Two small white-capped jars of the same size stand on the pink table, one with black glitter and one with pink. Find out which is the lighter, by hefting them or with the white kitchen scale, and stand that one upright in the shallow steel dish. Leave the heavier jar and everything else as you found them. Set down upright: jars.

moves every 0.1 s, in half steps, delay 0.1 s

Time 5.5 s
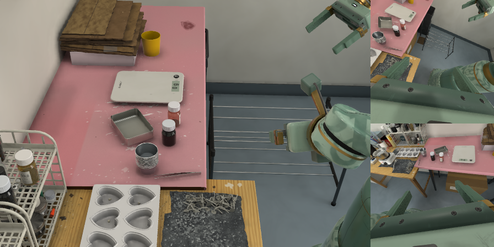C539 R587637517423557471464498593110e668549557 L553629413501562578599491507110e621579350

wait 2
R496500497504498503500
R493500495508492507500
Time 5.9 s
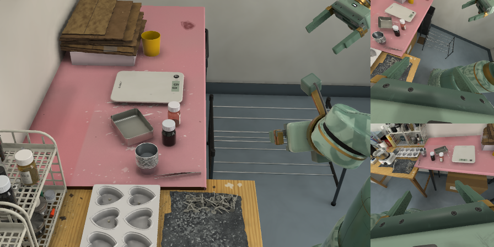C539 R587637517423557471463497593110e668549557 L553629413501562578599491507110e621579350

R489500492512488509500
R484500488517484514500
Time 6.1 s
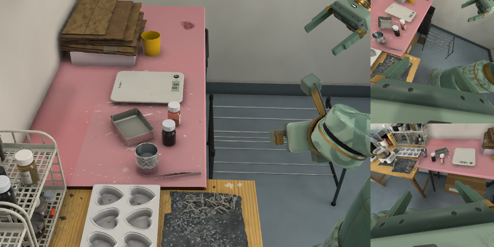C539 R586637517422555470460493591110e668550556 L553630413501562578599491507110e621579350

R481500483523480517500
R477500479528474521500
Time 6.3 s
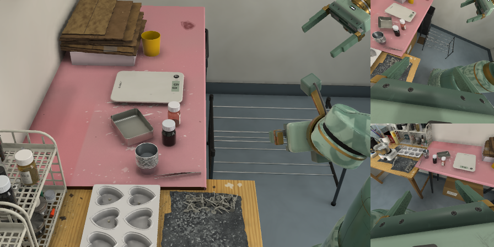C539 R584638515421553469455484588110e667551556 L553630413501562578599491507110e621579350

R474500473532470526500
R471500468537466530500e486528483
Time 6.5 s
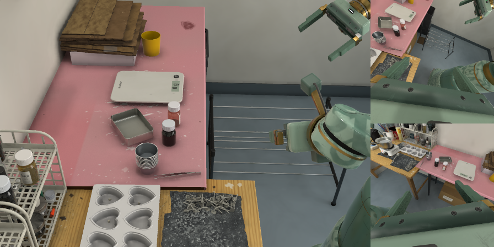C539 R582638513420550467448470580110e666553555 L553630413501562578599491507110e621579350

R467500461542462534500
R465500453545460537500
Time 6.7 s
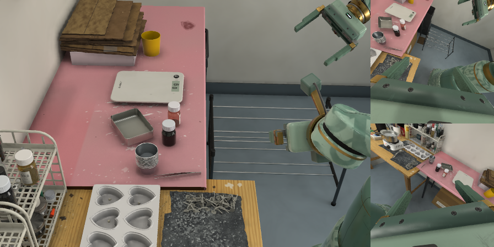C539 R578638509419546463443452566110e664556553 L553630413501562578599491507110e621579350

R466500446550456541500
R465498440552452545500e469534476
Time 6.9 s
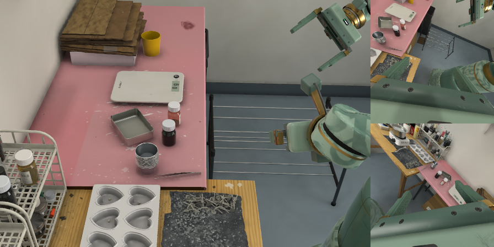C539 R574638503419541458442433546110e661560551 L553630413501562578599491507110e621579350

R463498433555450550500
R467502427558448552500
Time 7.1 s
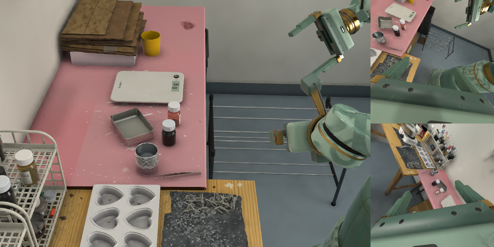C539 R570638496421536451449416520110e658564548 L553630413501562578599491507110e621579350

R468502422560444556500e451532472
R468504417562440562500e447532470
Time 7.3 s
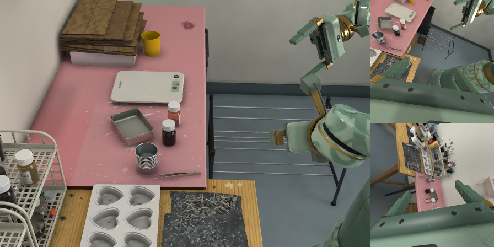C539 R566638488424532443467406491110e653568545 L553630413501562578599491507110e621579350

R472508415563440566500e440530469
R473510414564438567500e436524471
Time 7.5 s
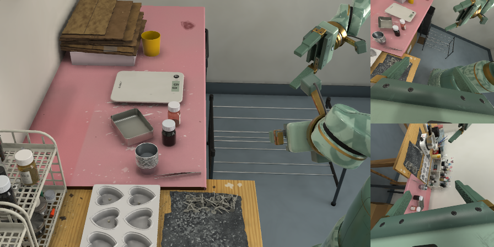C539 R562639479431529434495407464110e648571541 L553630413501562578599491507110e621579350

R475512418565436572500e433520469
R478518423564434574500e430516468
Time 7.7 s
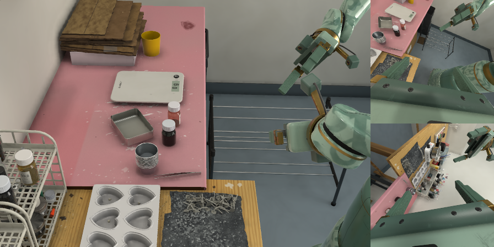C539 R559640469440530426530422445110e641574538 L553630413501562578599491507110e621579350

R478522430564432574500e427510467
R476524440565430576500e425506468
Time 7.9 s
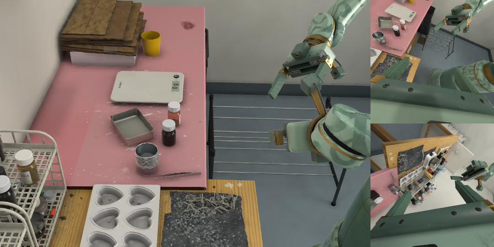C539 R557642461451533419563450441110e633576534 L553630413501562578599491507110e621579350

R473526451563430577500e425500468
R467530461562430575500e425496468
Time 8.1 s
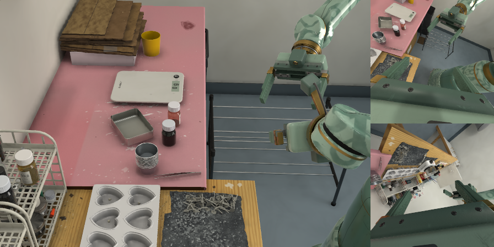C539 R554645454462541417587486454110e625577530 L553630413501562578599491507110e621579350

R462530473561430574500e427490467
R454526487560432572500e430486468
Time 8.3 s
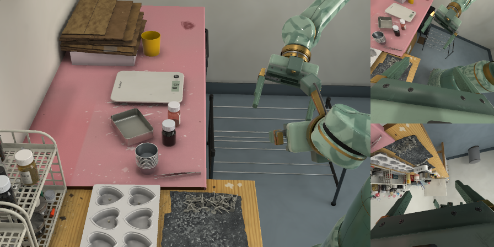C539 R550648450471551419596521479110e617577526 L553630413501562578599491507110e621579350

R446522498560432567500e433482469
R440520508560434563500e435478469
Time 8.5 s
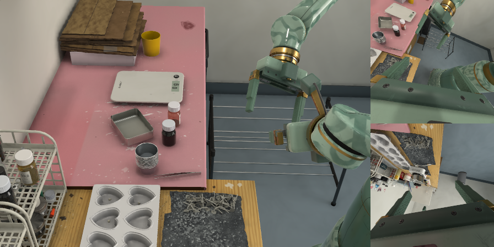C539 R544651449477562425587547511110e610576522 L553630413501562578599491507110e621579350

R433514519558436559500e438474470
R429506528558440555500e442472473
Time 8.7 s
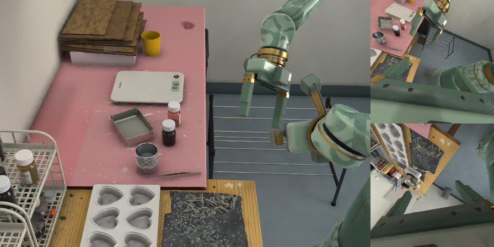C539 R537652450479572434567559544110e603573519 L553630413501562578599491507110e621579350

R425500539557446549500e446470477
R424494549554454541500e451468481
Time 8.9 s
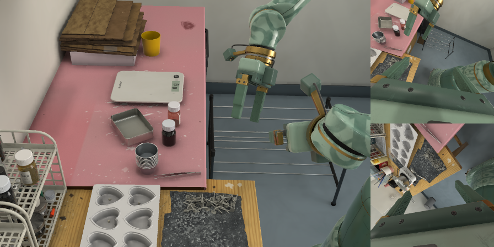C539 R529653453477581446542558569110e596570516 L553630413501562578599491507110e621579350

R422488557553460535500e455468484
R425482566550468529500e458466489
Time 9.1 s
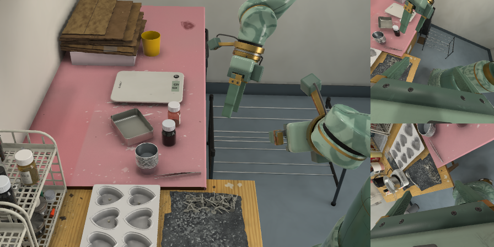C539 R521652459472587459521547586110e590567513 L553630413501562578599491507110e621579350

R428476572548476526500
R431472574544484522500
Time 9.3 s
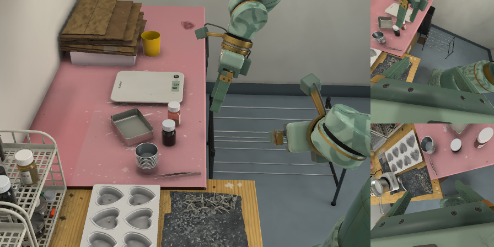C539 R512649467467590473506531595110e586563512 L553630413501562578599491507110e621579350

R438472570537490518500
R449474560531494515500
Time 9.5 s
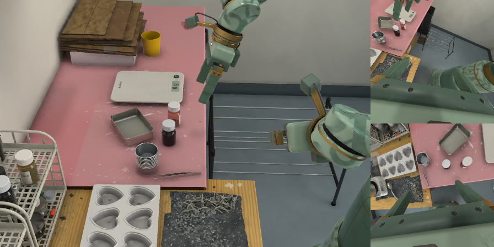C539 R505646475461591485499515599110e582559512 L553630413501562578599491507110e621579350

R463478545522496511500
R477484529515498506500
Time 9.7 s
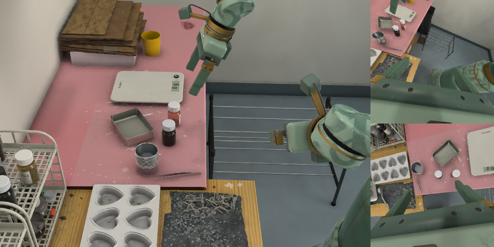C539 R500643481456590494496505600110e580557511 L553630413501562578599491507110e621579350

R488492516506500503500
R497496504
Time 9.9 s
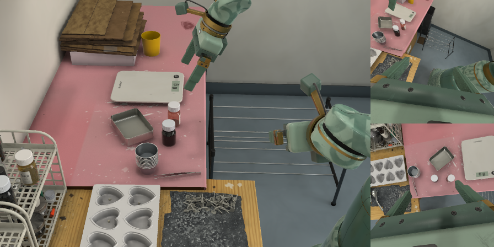C539 R497642483455589498496500600110e579556511 L553630413501562578599491507110e621579350

hold
R502500499
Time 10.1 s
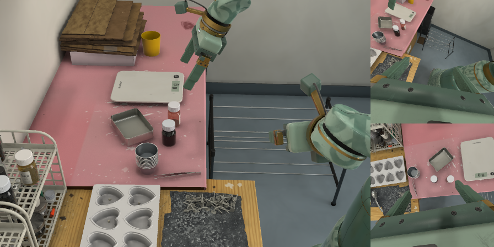C539 R497642484455589498496500600110e579556512 L553630413501562578599491507110e621579350

hold
R502500499500500500460 L502498499500502504500
R502500499500500500460 L502498499501508511500
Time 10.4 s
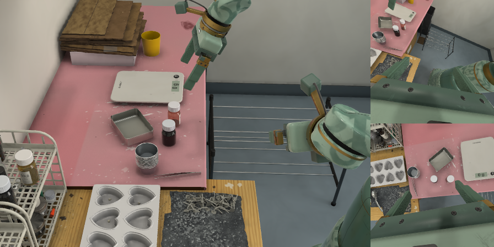C539 R497642484455589498496500600110e579556512 L553630413501562578599491507110e621579350

R502500499500500500460 L500500500500514516500
R500498500500500500488 L501500502500518521500
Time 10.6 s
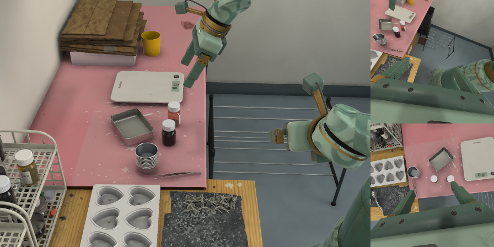C539 R497642483455589498496500600075e579556512 L553629413500562578600495504110e621579350

L501500502499520523500
L502498499500520525500
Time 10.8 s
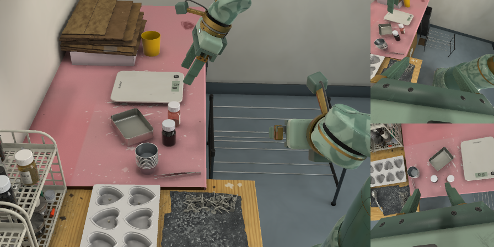C539 R497642483455589498496500600063e579556512 L553629413501562578600502497110e621579350

L502498499501520527500
L502500499500520525500
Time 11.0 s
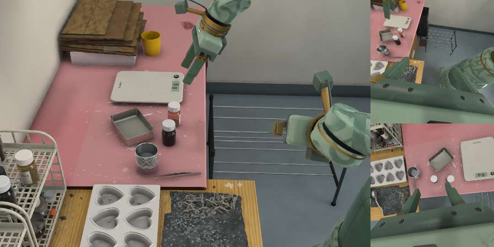C539 R497642484455589498496500600063e579556512 L553629413501563578599512489110e621579350

L500500500500518521500
L500500500501516518500
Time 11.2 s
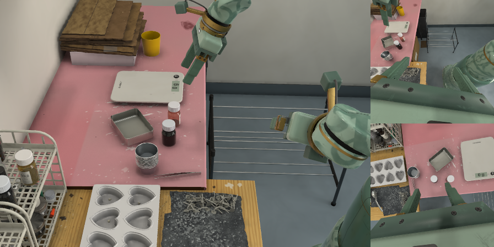C539 R497642483455589498496500600063e579556512 L554629413501563578596522482110e621579350

L501498502501510513500
hold
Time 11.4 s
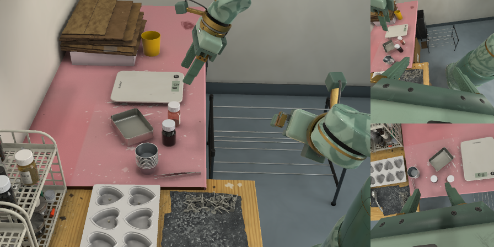C539 R497642483455589498496500600063e579556512 L553629413501562578593528476110e621579350

hold
hold
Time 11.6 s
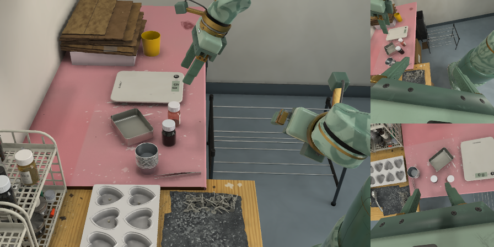C539 R497642484455589498496500600063e579556512 L553629413501562578592531475110e621579350

hold
hold
Re495500512 Le501510502
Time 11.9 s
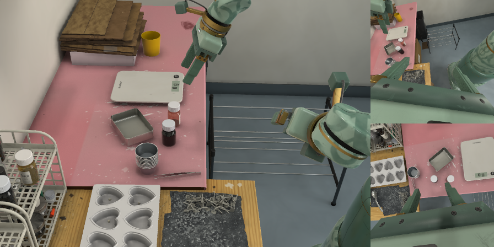C539 R497642483455589498496500600063e579556512 L553629413501562578592531475110e621579350

hold
Re496508518 L500498500e501516493
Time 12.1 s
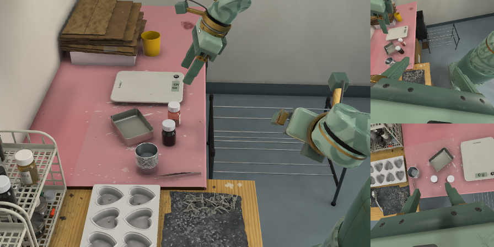C539 R497642484454589498496500600063e578556512 L554629413501563578592530475110e622580350

R500496500e498512522 Le499518489
Re497516524 Le500522488
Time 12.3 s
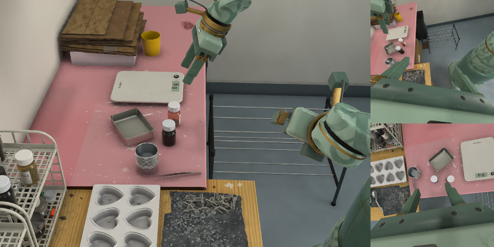C539 R497642483455589498496500600063e578556514 L553629413501563578592531475110e622581350

Re496514523 Le500522488
Re496516523 Le498524488
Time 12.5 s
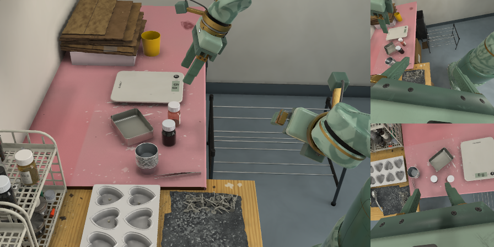C539 R497642483454589498496500600063e578558517 L553629413501563578592531475110e622584349

Re495516523 Le497526486
Re495518523 L500498500e497530486
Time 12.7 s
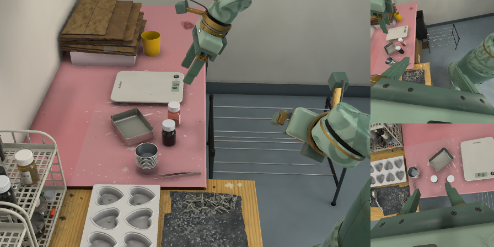C539 R497641483454589498496500600063e577560519 L554629413501563578592530475110e622586347

Re495520523 Le496532484
Re495520523 Le493532483
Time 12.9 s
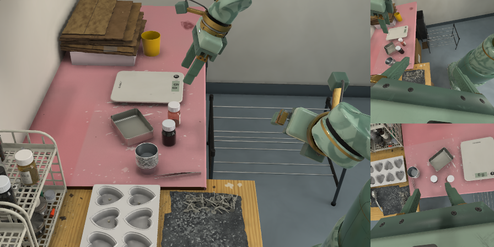C539 R497641483454589498496500600063e577562522 L554629413501563578592531475110e621590346

Re495520523 L500498500e493532483
R501498502e494520522 Le491532484
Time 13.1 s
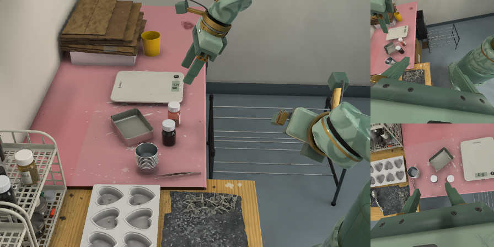C539 R497641483454589498496500600063e576564524 L554629413501563578592530475110e621593344

Re493520520 Le491532484
Re494520517 Le490532485
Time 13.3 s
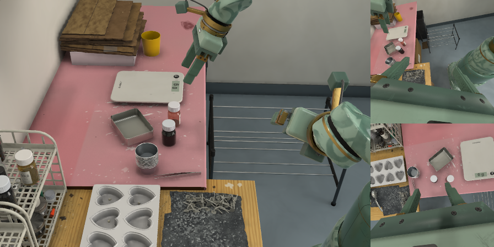C539 R497641484454589498496500600063e576566527 L554629413501563578592530475110e620597342

Re494520517 L500498500e489530483
Re493520516 Le489530483
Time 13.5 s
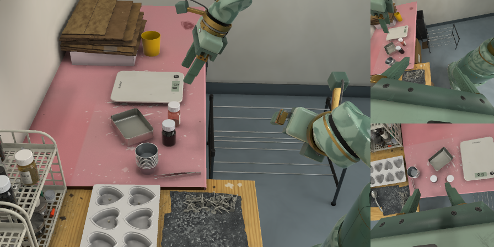C539 R497641484454589498496500600063e575568529 L554629413501563578592531475110e619600340

Re493520516 Le487530484
R500500500e492520514 Le487530484
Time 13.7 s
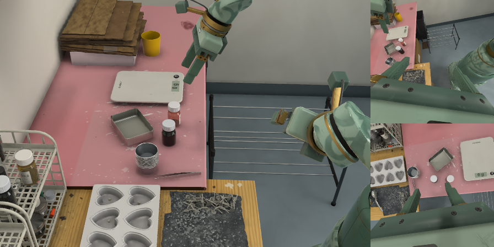C539 R497641484454589498496500600063e574571531 L554629413501563578592530475110e618604338

Re492520514 L500500500e485530485
Re493522513 Le485530485
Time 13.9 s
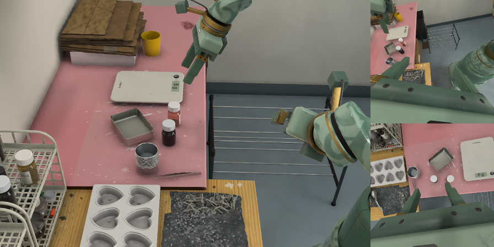C539 R497641484454589498496500600063e573573533 L554629413501563578592530475110e616607337

Re493522513 Le483528486
R500500500502500499500e492520511 Le483526486
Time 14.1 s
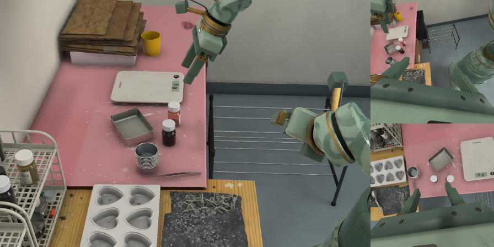C539 R497641483454589498496500600063e573575534 L554629413501563578592531475110e615610335

Re492518511 Le483526486
Re492518511 Le482526487
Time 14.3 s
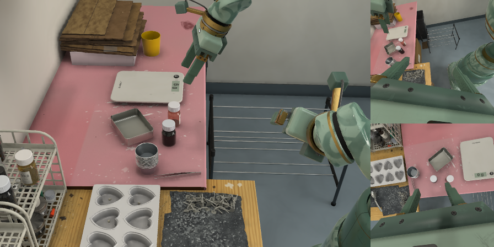C539 R497641483454589498496500600063e572578536 L554629413501563578592530475110e613613333

Re492518511 L500500500e483526489
R501500502e494516510 Le486520492
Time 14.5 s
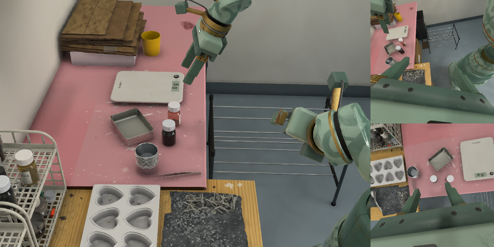C539 R497641483454589498496500600063e571580537 L554629413501563578592530475110e611616332

Re497512506 Le489514492
Re496508505 Le492512493
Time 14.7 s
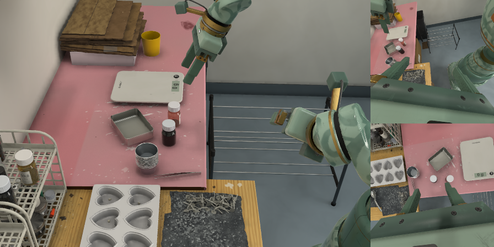C539 R497641484454589498496500600063e570581538 L553629413501563578592530475110e609618331

R502502499
Re498506501 L500502500e496508497
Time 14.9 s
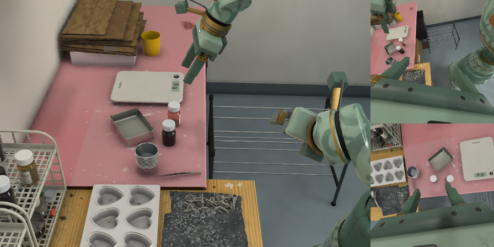C539 R498642484455589498496500600063e570582539 L554629413501563578592530475110e608620330

Le497506499
hold
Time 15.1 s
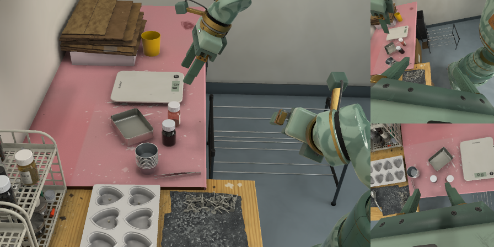C539 R498642484455589498496500600063e570583539 L554629413501563578592530475110e608620330

hold
hold
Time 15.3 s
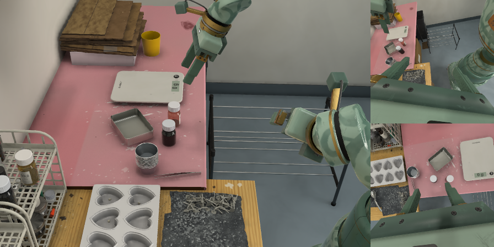C539 R497641484455589498496500600063e570583539 L554629413501563578592530474110e608621330

R502502499
R500506500 L501498502
R500510500e500514500 Le494506497
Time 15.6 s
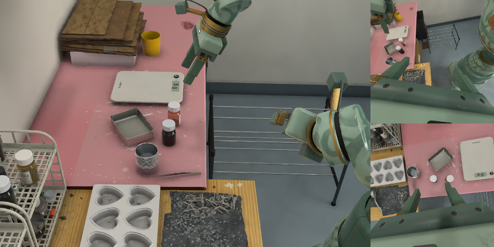C539 R497642483455589498496500600063e570583539 L554629413501563578592530475110e608621330

R500516500e499524503 L500498500e489510492
R500522500e499528503 Le488514491
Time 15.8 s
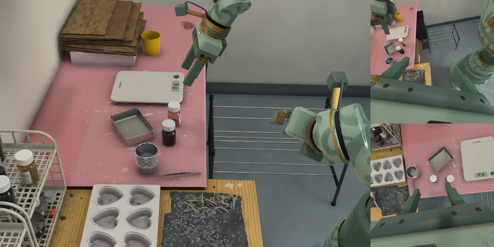C539 R497643484455589498496500600063e570584539 L554629413501563578592530475110e607621330

R500524500e497530504 Le486516492
R502530499e497536504 Le483518489
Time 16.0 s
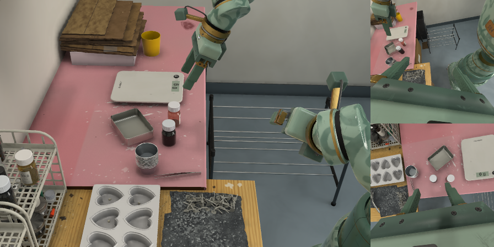C539 R497646484455589498496500600063e569587539 L553629413501563578592530475110e606622329

R502534499e496542505 Le480520488
R500538500e496544505 L500498500e477522487
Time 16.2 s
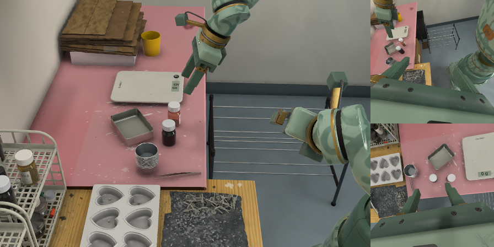C539 R497650483455589498496500600063e569591539 L554629413501563578592530475110e604624328

R500540500e496544505 Le475522488
R500540500e496544505 Le475520488
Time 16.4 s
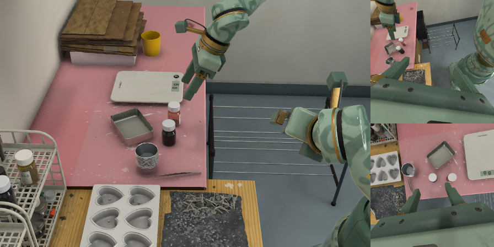C539 R497654483455589498496500600063e569596540 L554629413501563578592530475110e601627326

R500540500e496546505 L500498500e475520488
R500540500e496546505 Le474520489
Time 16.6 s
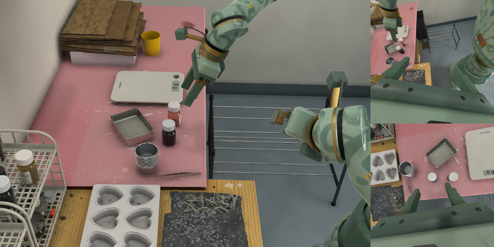C539 R497659484455589498496500600063e568601540 L554629413501563578592530475110e598629325

R502540499e494544506 Le474520489
R503536501e494542506 Le474520489
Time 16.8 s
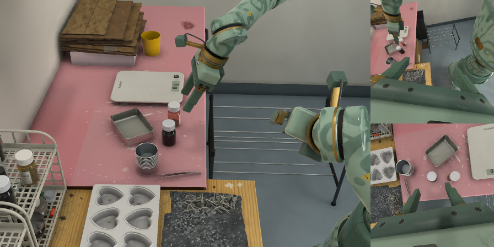C539 R497663483455589498496500600063e568606541 L553629413501563578592530475110e595631324

R501532502e495542507 Le475520491
R500528500e494538506 Le476518493
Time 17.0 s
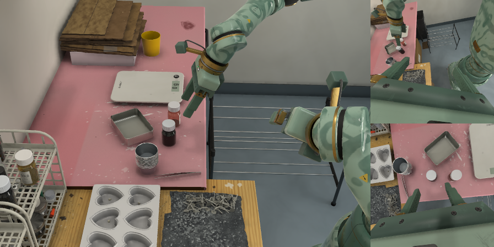C539 R497668484455589498496500600063e567611541 L554629413501563578592530475110e592633323

R500524500e494532506 L500500500e480514493
R500518500e497524504 Le485510494
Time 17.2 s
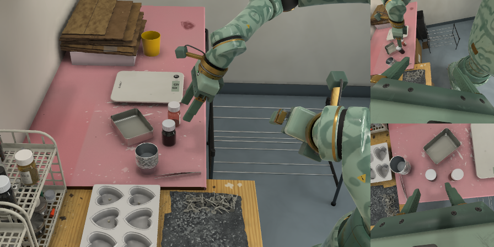C539 R497671484455589498496500600063e566615542 L554629413501563578592530474110e589635322

R502512499e498518501 L501500502e492508498
R502508499e500512500 Le495506498
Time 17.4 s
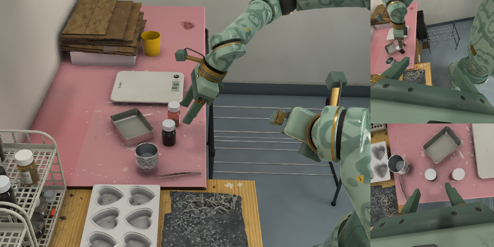C539 R497672484454589498496500600063e566618543 L553629413501563578592530475110e587636322

hold
R500500500
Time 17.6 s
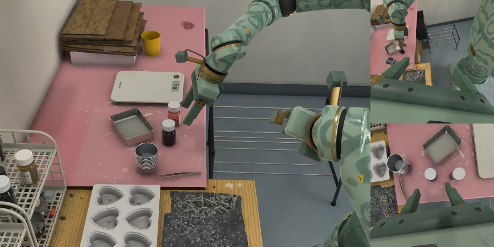C539 R497673484455589498496500600063e566619543 L554629413501563578592530474110e587636321

hold
hold
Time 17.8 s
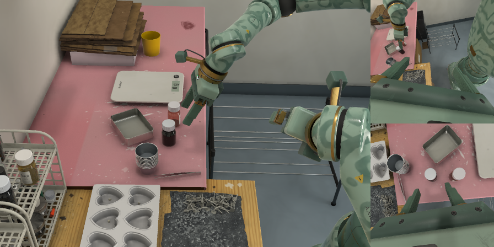C539 R497673484455589498496500600063e566620543 L553629413501563578592530474110e587636321

R491518500e497502495
R481536499e491504487
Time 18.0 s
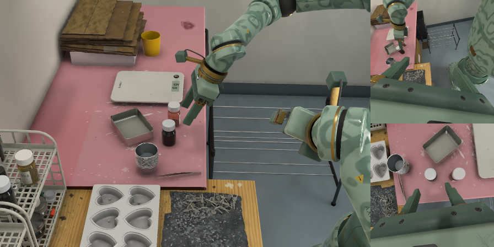C539 R497673483454589498496500600063e566619543 L554629413501563578592530474110e587636321

R470552499e490516478
R462562498498500501492e493528470
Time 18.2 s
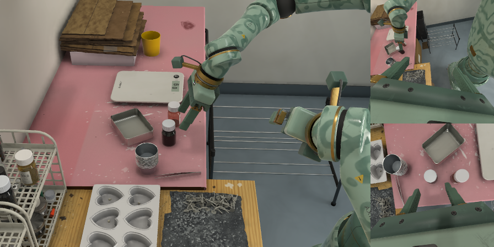C539 R494678483455589498496500600063e565620541 L554629413501563578592530474110e587636321

R465558499
R472548499
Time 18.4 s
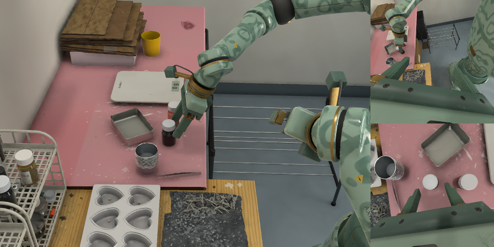C539 R490685483455589498496500600054e564623538 L553629413501563578592530474110e586636321

R480536497
R486524499
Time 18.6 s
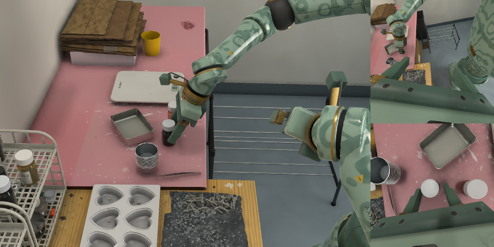C539 R487690483455589498496500600055e563626534 L553629413501563578592530474110e586636321

R494512501
hold
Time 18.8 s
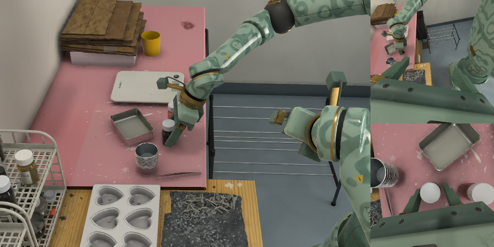C539 R486692483455589498496500600055e563627532 L553629413501563578592530474110e586636321

hold
R502498499501500502460
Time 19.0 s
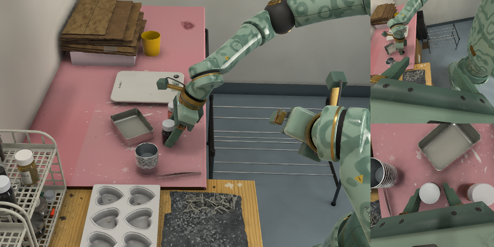C539 R486693483454589498496500600055e563627532 L553629413501563578592530474110e587636321

R502500499501500502460
R500500500500500500462
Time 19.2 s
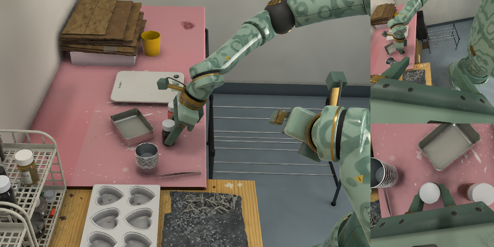C539 R486692483454589498496500600038e563627532 L553629413501563578592530474110e587636321

hold
hold
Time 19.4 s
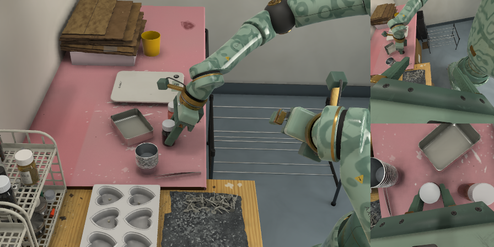C539 R486692483454589498496500600038e563627532 L554629413501563578592530474110e587636321

hold
R500476500500502500500e494480506
R501450502500506500500e486460512
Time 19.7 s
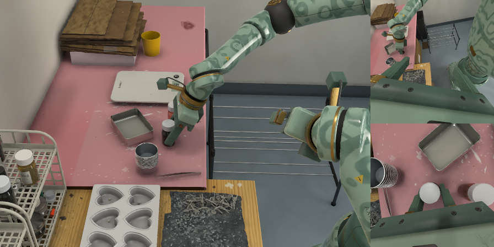C539 R486692483454589498496500600038e563627532 L553629413501563578592530474110e587636321

R499424507500510500500e486448517
R497410515502512499500
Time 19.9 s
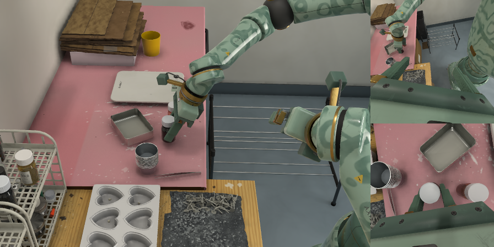C539 R485687483454589499498500600038e562623534 L553629413501563578592530474110e587636321

R492414539501512497500
R485432568499514498500
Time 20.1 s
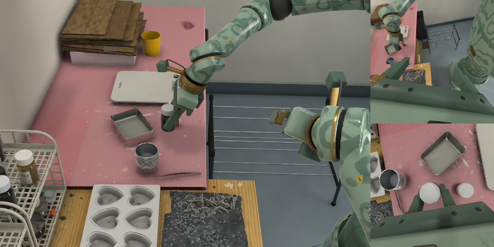C539 R485677485454589501503500600038e560617536 L553629413501563578592530474110e587636321

R479458591500514500500
R479484603500512500500
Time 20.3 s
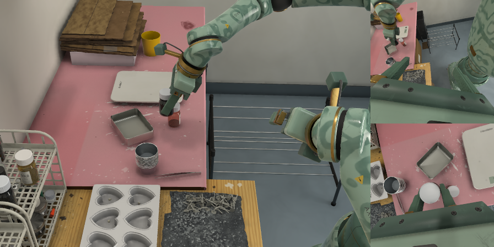C539 R484670492454589503508500600038e561613540 L553629413501563578592530474110e587636321

R478496606500512500500
R478498606501514502500
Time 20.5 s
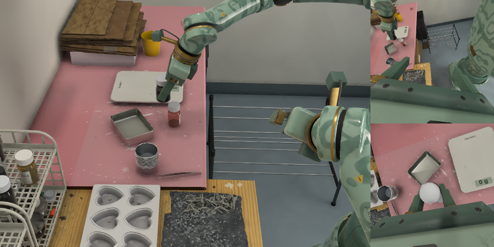C539 R481668503455589505512500599038e564611544 L553629413501563578592530474110e587636322

R478498606501514502500
R476500607500514500500
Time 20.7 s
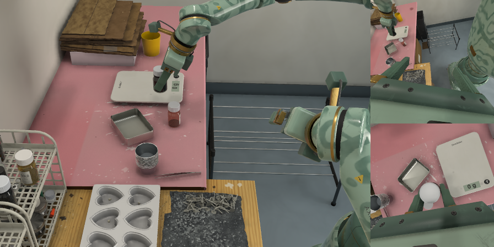C539 R479668515455589508517500598038e566611547 L553629413501563578592530474110e587636321

R476506607500514500500
R479518598501512502500
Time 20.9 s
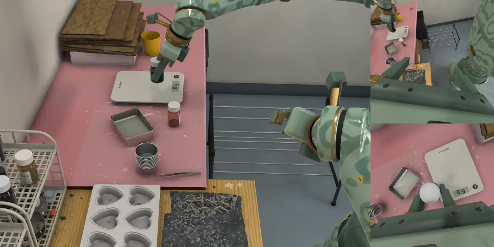C539 R476668527456589510523500597038e567611549 L554629413501563578592530474110e587636321

R483544578503508501500
R489568554502506499500
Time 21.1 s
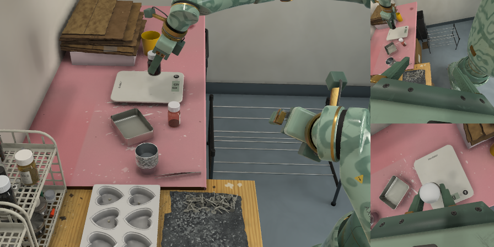C539 R474670538456589512527501596038e568611549 L553629413501563578592530474110e587636321

R495566528
R499552510501500502500
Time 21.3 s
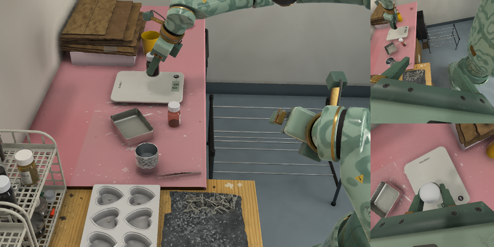C539 R472677545457589513530500596038e567615546 L554629413501563578592530474110e587636321

R503528501
R503508496
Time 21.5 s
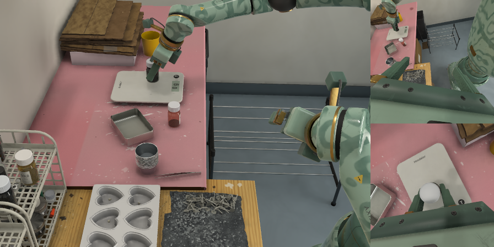C539 R472683546457589514530500595038e567618545 L553629413501563578592530474110e587636321

R501500497
hold
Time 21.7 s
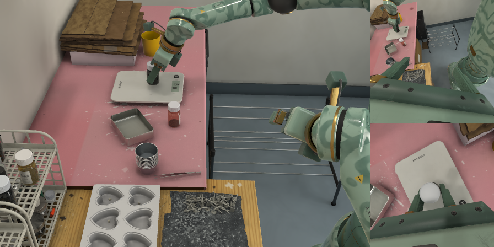C539 R472684546457589514530500595038e567618544 L553629413501563578592530474110e587636321

hold
R500506500
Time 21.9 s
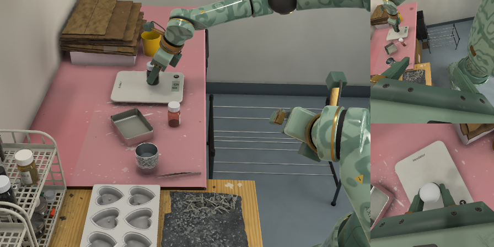C539 R472685546457589514530500596038e567618544 L553629413501563578592530474110e587636321

R500514500
R500516500
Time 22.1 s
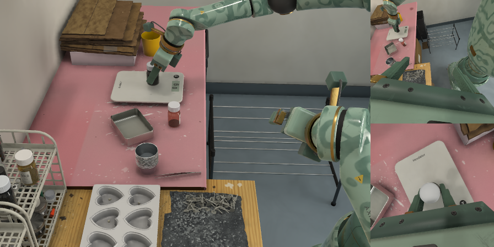C539 R472685546457589514530500596038e566619544 L553629413501563578592530474110e587636321

R500514500498502501514
hold
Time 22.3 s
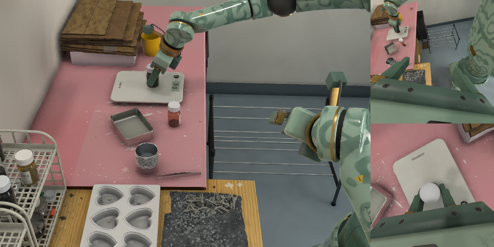C539 R472687546457589514530500596038e566620543 L553629413501563578592530474110e587636321

hold
hold
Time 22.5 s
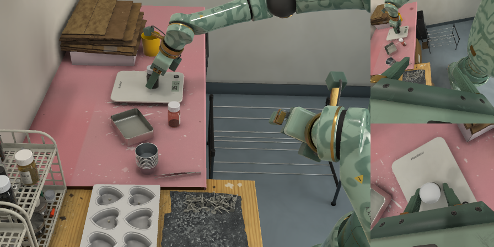C539 R472688546457589513530501595052e566620542 L553629413501563578592530474110e587636321

hold
hold
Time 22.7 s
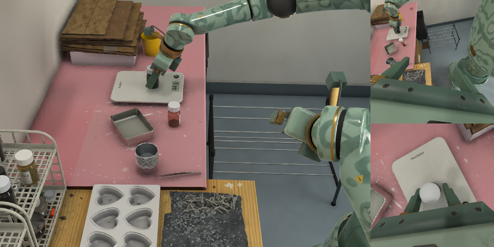C539 R472688546457589513530501595052e566620543 L553629413501563578592530474110e587636321

hold
hold
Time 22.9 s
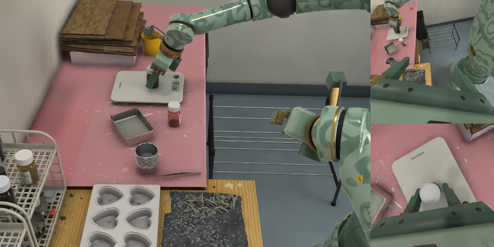C539 R472688546457589513530501595052e566620543 L553629413501563578592530474110e587636321

hold
hold
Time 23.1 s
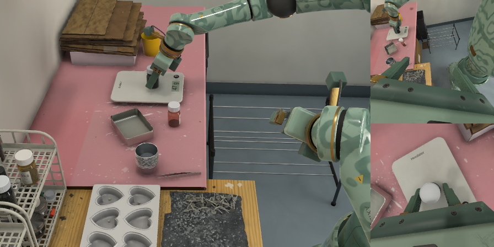C539 R472688546457589513530501595052e566620543 L553629413501563578592530474110e587636321

R502498499500500500460
R502498499500500500460
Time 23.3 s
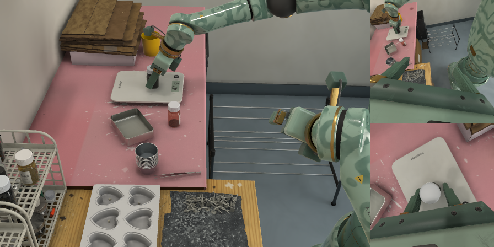C539 R472688546457589513530501595052e566620543 L553629413501563578592530474110e587636321

R500498500500500500460
R500498500500500500490
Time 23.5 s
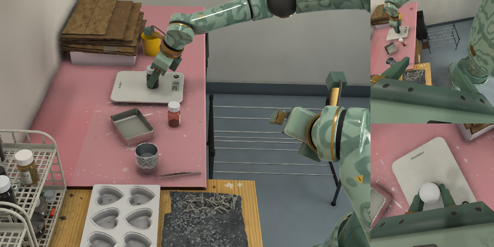C539 R472688546457589513530501595038e566620543 L553629413501563578592530474110e587636321

R502486499501498502490
R502464499501494502490
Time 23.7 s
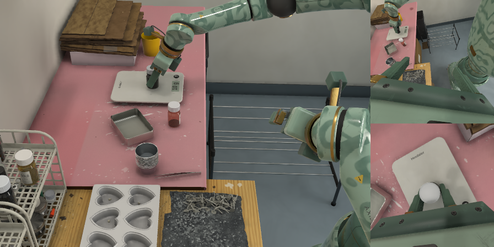C539 R472688546457589513530500595038e566620543 L553629413501563578592530474110e587636321

R502440492500492500500
R506420478499488498500
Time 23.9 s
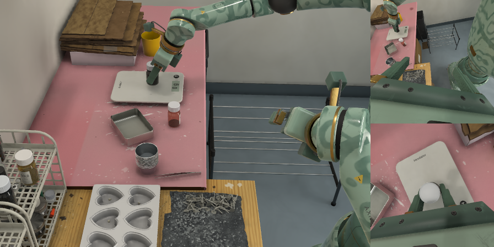C539 R472683546456589513528500596038e567619545 L553629413501563578592530474110e587636321

R511422453499486498500
R518444424500486500500
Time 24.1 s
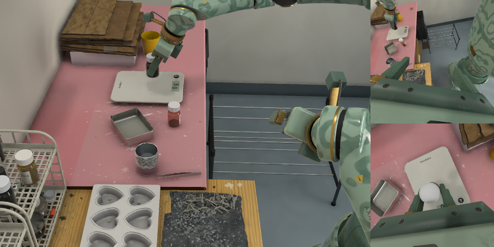C539 R473674542455589510523500597038e568615548 L553629413501563578592530474110e587636321

R522470403502486499500
R525488395501486497500
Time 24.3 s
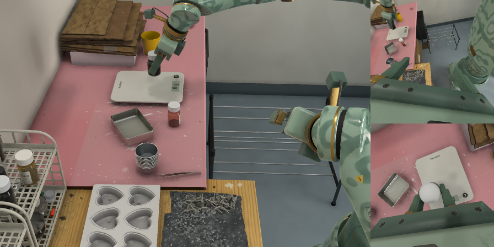C539 R475669533454589508518500598038e569612550 L554629413501563578592530474110e587636321

R524498393499486498500
R524500393498486501500
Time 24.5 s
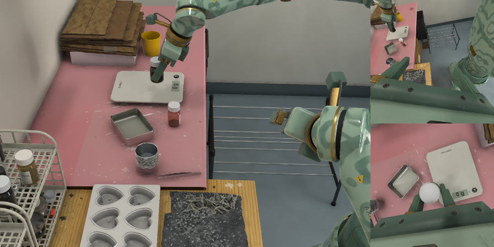C539 R477668521455589506513499599038e568611549 L553629413501563578592530474110e587636321

R525500392500484500500
R526500394500484500500
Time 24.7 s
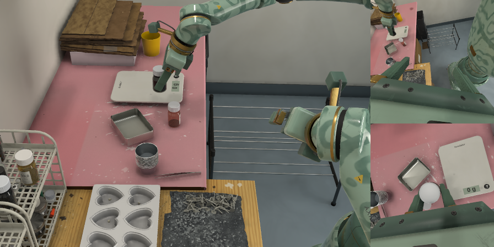C539 R480668510454589504507500600038e567612547 L553629413501563578592530474110e587636322

R524510398500486500500
R522528403499488498500
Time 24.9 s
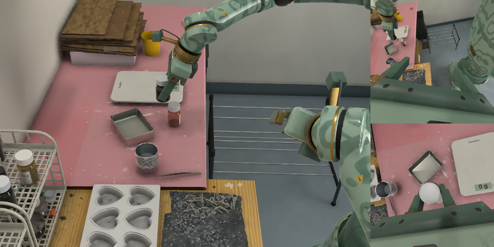C539 R482668498454589501501499600038e564612544 L553629413501563578592530474110e587636322

R518552421499490498500
R512576452
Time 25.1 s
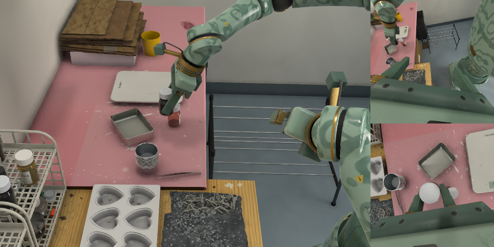C539 R485673487455589499497499600038e562614540 L553629413501563578592530474110e587636321

R506580478
R502564492
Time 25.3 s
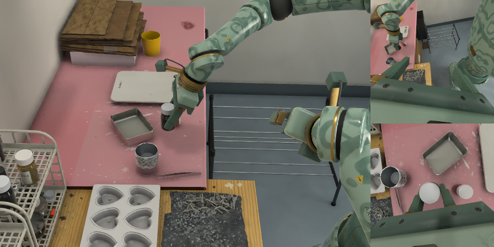C539 R486682483455589499496499600038e561619536 L553629413501563578592530474110e587636321

R502538499
R503516501
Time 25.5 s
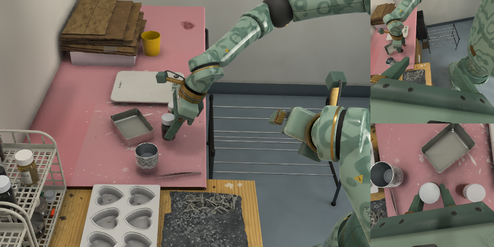C539 R486688483455589498496500600038e561623533 L553629413501563578592530474110e587636321

R501502502
hold
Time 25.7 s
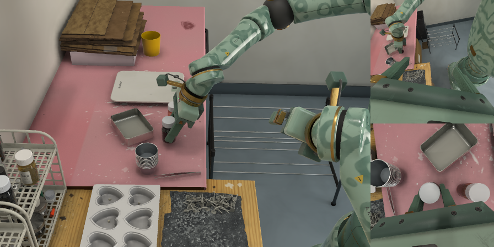C539 R486689483455589498496500600038e562624533 L553629413501563578592530474110e587636321

hold
R500506500
R498514501499500503500
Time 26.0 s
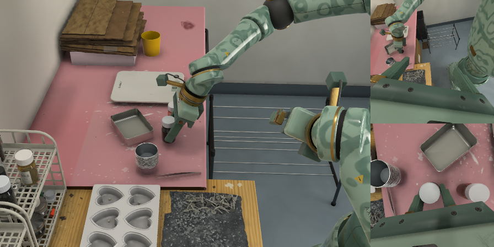C539 R486690483455589498496500600038e562624533 L553629413501563578592530474110e587636321

R498516501
R500512500498500501514
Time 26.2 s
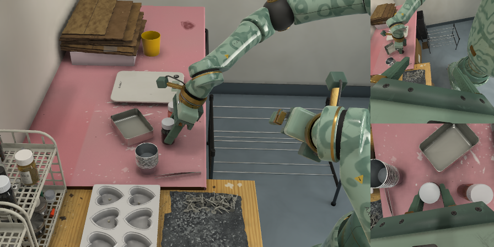C539 R485692483454589498496500600038e562625532 L553629413501563578592530474110e587636321

R502506499500500500500
hold
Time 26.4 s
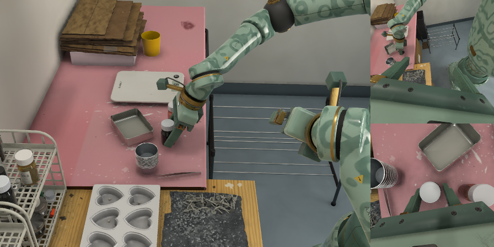C539 R485693483454589498496500600052e562626532 L553629413501563578592530474110e587636321

hold
R500498500
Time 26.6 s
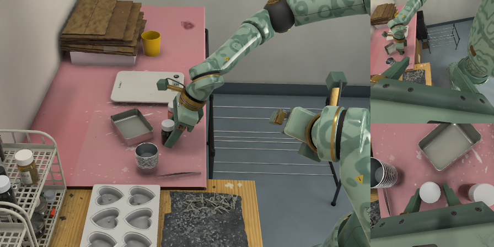C539 R485693483454589498496500600052e562626532 L553629413501563578592530474110e587636321

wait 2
R510482501
R522460502500502500510
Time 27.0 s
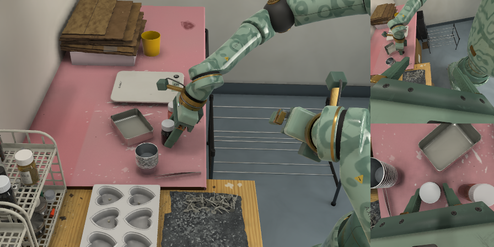C539 R485693483454589498496500600052e562626532 L553629413501563578592530474110e587636321

R531440503500504500500
R537430505500504500500
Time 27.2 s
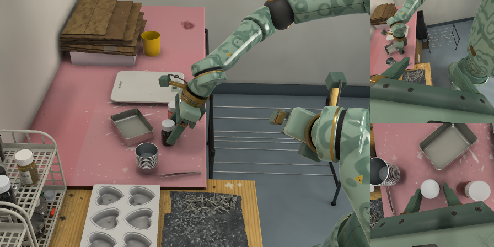C539 R487689483454589498496500600062e563624535 L553629413501563578592530474110e587636321

R538428520500506500500
R538438541500506500500
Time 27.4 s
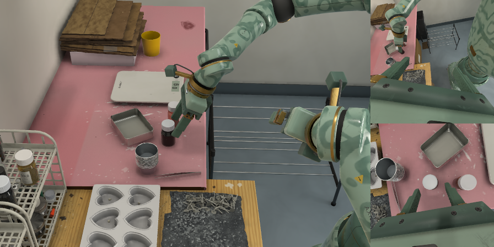C539 R491681484453588499498500600062e564620539 L553629413501563578592530474110e587636321

R528468562500504500500
R515498576500504500500
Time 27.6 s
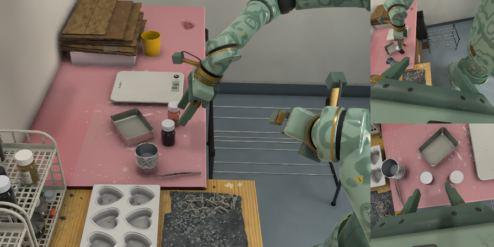C539 R496674488453588500500500600062e566617544 L553629413501563578592530474110e587636321

R507510567499504498500 L500500500
R504506548
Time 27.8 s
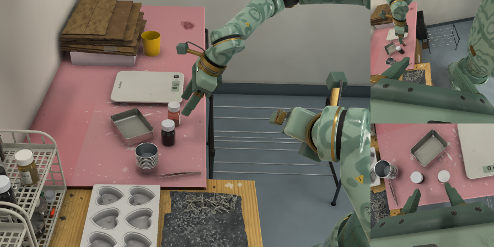C539 R497674496453588501502500600062e570616550 L554629413501563578592530474110e587636321

R500502525
Re500492504
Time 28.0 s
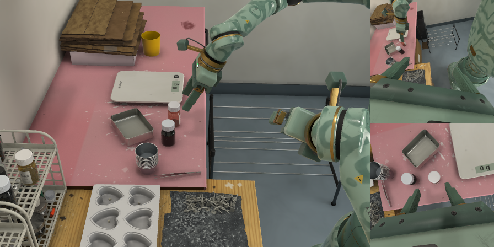C539 R497674502453588501503501600062e573615553 L553629413501563578592530474110e587636321

hold
hold
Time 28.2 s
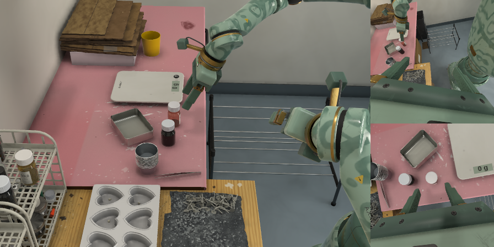C539 R497675502454589501503501600062e573615553 L553629413501563578592530474110e587636321

R494514501
R485530501
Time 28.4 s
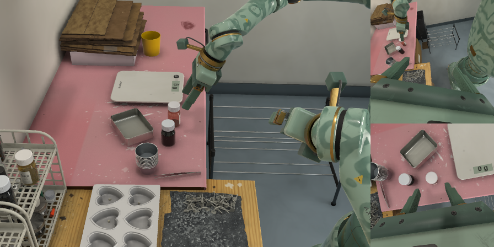C539 R497675502453589501503500600062e573614553 L553629413501563578592530474110e587636321

R478544501501502502500
R473550501501502502492
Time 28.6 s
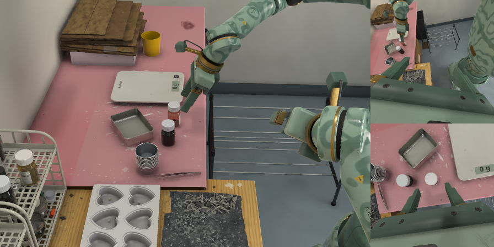C539 R496678503454589501503500600062e572616552 L554629413501563578592530474110e587636321

R476546502
R480538502500500500500
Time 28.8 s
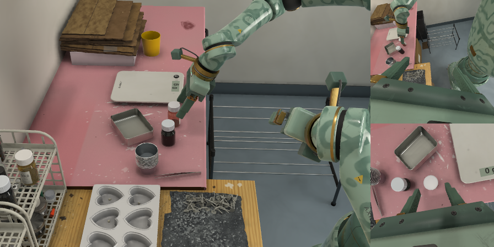C539 R493684503453588502504500600055e571619549 L553629413501563578592530474110e587636321

R485528501
R492520502
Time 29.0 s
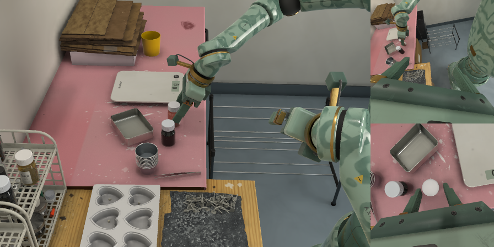C539 R490688503453589502504500600054e570622547 L553629413501563578592530474110e587636321

R496508500
R498500501
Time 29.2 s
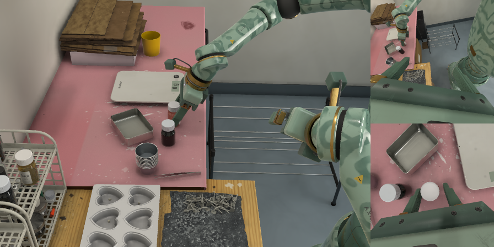C539 R489691503454589502503500600054e570623546 L553629413501563578592530474110e587636321

hold
R502500499500500500460
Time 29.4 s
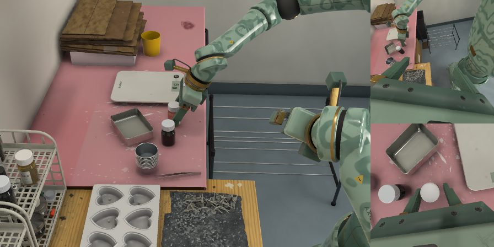C539 R489691503453588502504500600054e570623546 L553629413501563578592530474110e587636321

R502500499500500500460
R500498500500500500460
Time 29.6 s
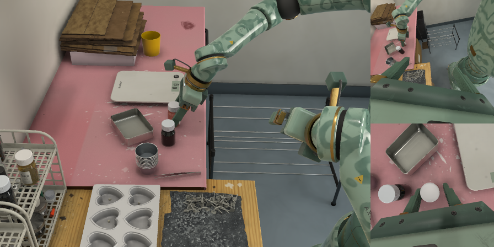C539 R489691503453588502503500600040e570623546 L553629413501563578592530474110e587636321

R501498502
hold
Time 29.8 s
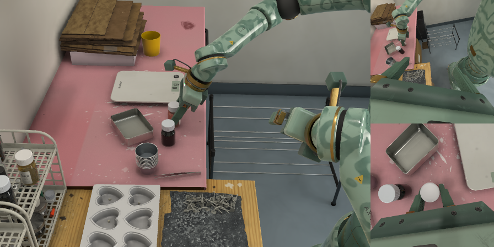C539 R489691503453588502503500600035e570623546 L553629413501563578592530474110e587636321

hold
hold
R499478503500504500500
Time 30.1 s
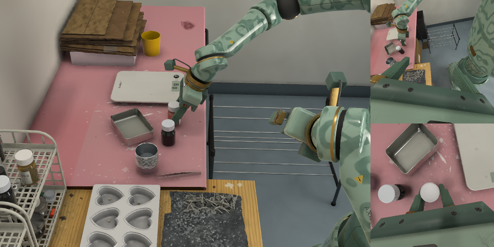C539 R489691503453588502503500600035e570623546 L553629413501563578592530474110e587636321

R496454509500508500500
R486440533500512500500
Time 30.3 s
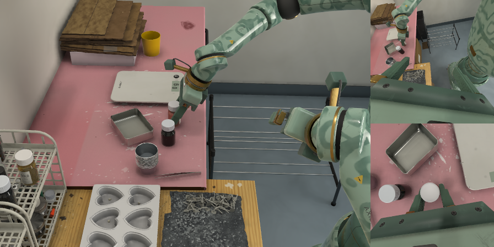C539 R489689504453588502505500600035e570622546 L553629413501563578592530474110e587636321

R478442555500514500500
R470462578500514500500
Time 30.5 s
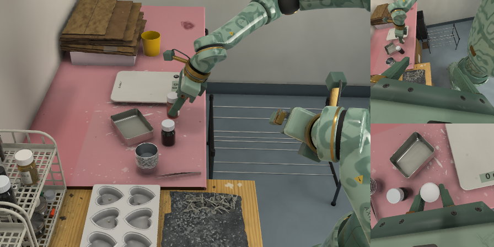C539 R487683507453588504509500600035e570619548 L553629413501563578592530474110e587636321

R464482593502516499500
R461494599500516500500
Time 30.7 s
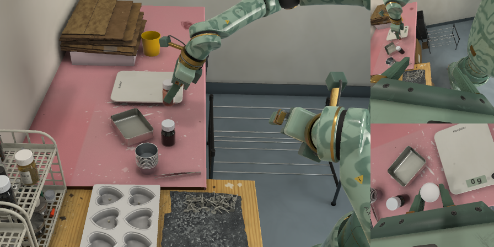C539 R484678515454588507514500599035e570616550 L553629413501563578592530474110e587636321

R463498598501516502500
R465504594501516502500
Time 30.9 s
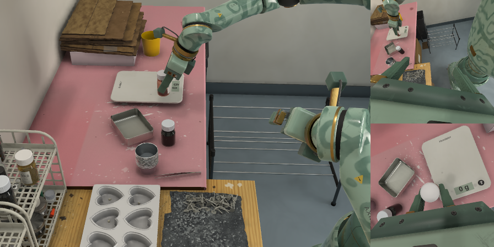C539 R480678526455589509521500598035e570616550 L553629413501563578592530474110e587636321

R467510585501514502500
R475522562
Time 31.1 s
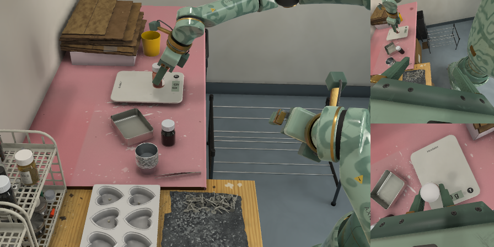C539 R476678537455589512526500596035e570616549 L553629413501563578592530474110e587636321

R485528535
R495518516
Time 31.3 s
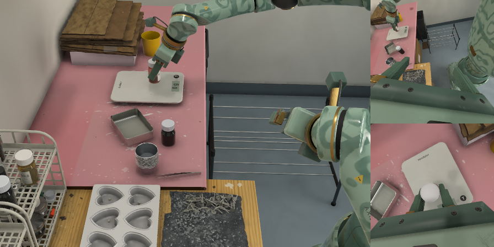C539 R473680544456589513530500596035e568617547 L553629413501563578592530474110e587636321

hold
hold
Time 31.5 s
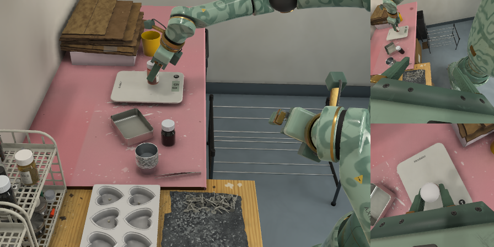C539 R472683546455588514529500596035e567618546 L553629413501563578592530474110e587636321

hold
R500510500500502500500
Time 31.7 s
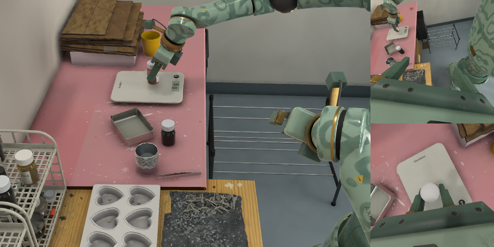C539 R472683546455588514529500596035e568618546 L553629413501563578592530474110e587636321

R499518498
R499518498
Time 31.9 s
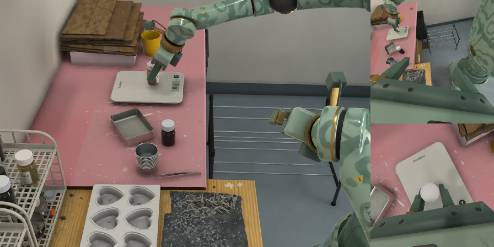C539 R472685546456588514530500595035e567618545 L553629413501563578592530474110e587636321

R499514498500500500517
hold
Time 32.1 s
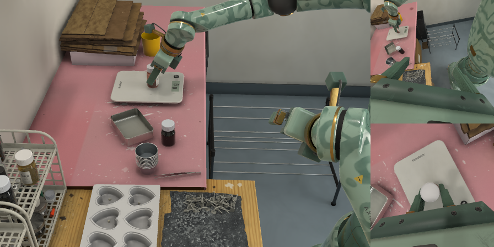C539 R472686546456588514530500595039e567619544 L553629413501563578592530474110e587636321

hold
hold
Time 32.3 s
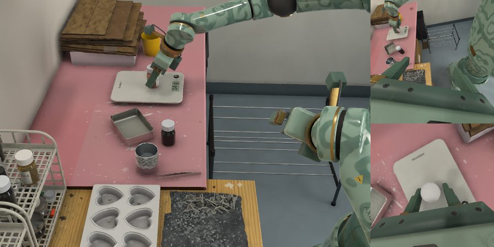C539 R472687546456589514530500595052e567620544 L553629413501563578592530474110e587636321

hold
hold
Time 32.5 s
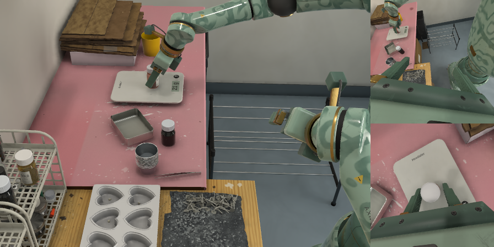C539 R472687546456588514530500595052e567620544 L553629413501563578592530474110e587636321

R503500501500500500460
R503500501500500500460
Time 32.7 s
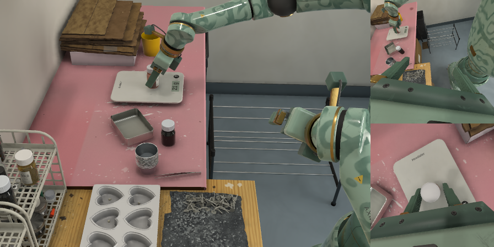C539 R472687546456588514530500595052e567620544 L553629413501563578592530474110e587636321

R500498500500500500460
R500498500500500500490
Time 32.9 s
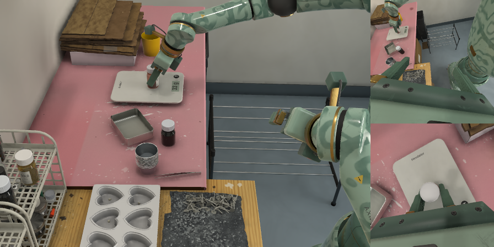C539 R472687546456589514530500595035e567620544 L553629413501563578592530474110e587636321

R500486496500498500490
R500464491500494500490
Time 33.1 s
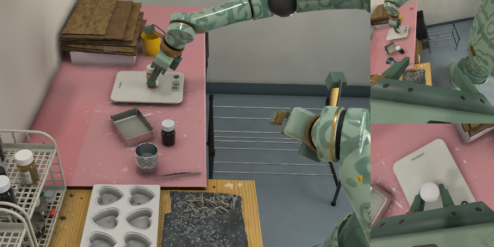C539 R472687546456589514530500595035e567620544 L553629413501563578592530474110e587636321

R493450470500488500500
R484448438500484500500
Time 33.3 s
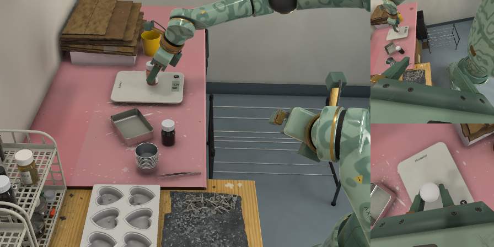C539 R472682544455588513527500596035e567618545 L553629413501563578592530474110e587636321

R479462411499482498500
R475480397499482498500
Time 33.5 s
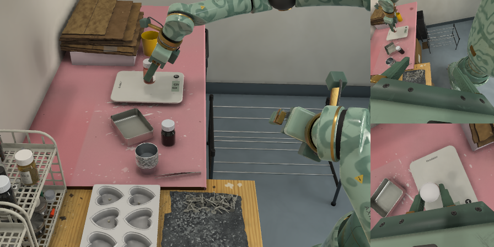C539 R470677536454588510521500598035e566616545 L553629413501563578592530474110e587636321

R473494392500480500500
R474498391500480500500
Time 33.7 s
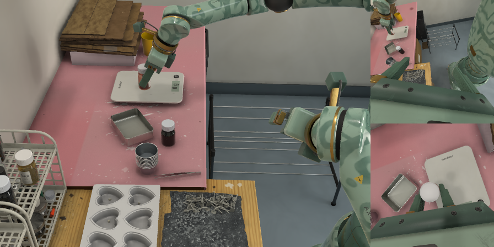C539 R467675524455589507514500599035e562615540 L553629413501563578592530474110e587636321

R475502393498482501500
R475506397499482503500
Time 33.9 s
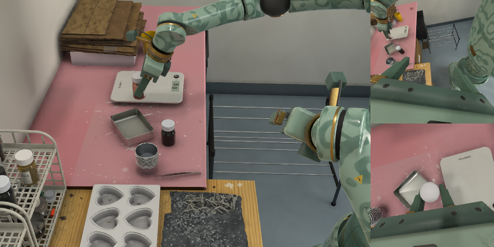C539 R464676512454589503506500600035e558615534 L553629413501563578592530474110e587636321

R479516416501486502500
R485526444500494500500
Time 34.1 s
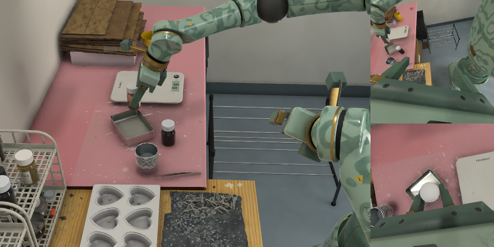C539 R461677501454589500500500600035e555616526 L553629413501563578592530474110e586636321

R495524471
R499512489
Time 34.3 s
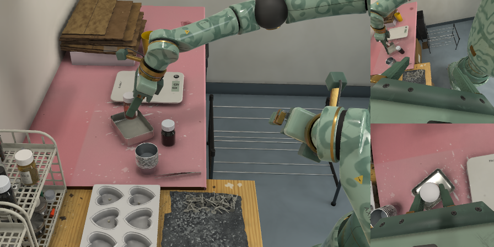C539 R460680496454589499498500600035e553617519 L553629413501563578592530474110e587636321

hold
hold
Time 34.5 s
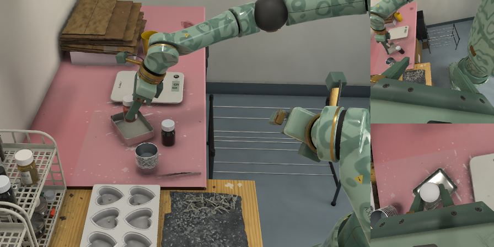C539 R460681496454589499498500600035e553618517 L553629413501563578592530474110e587636321

hold
R501512502
R501526502
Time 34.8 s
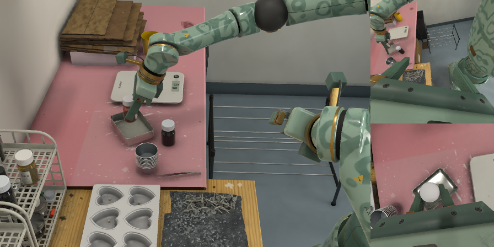C539 R460681496454589499498500600035e553618517 L553629413501563578592530474110e587636321

R502532499
R501532497501500502500
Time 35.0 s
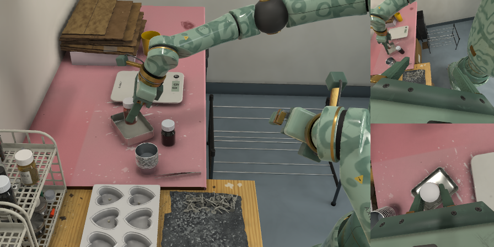C539 R460684496454589499499500600035e553619516 L553629413501563578592530474110e587636321

R500528500
R500518500500500500511
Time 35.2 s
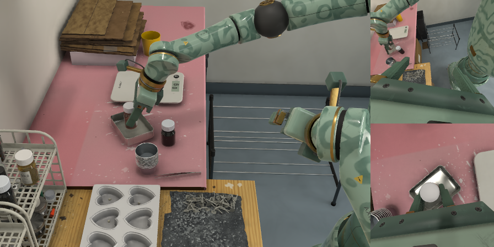C539 R460688496454589499499500600035e553621514 L553629413501563578592530474110e587636321

R500508500
hold
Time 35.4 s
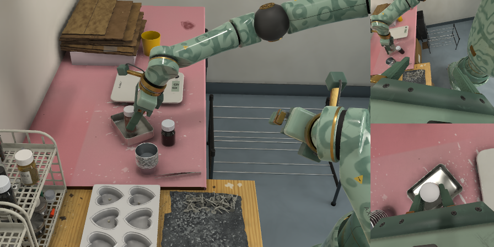C539 R460690496454589499498500600045e553622512 L553629413501563578592530474110e587636321

hold
hold
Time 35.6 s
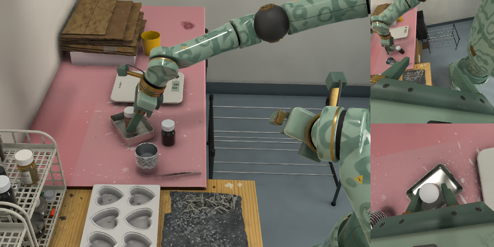C539 R460691496454589499499500600046e553622511 L553629413501563578592530474110e587636321

hold
R503496501
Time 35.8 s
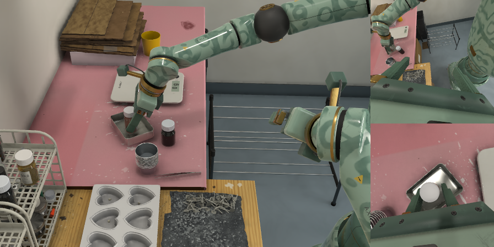C539 R460691496454589499499500600046e553622511 L553629413501563578592530474110e587636321

R509482500
R519466501
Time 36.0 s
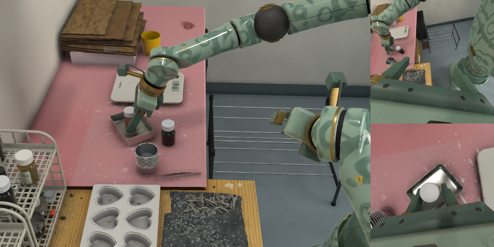C539 R460691496454589499498500600046e553622512 L553629413501563578592530474110e587636321

R529448502
R538434502500500500540
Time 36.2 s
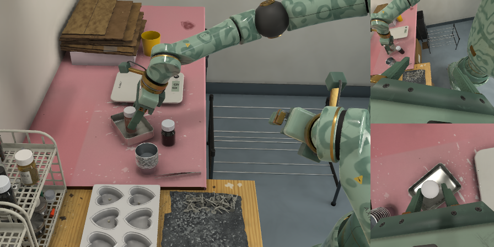C539 R461687496454589500499500600046e554621518 L553629413501563578592530474110e587636321

R542426502500500500540
R544422501500500500540
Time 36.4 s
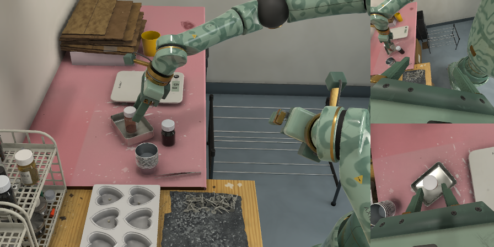C539 R465680496453588500499500600047e556618526 L553629413501563578592530474110e587636321

R542426502499500498532
R539432501
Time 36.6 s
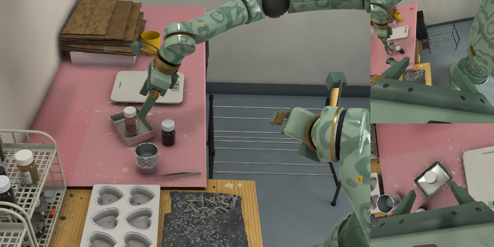C539 R470671496453588500499500600087e558614533 L553629413501563578592530474110e587636321

R530446500
R521460500
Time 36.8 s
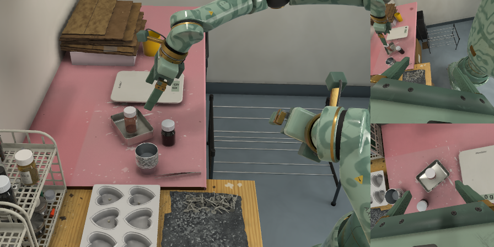C539 R474664496453588499499500600110e559610538 L553629413501563578592530474110e587636321

R512478500
hold
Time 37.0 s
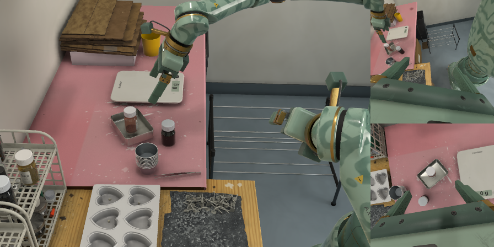C539 R476659496453588499499500600110e560608540 L553629413501563578592530474110e587636321

hold
hold
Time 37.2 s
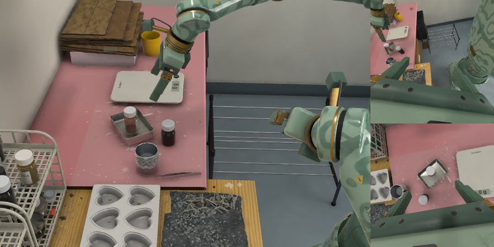C539 R477659496453588499499500600110e560607541 L553629413501563578592530474110e587636321

hold
hold
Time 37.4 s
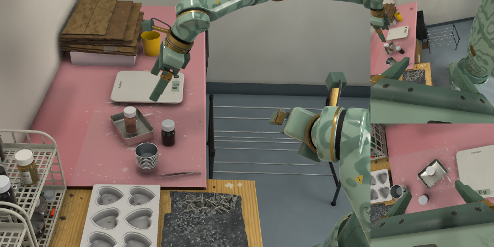C539 R477659496453589499499500600110e560607540 L553629413501563578592530474110e587636321

hold
hold
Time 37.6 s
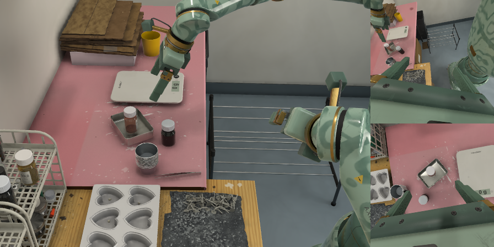C539 R477659496453589499499500600110e560607540 L553629413501563578592530474110e587636321

hold
hold
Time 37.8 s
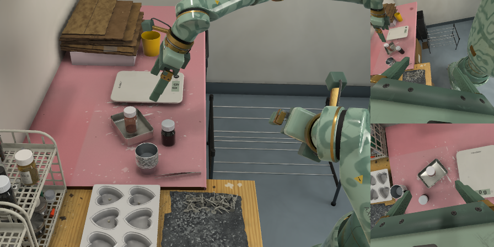C539 R477659496454589499499500600110e560607540 L553629413501563578592530474110e587636321

done
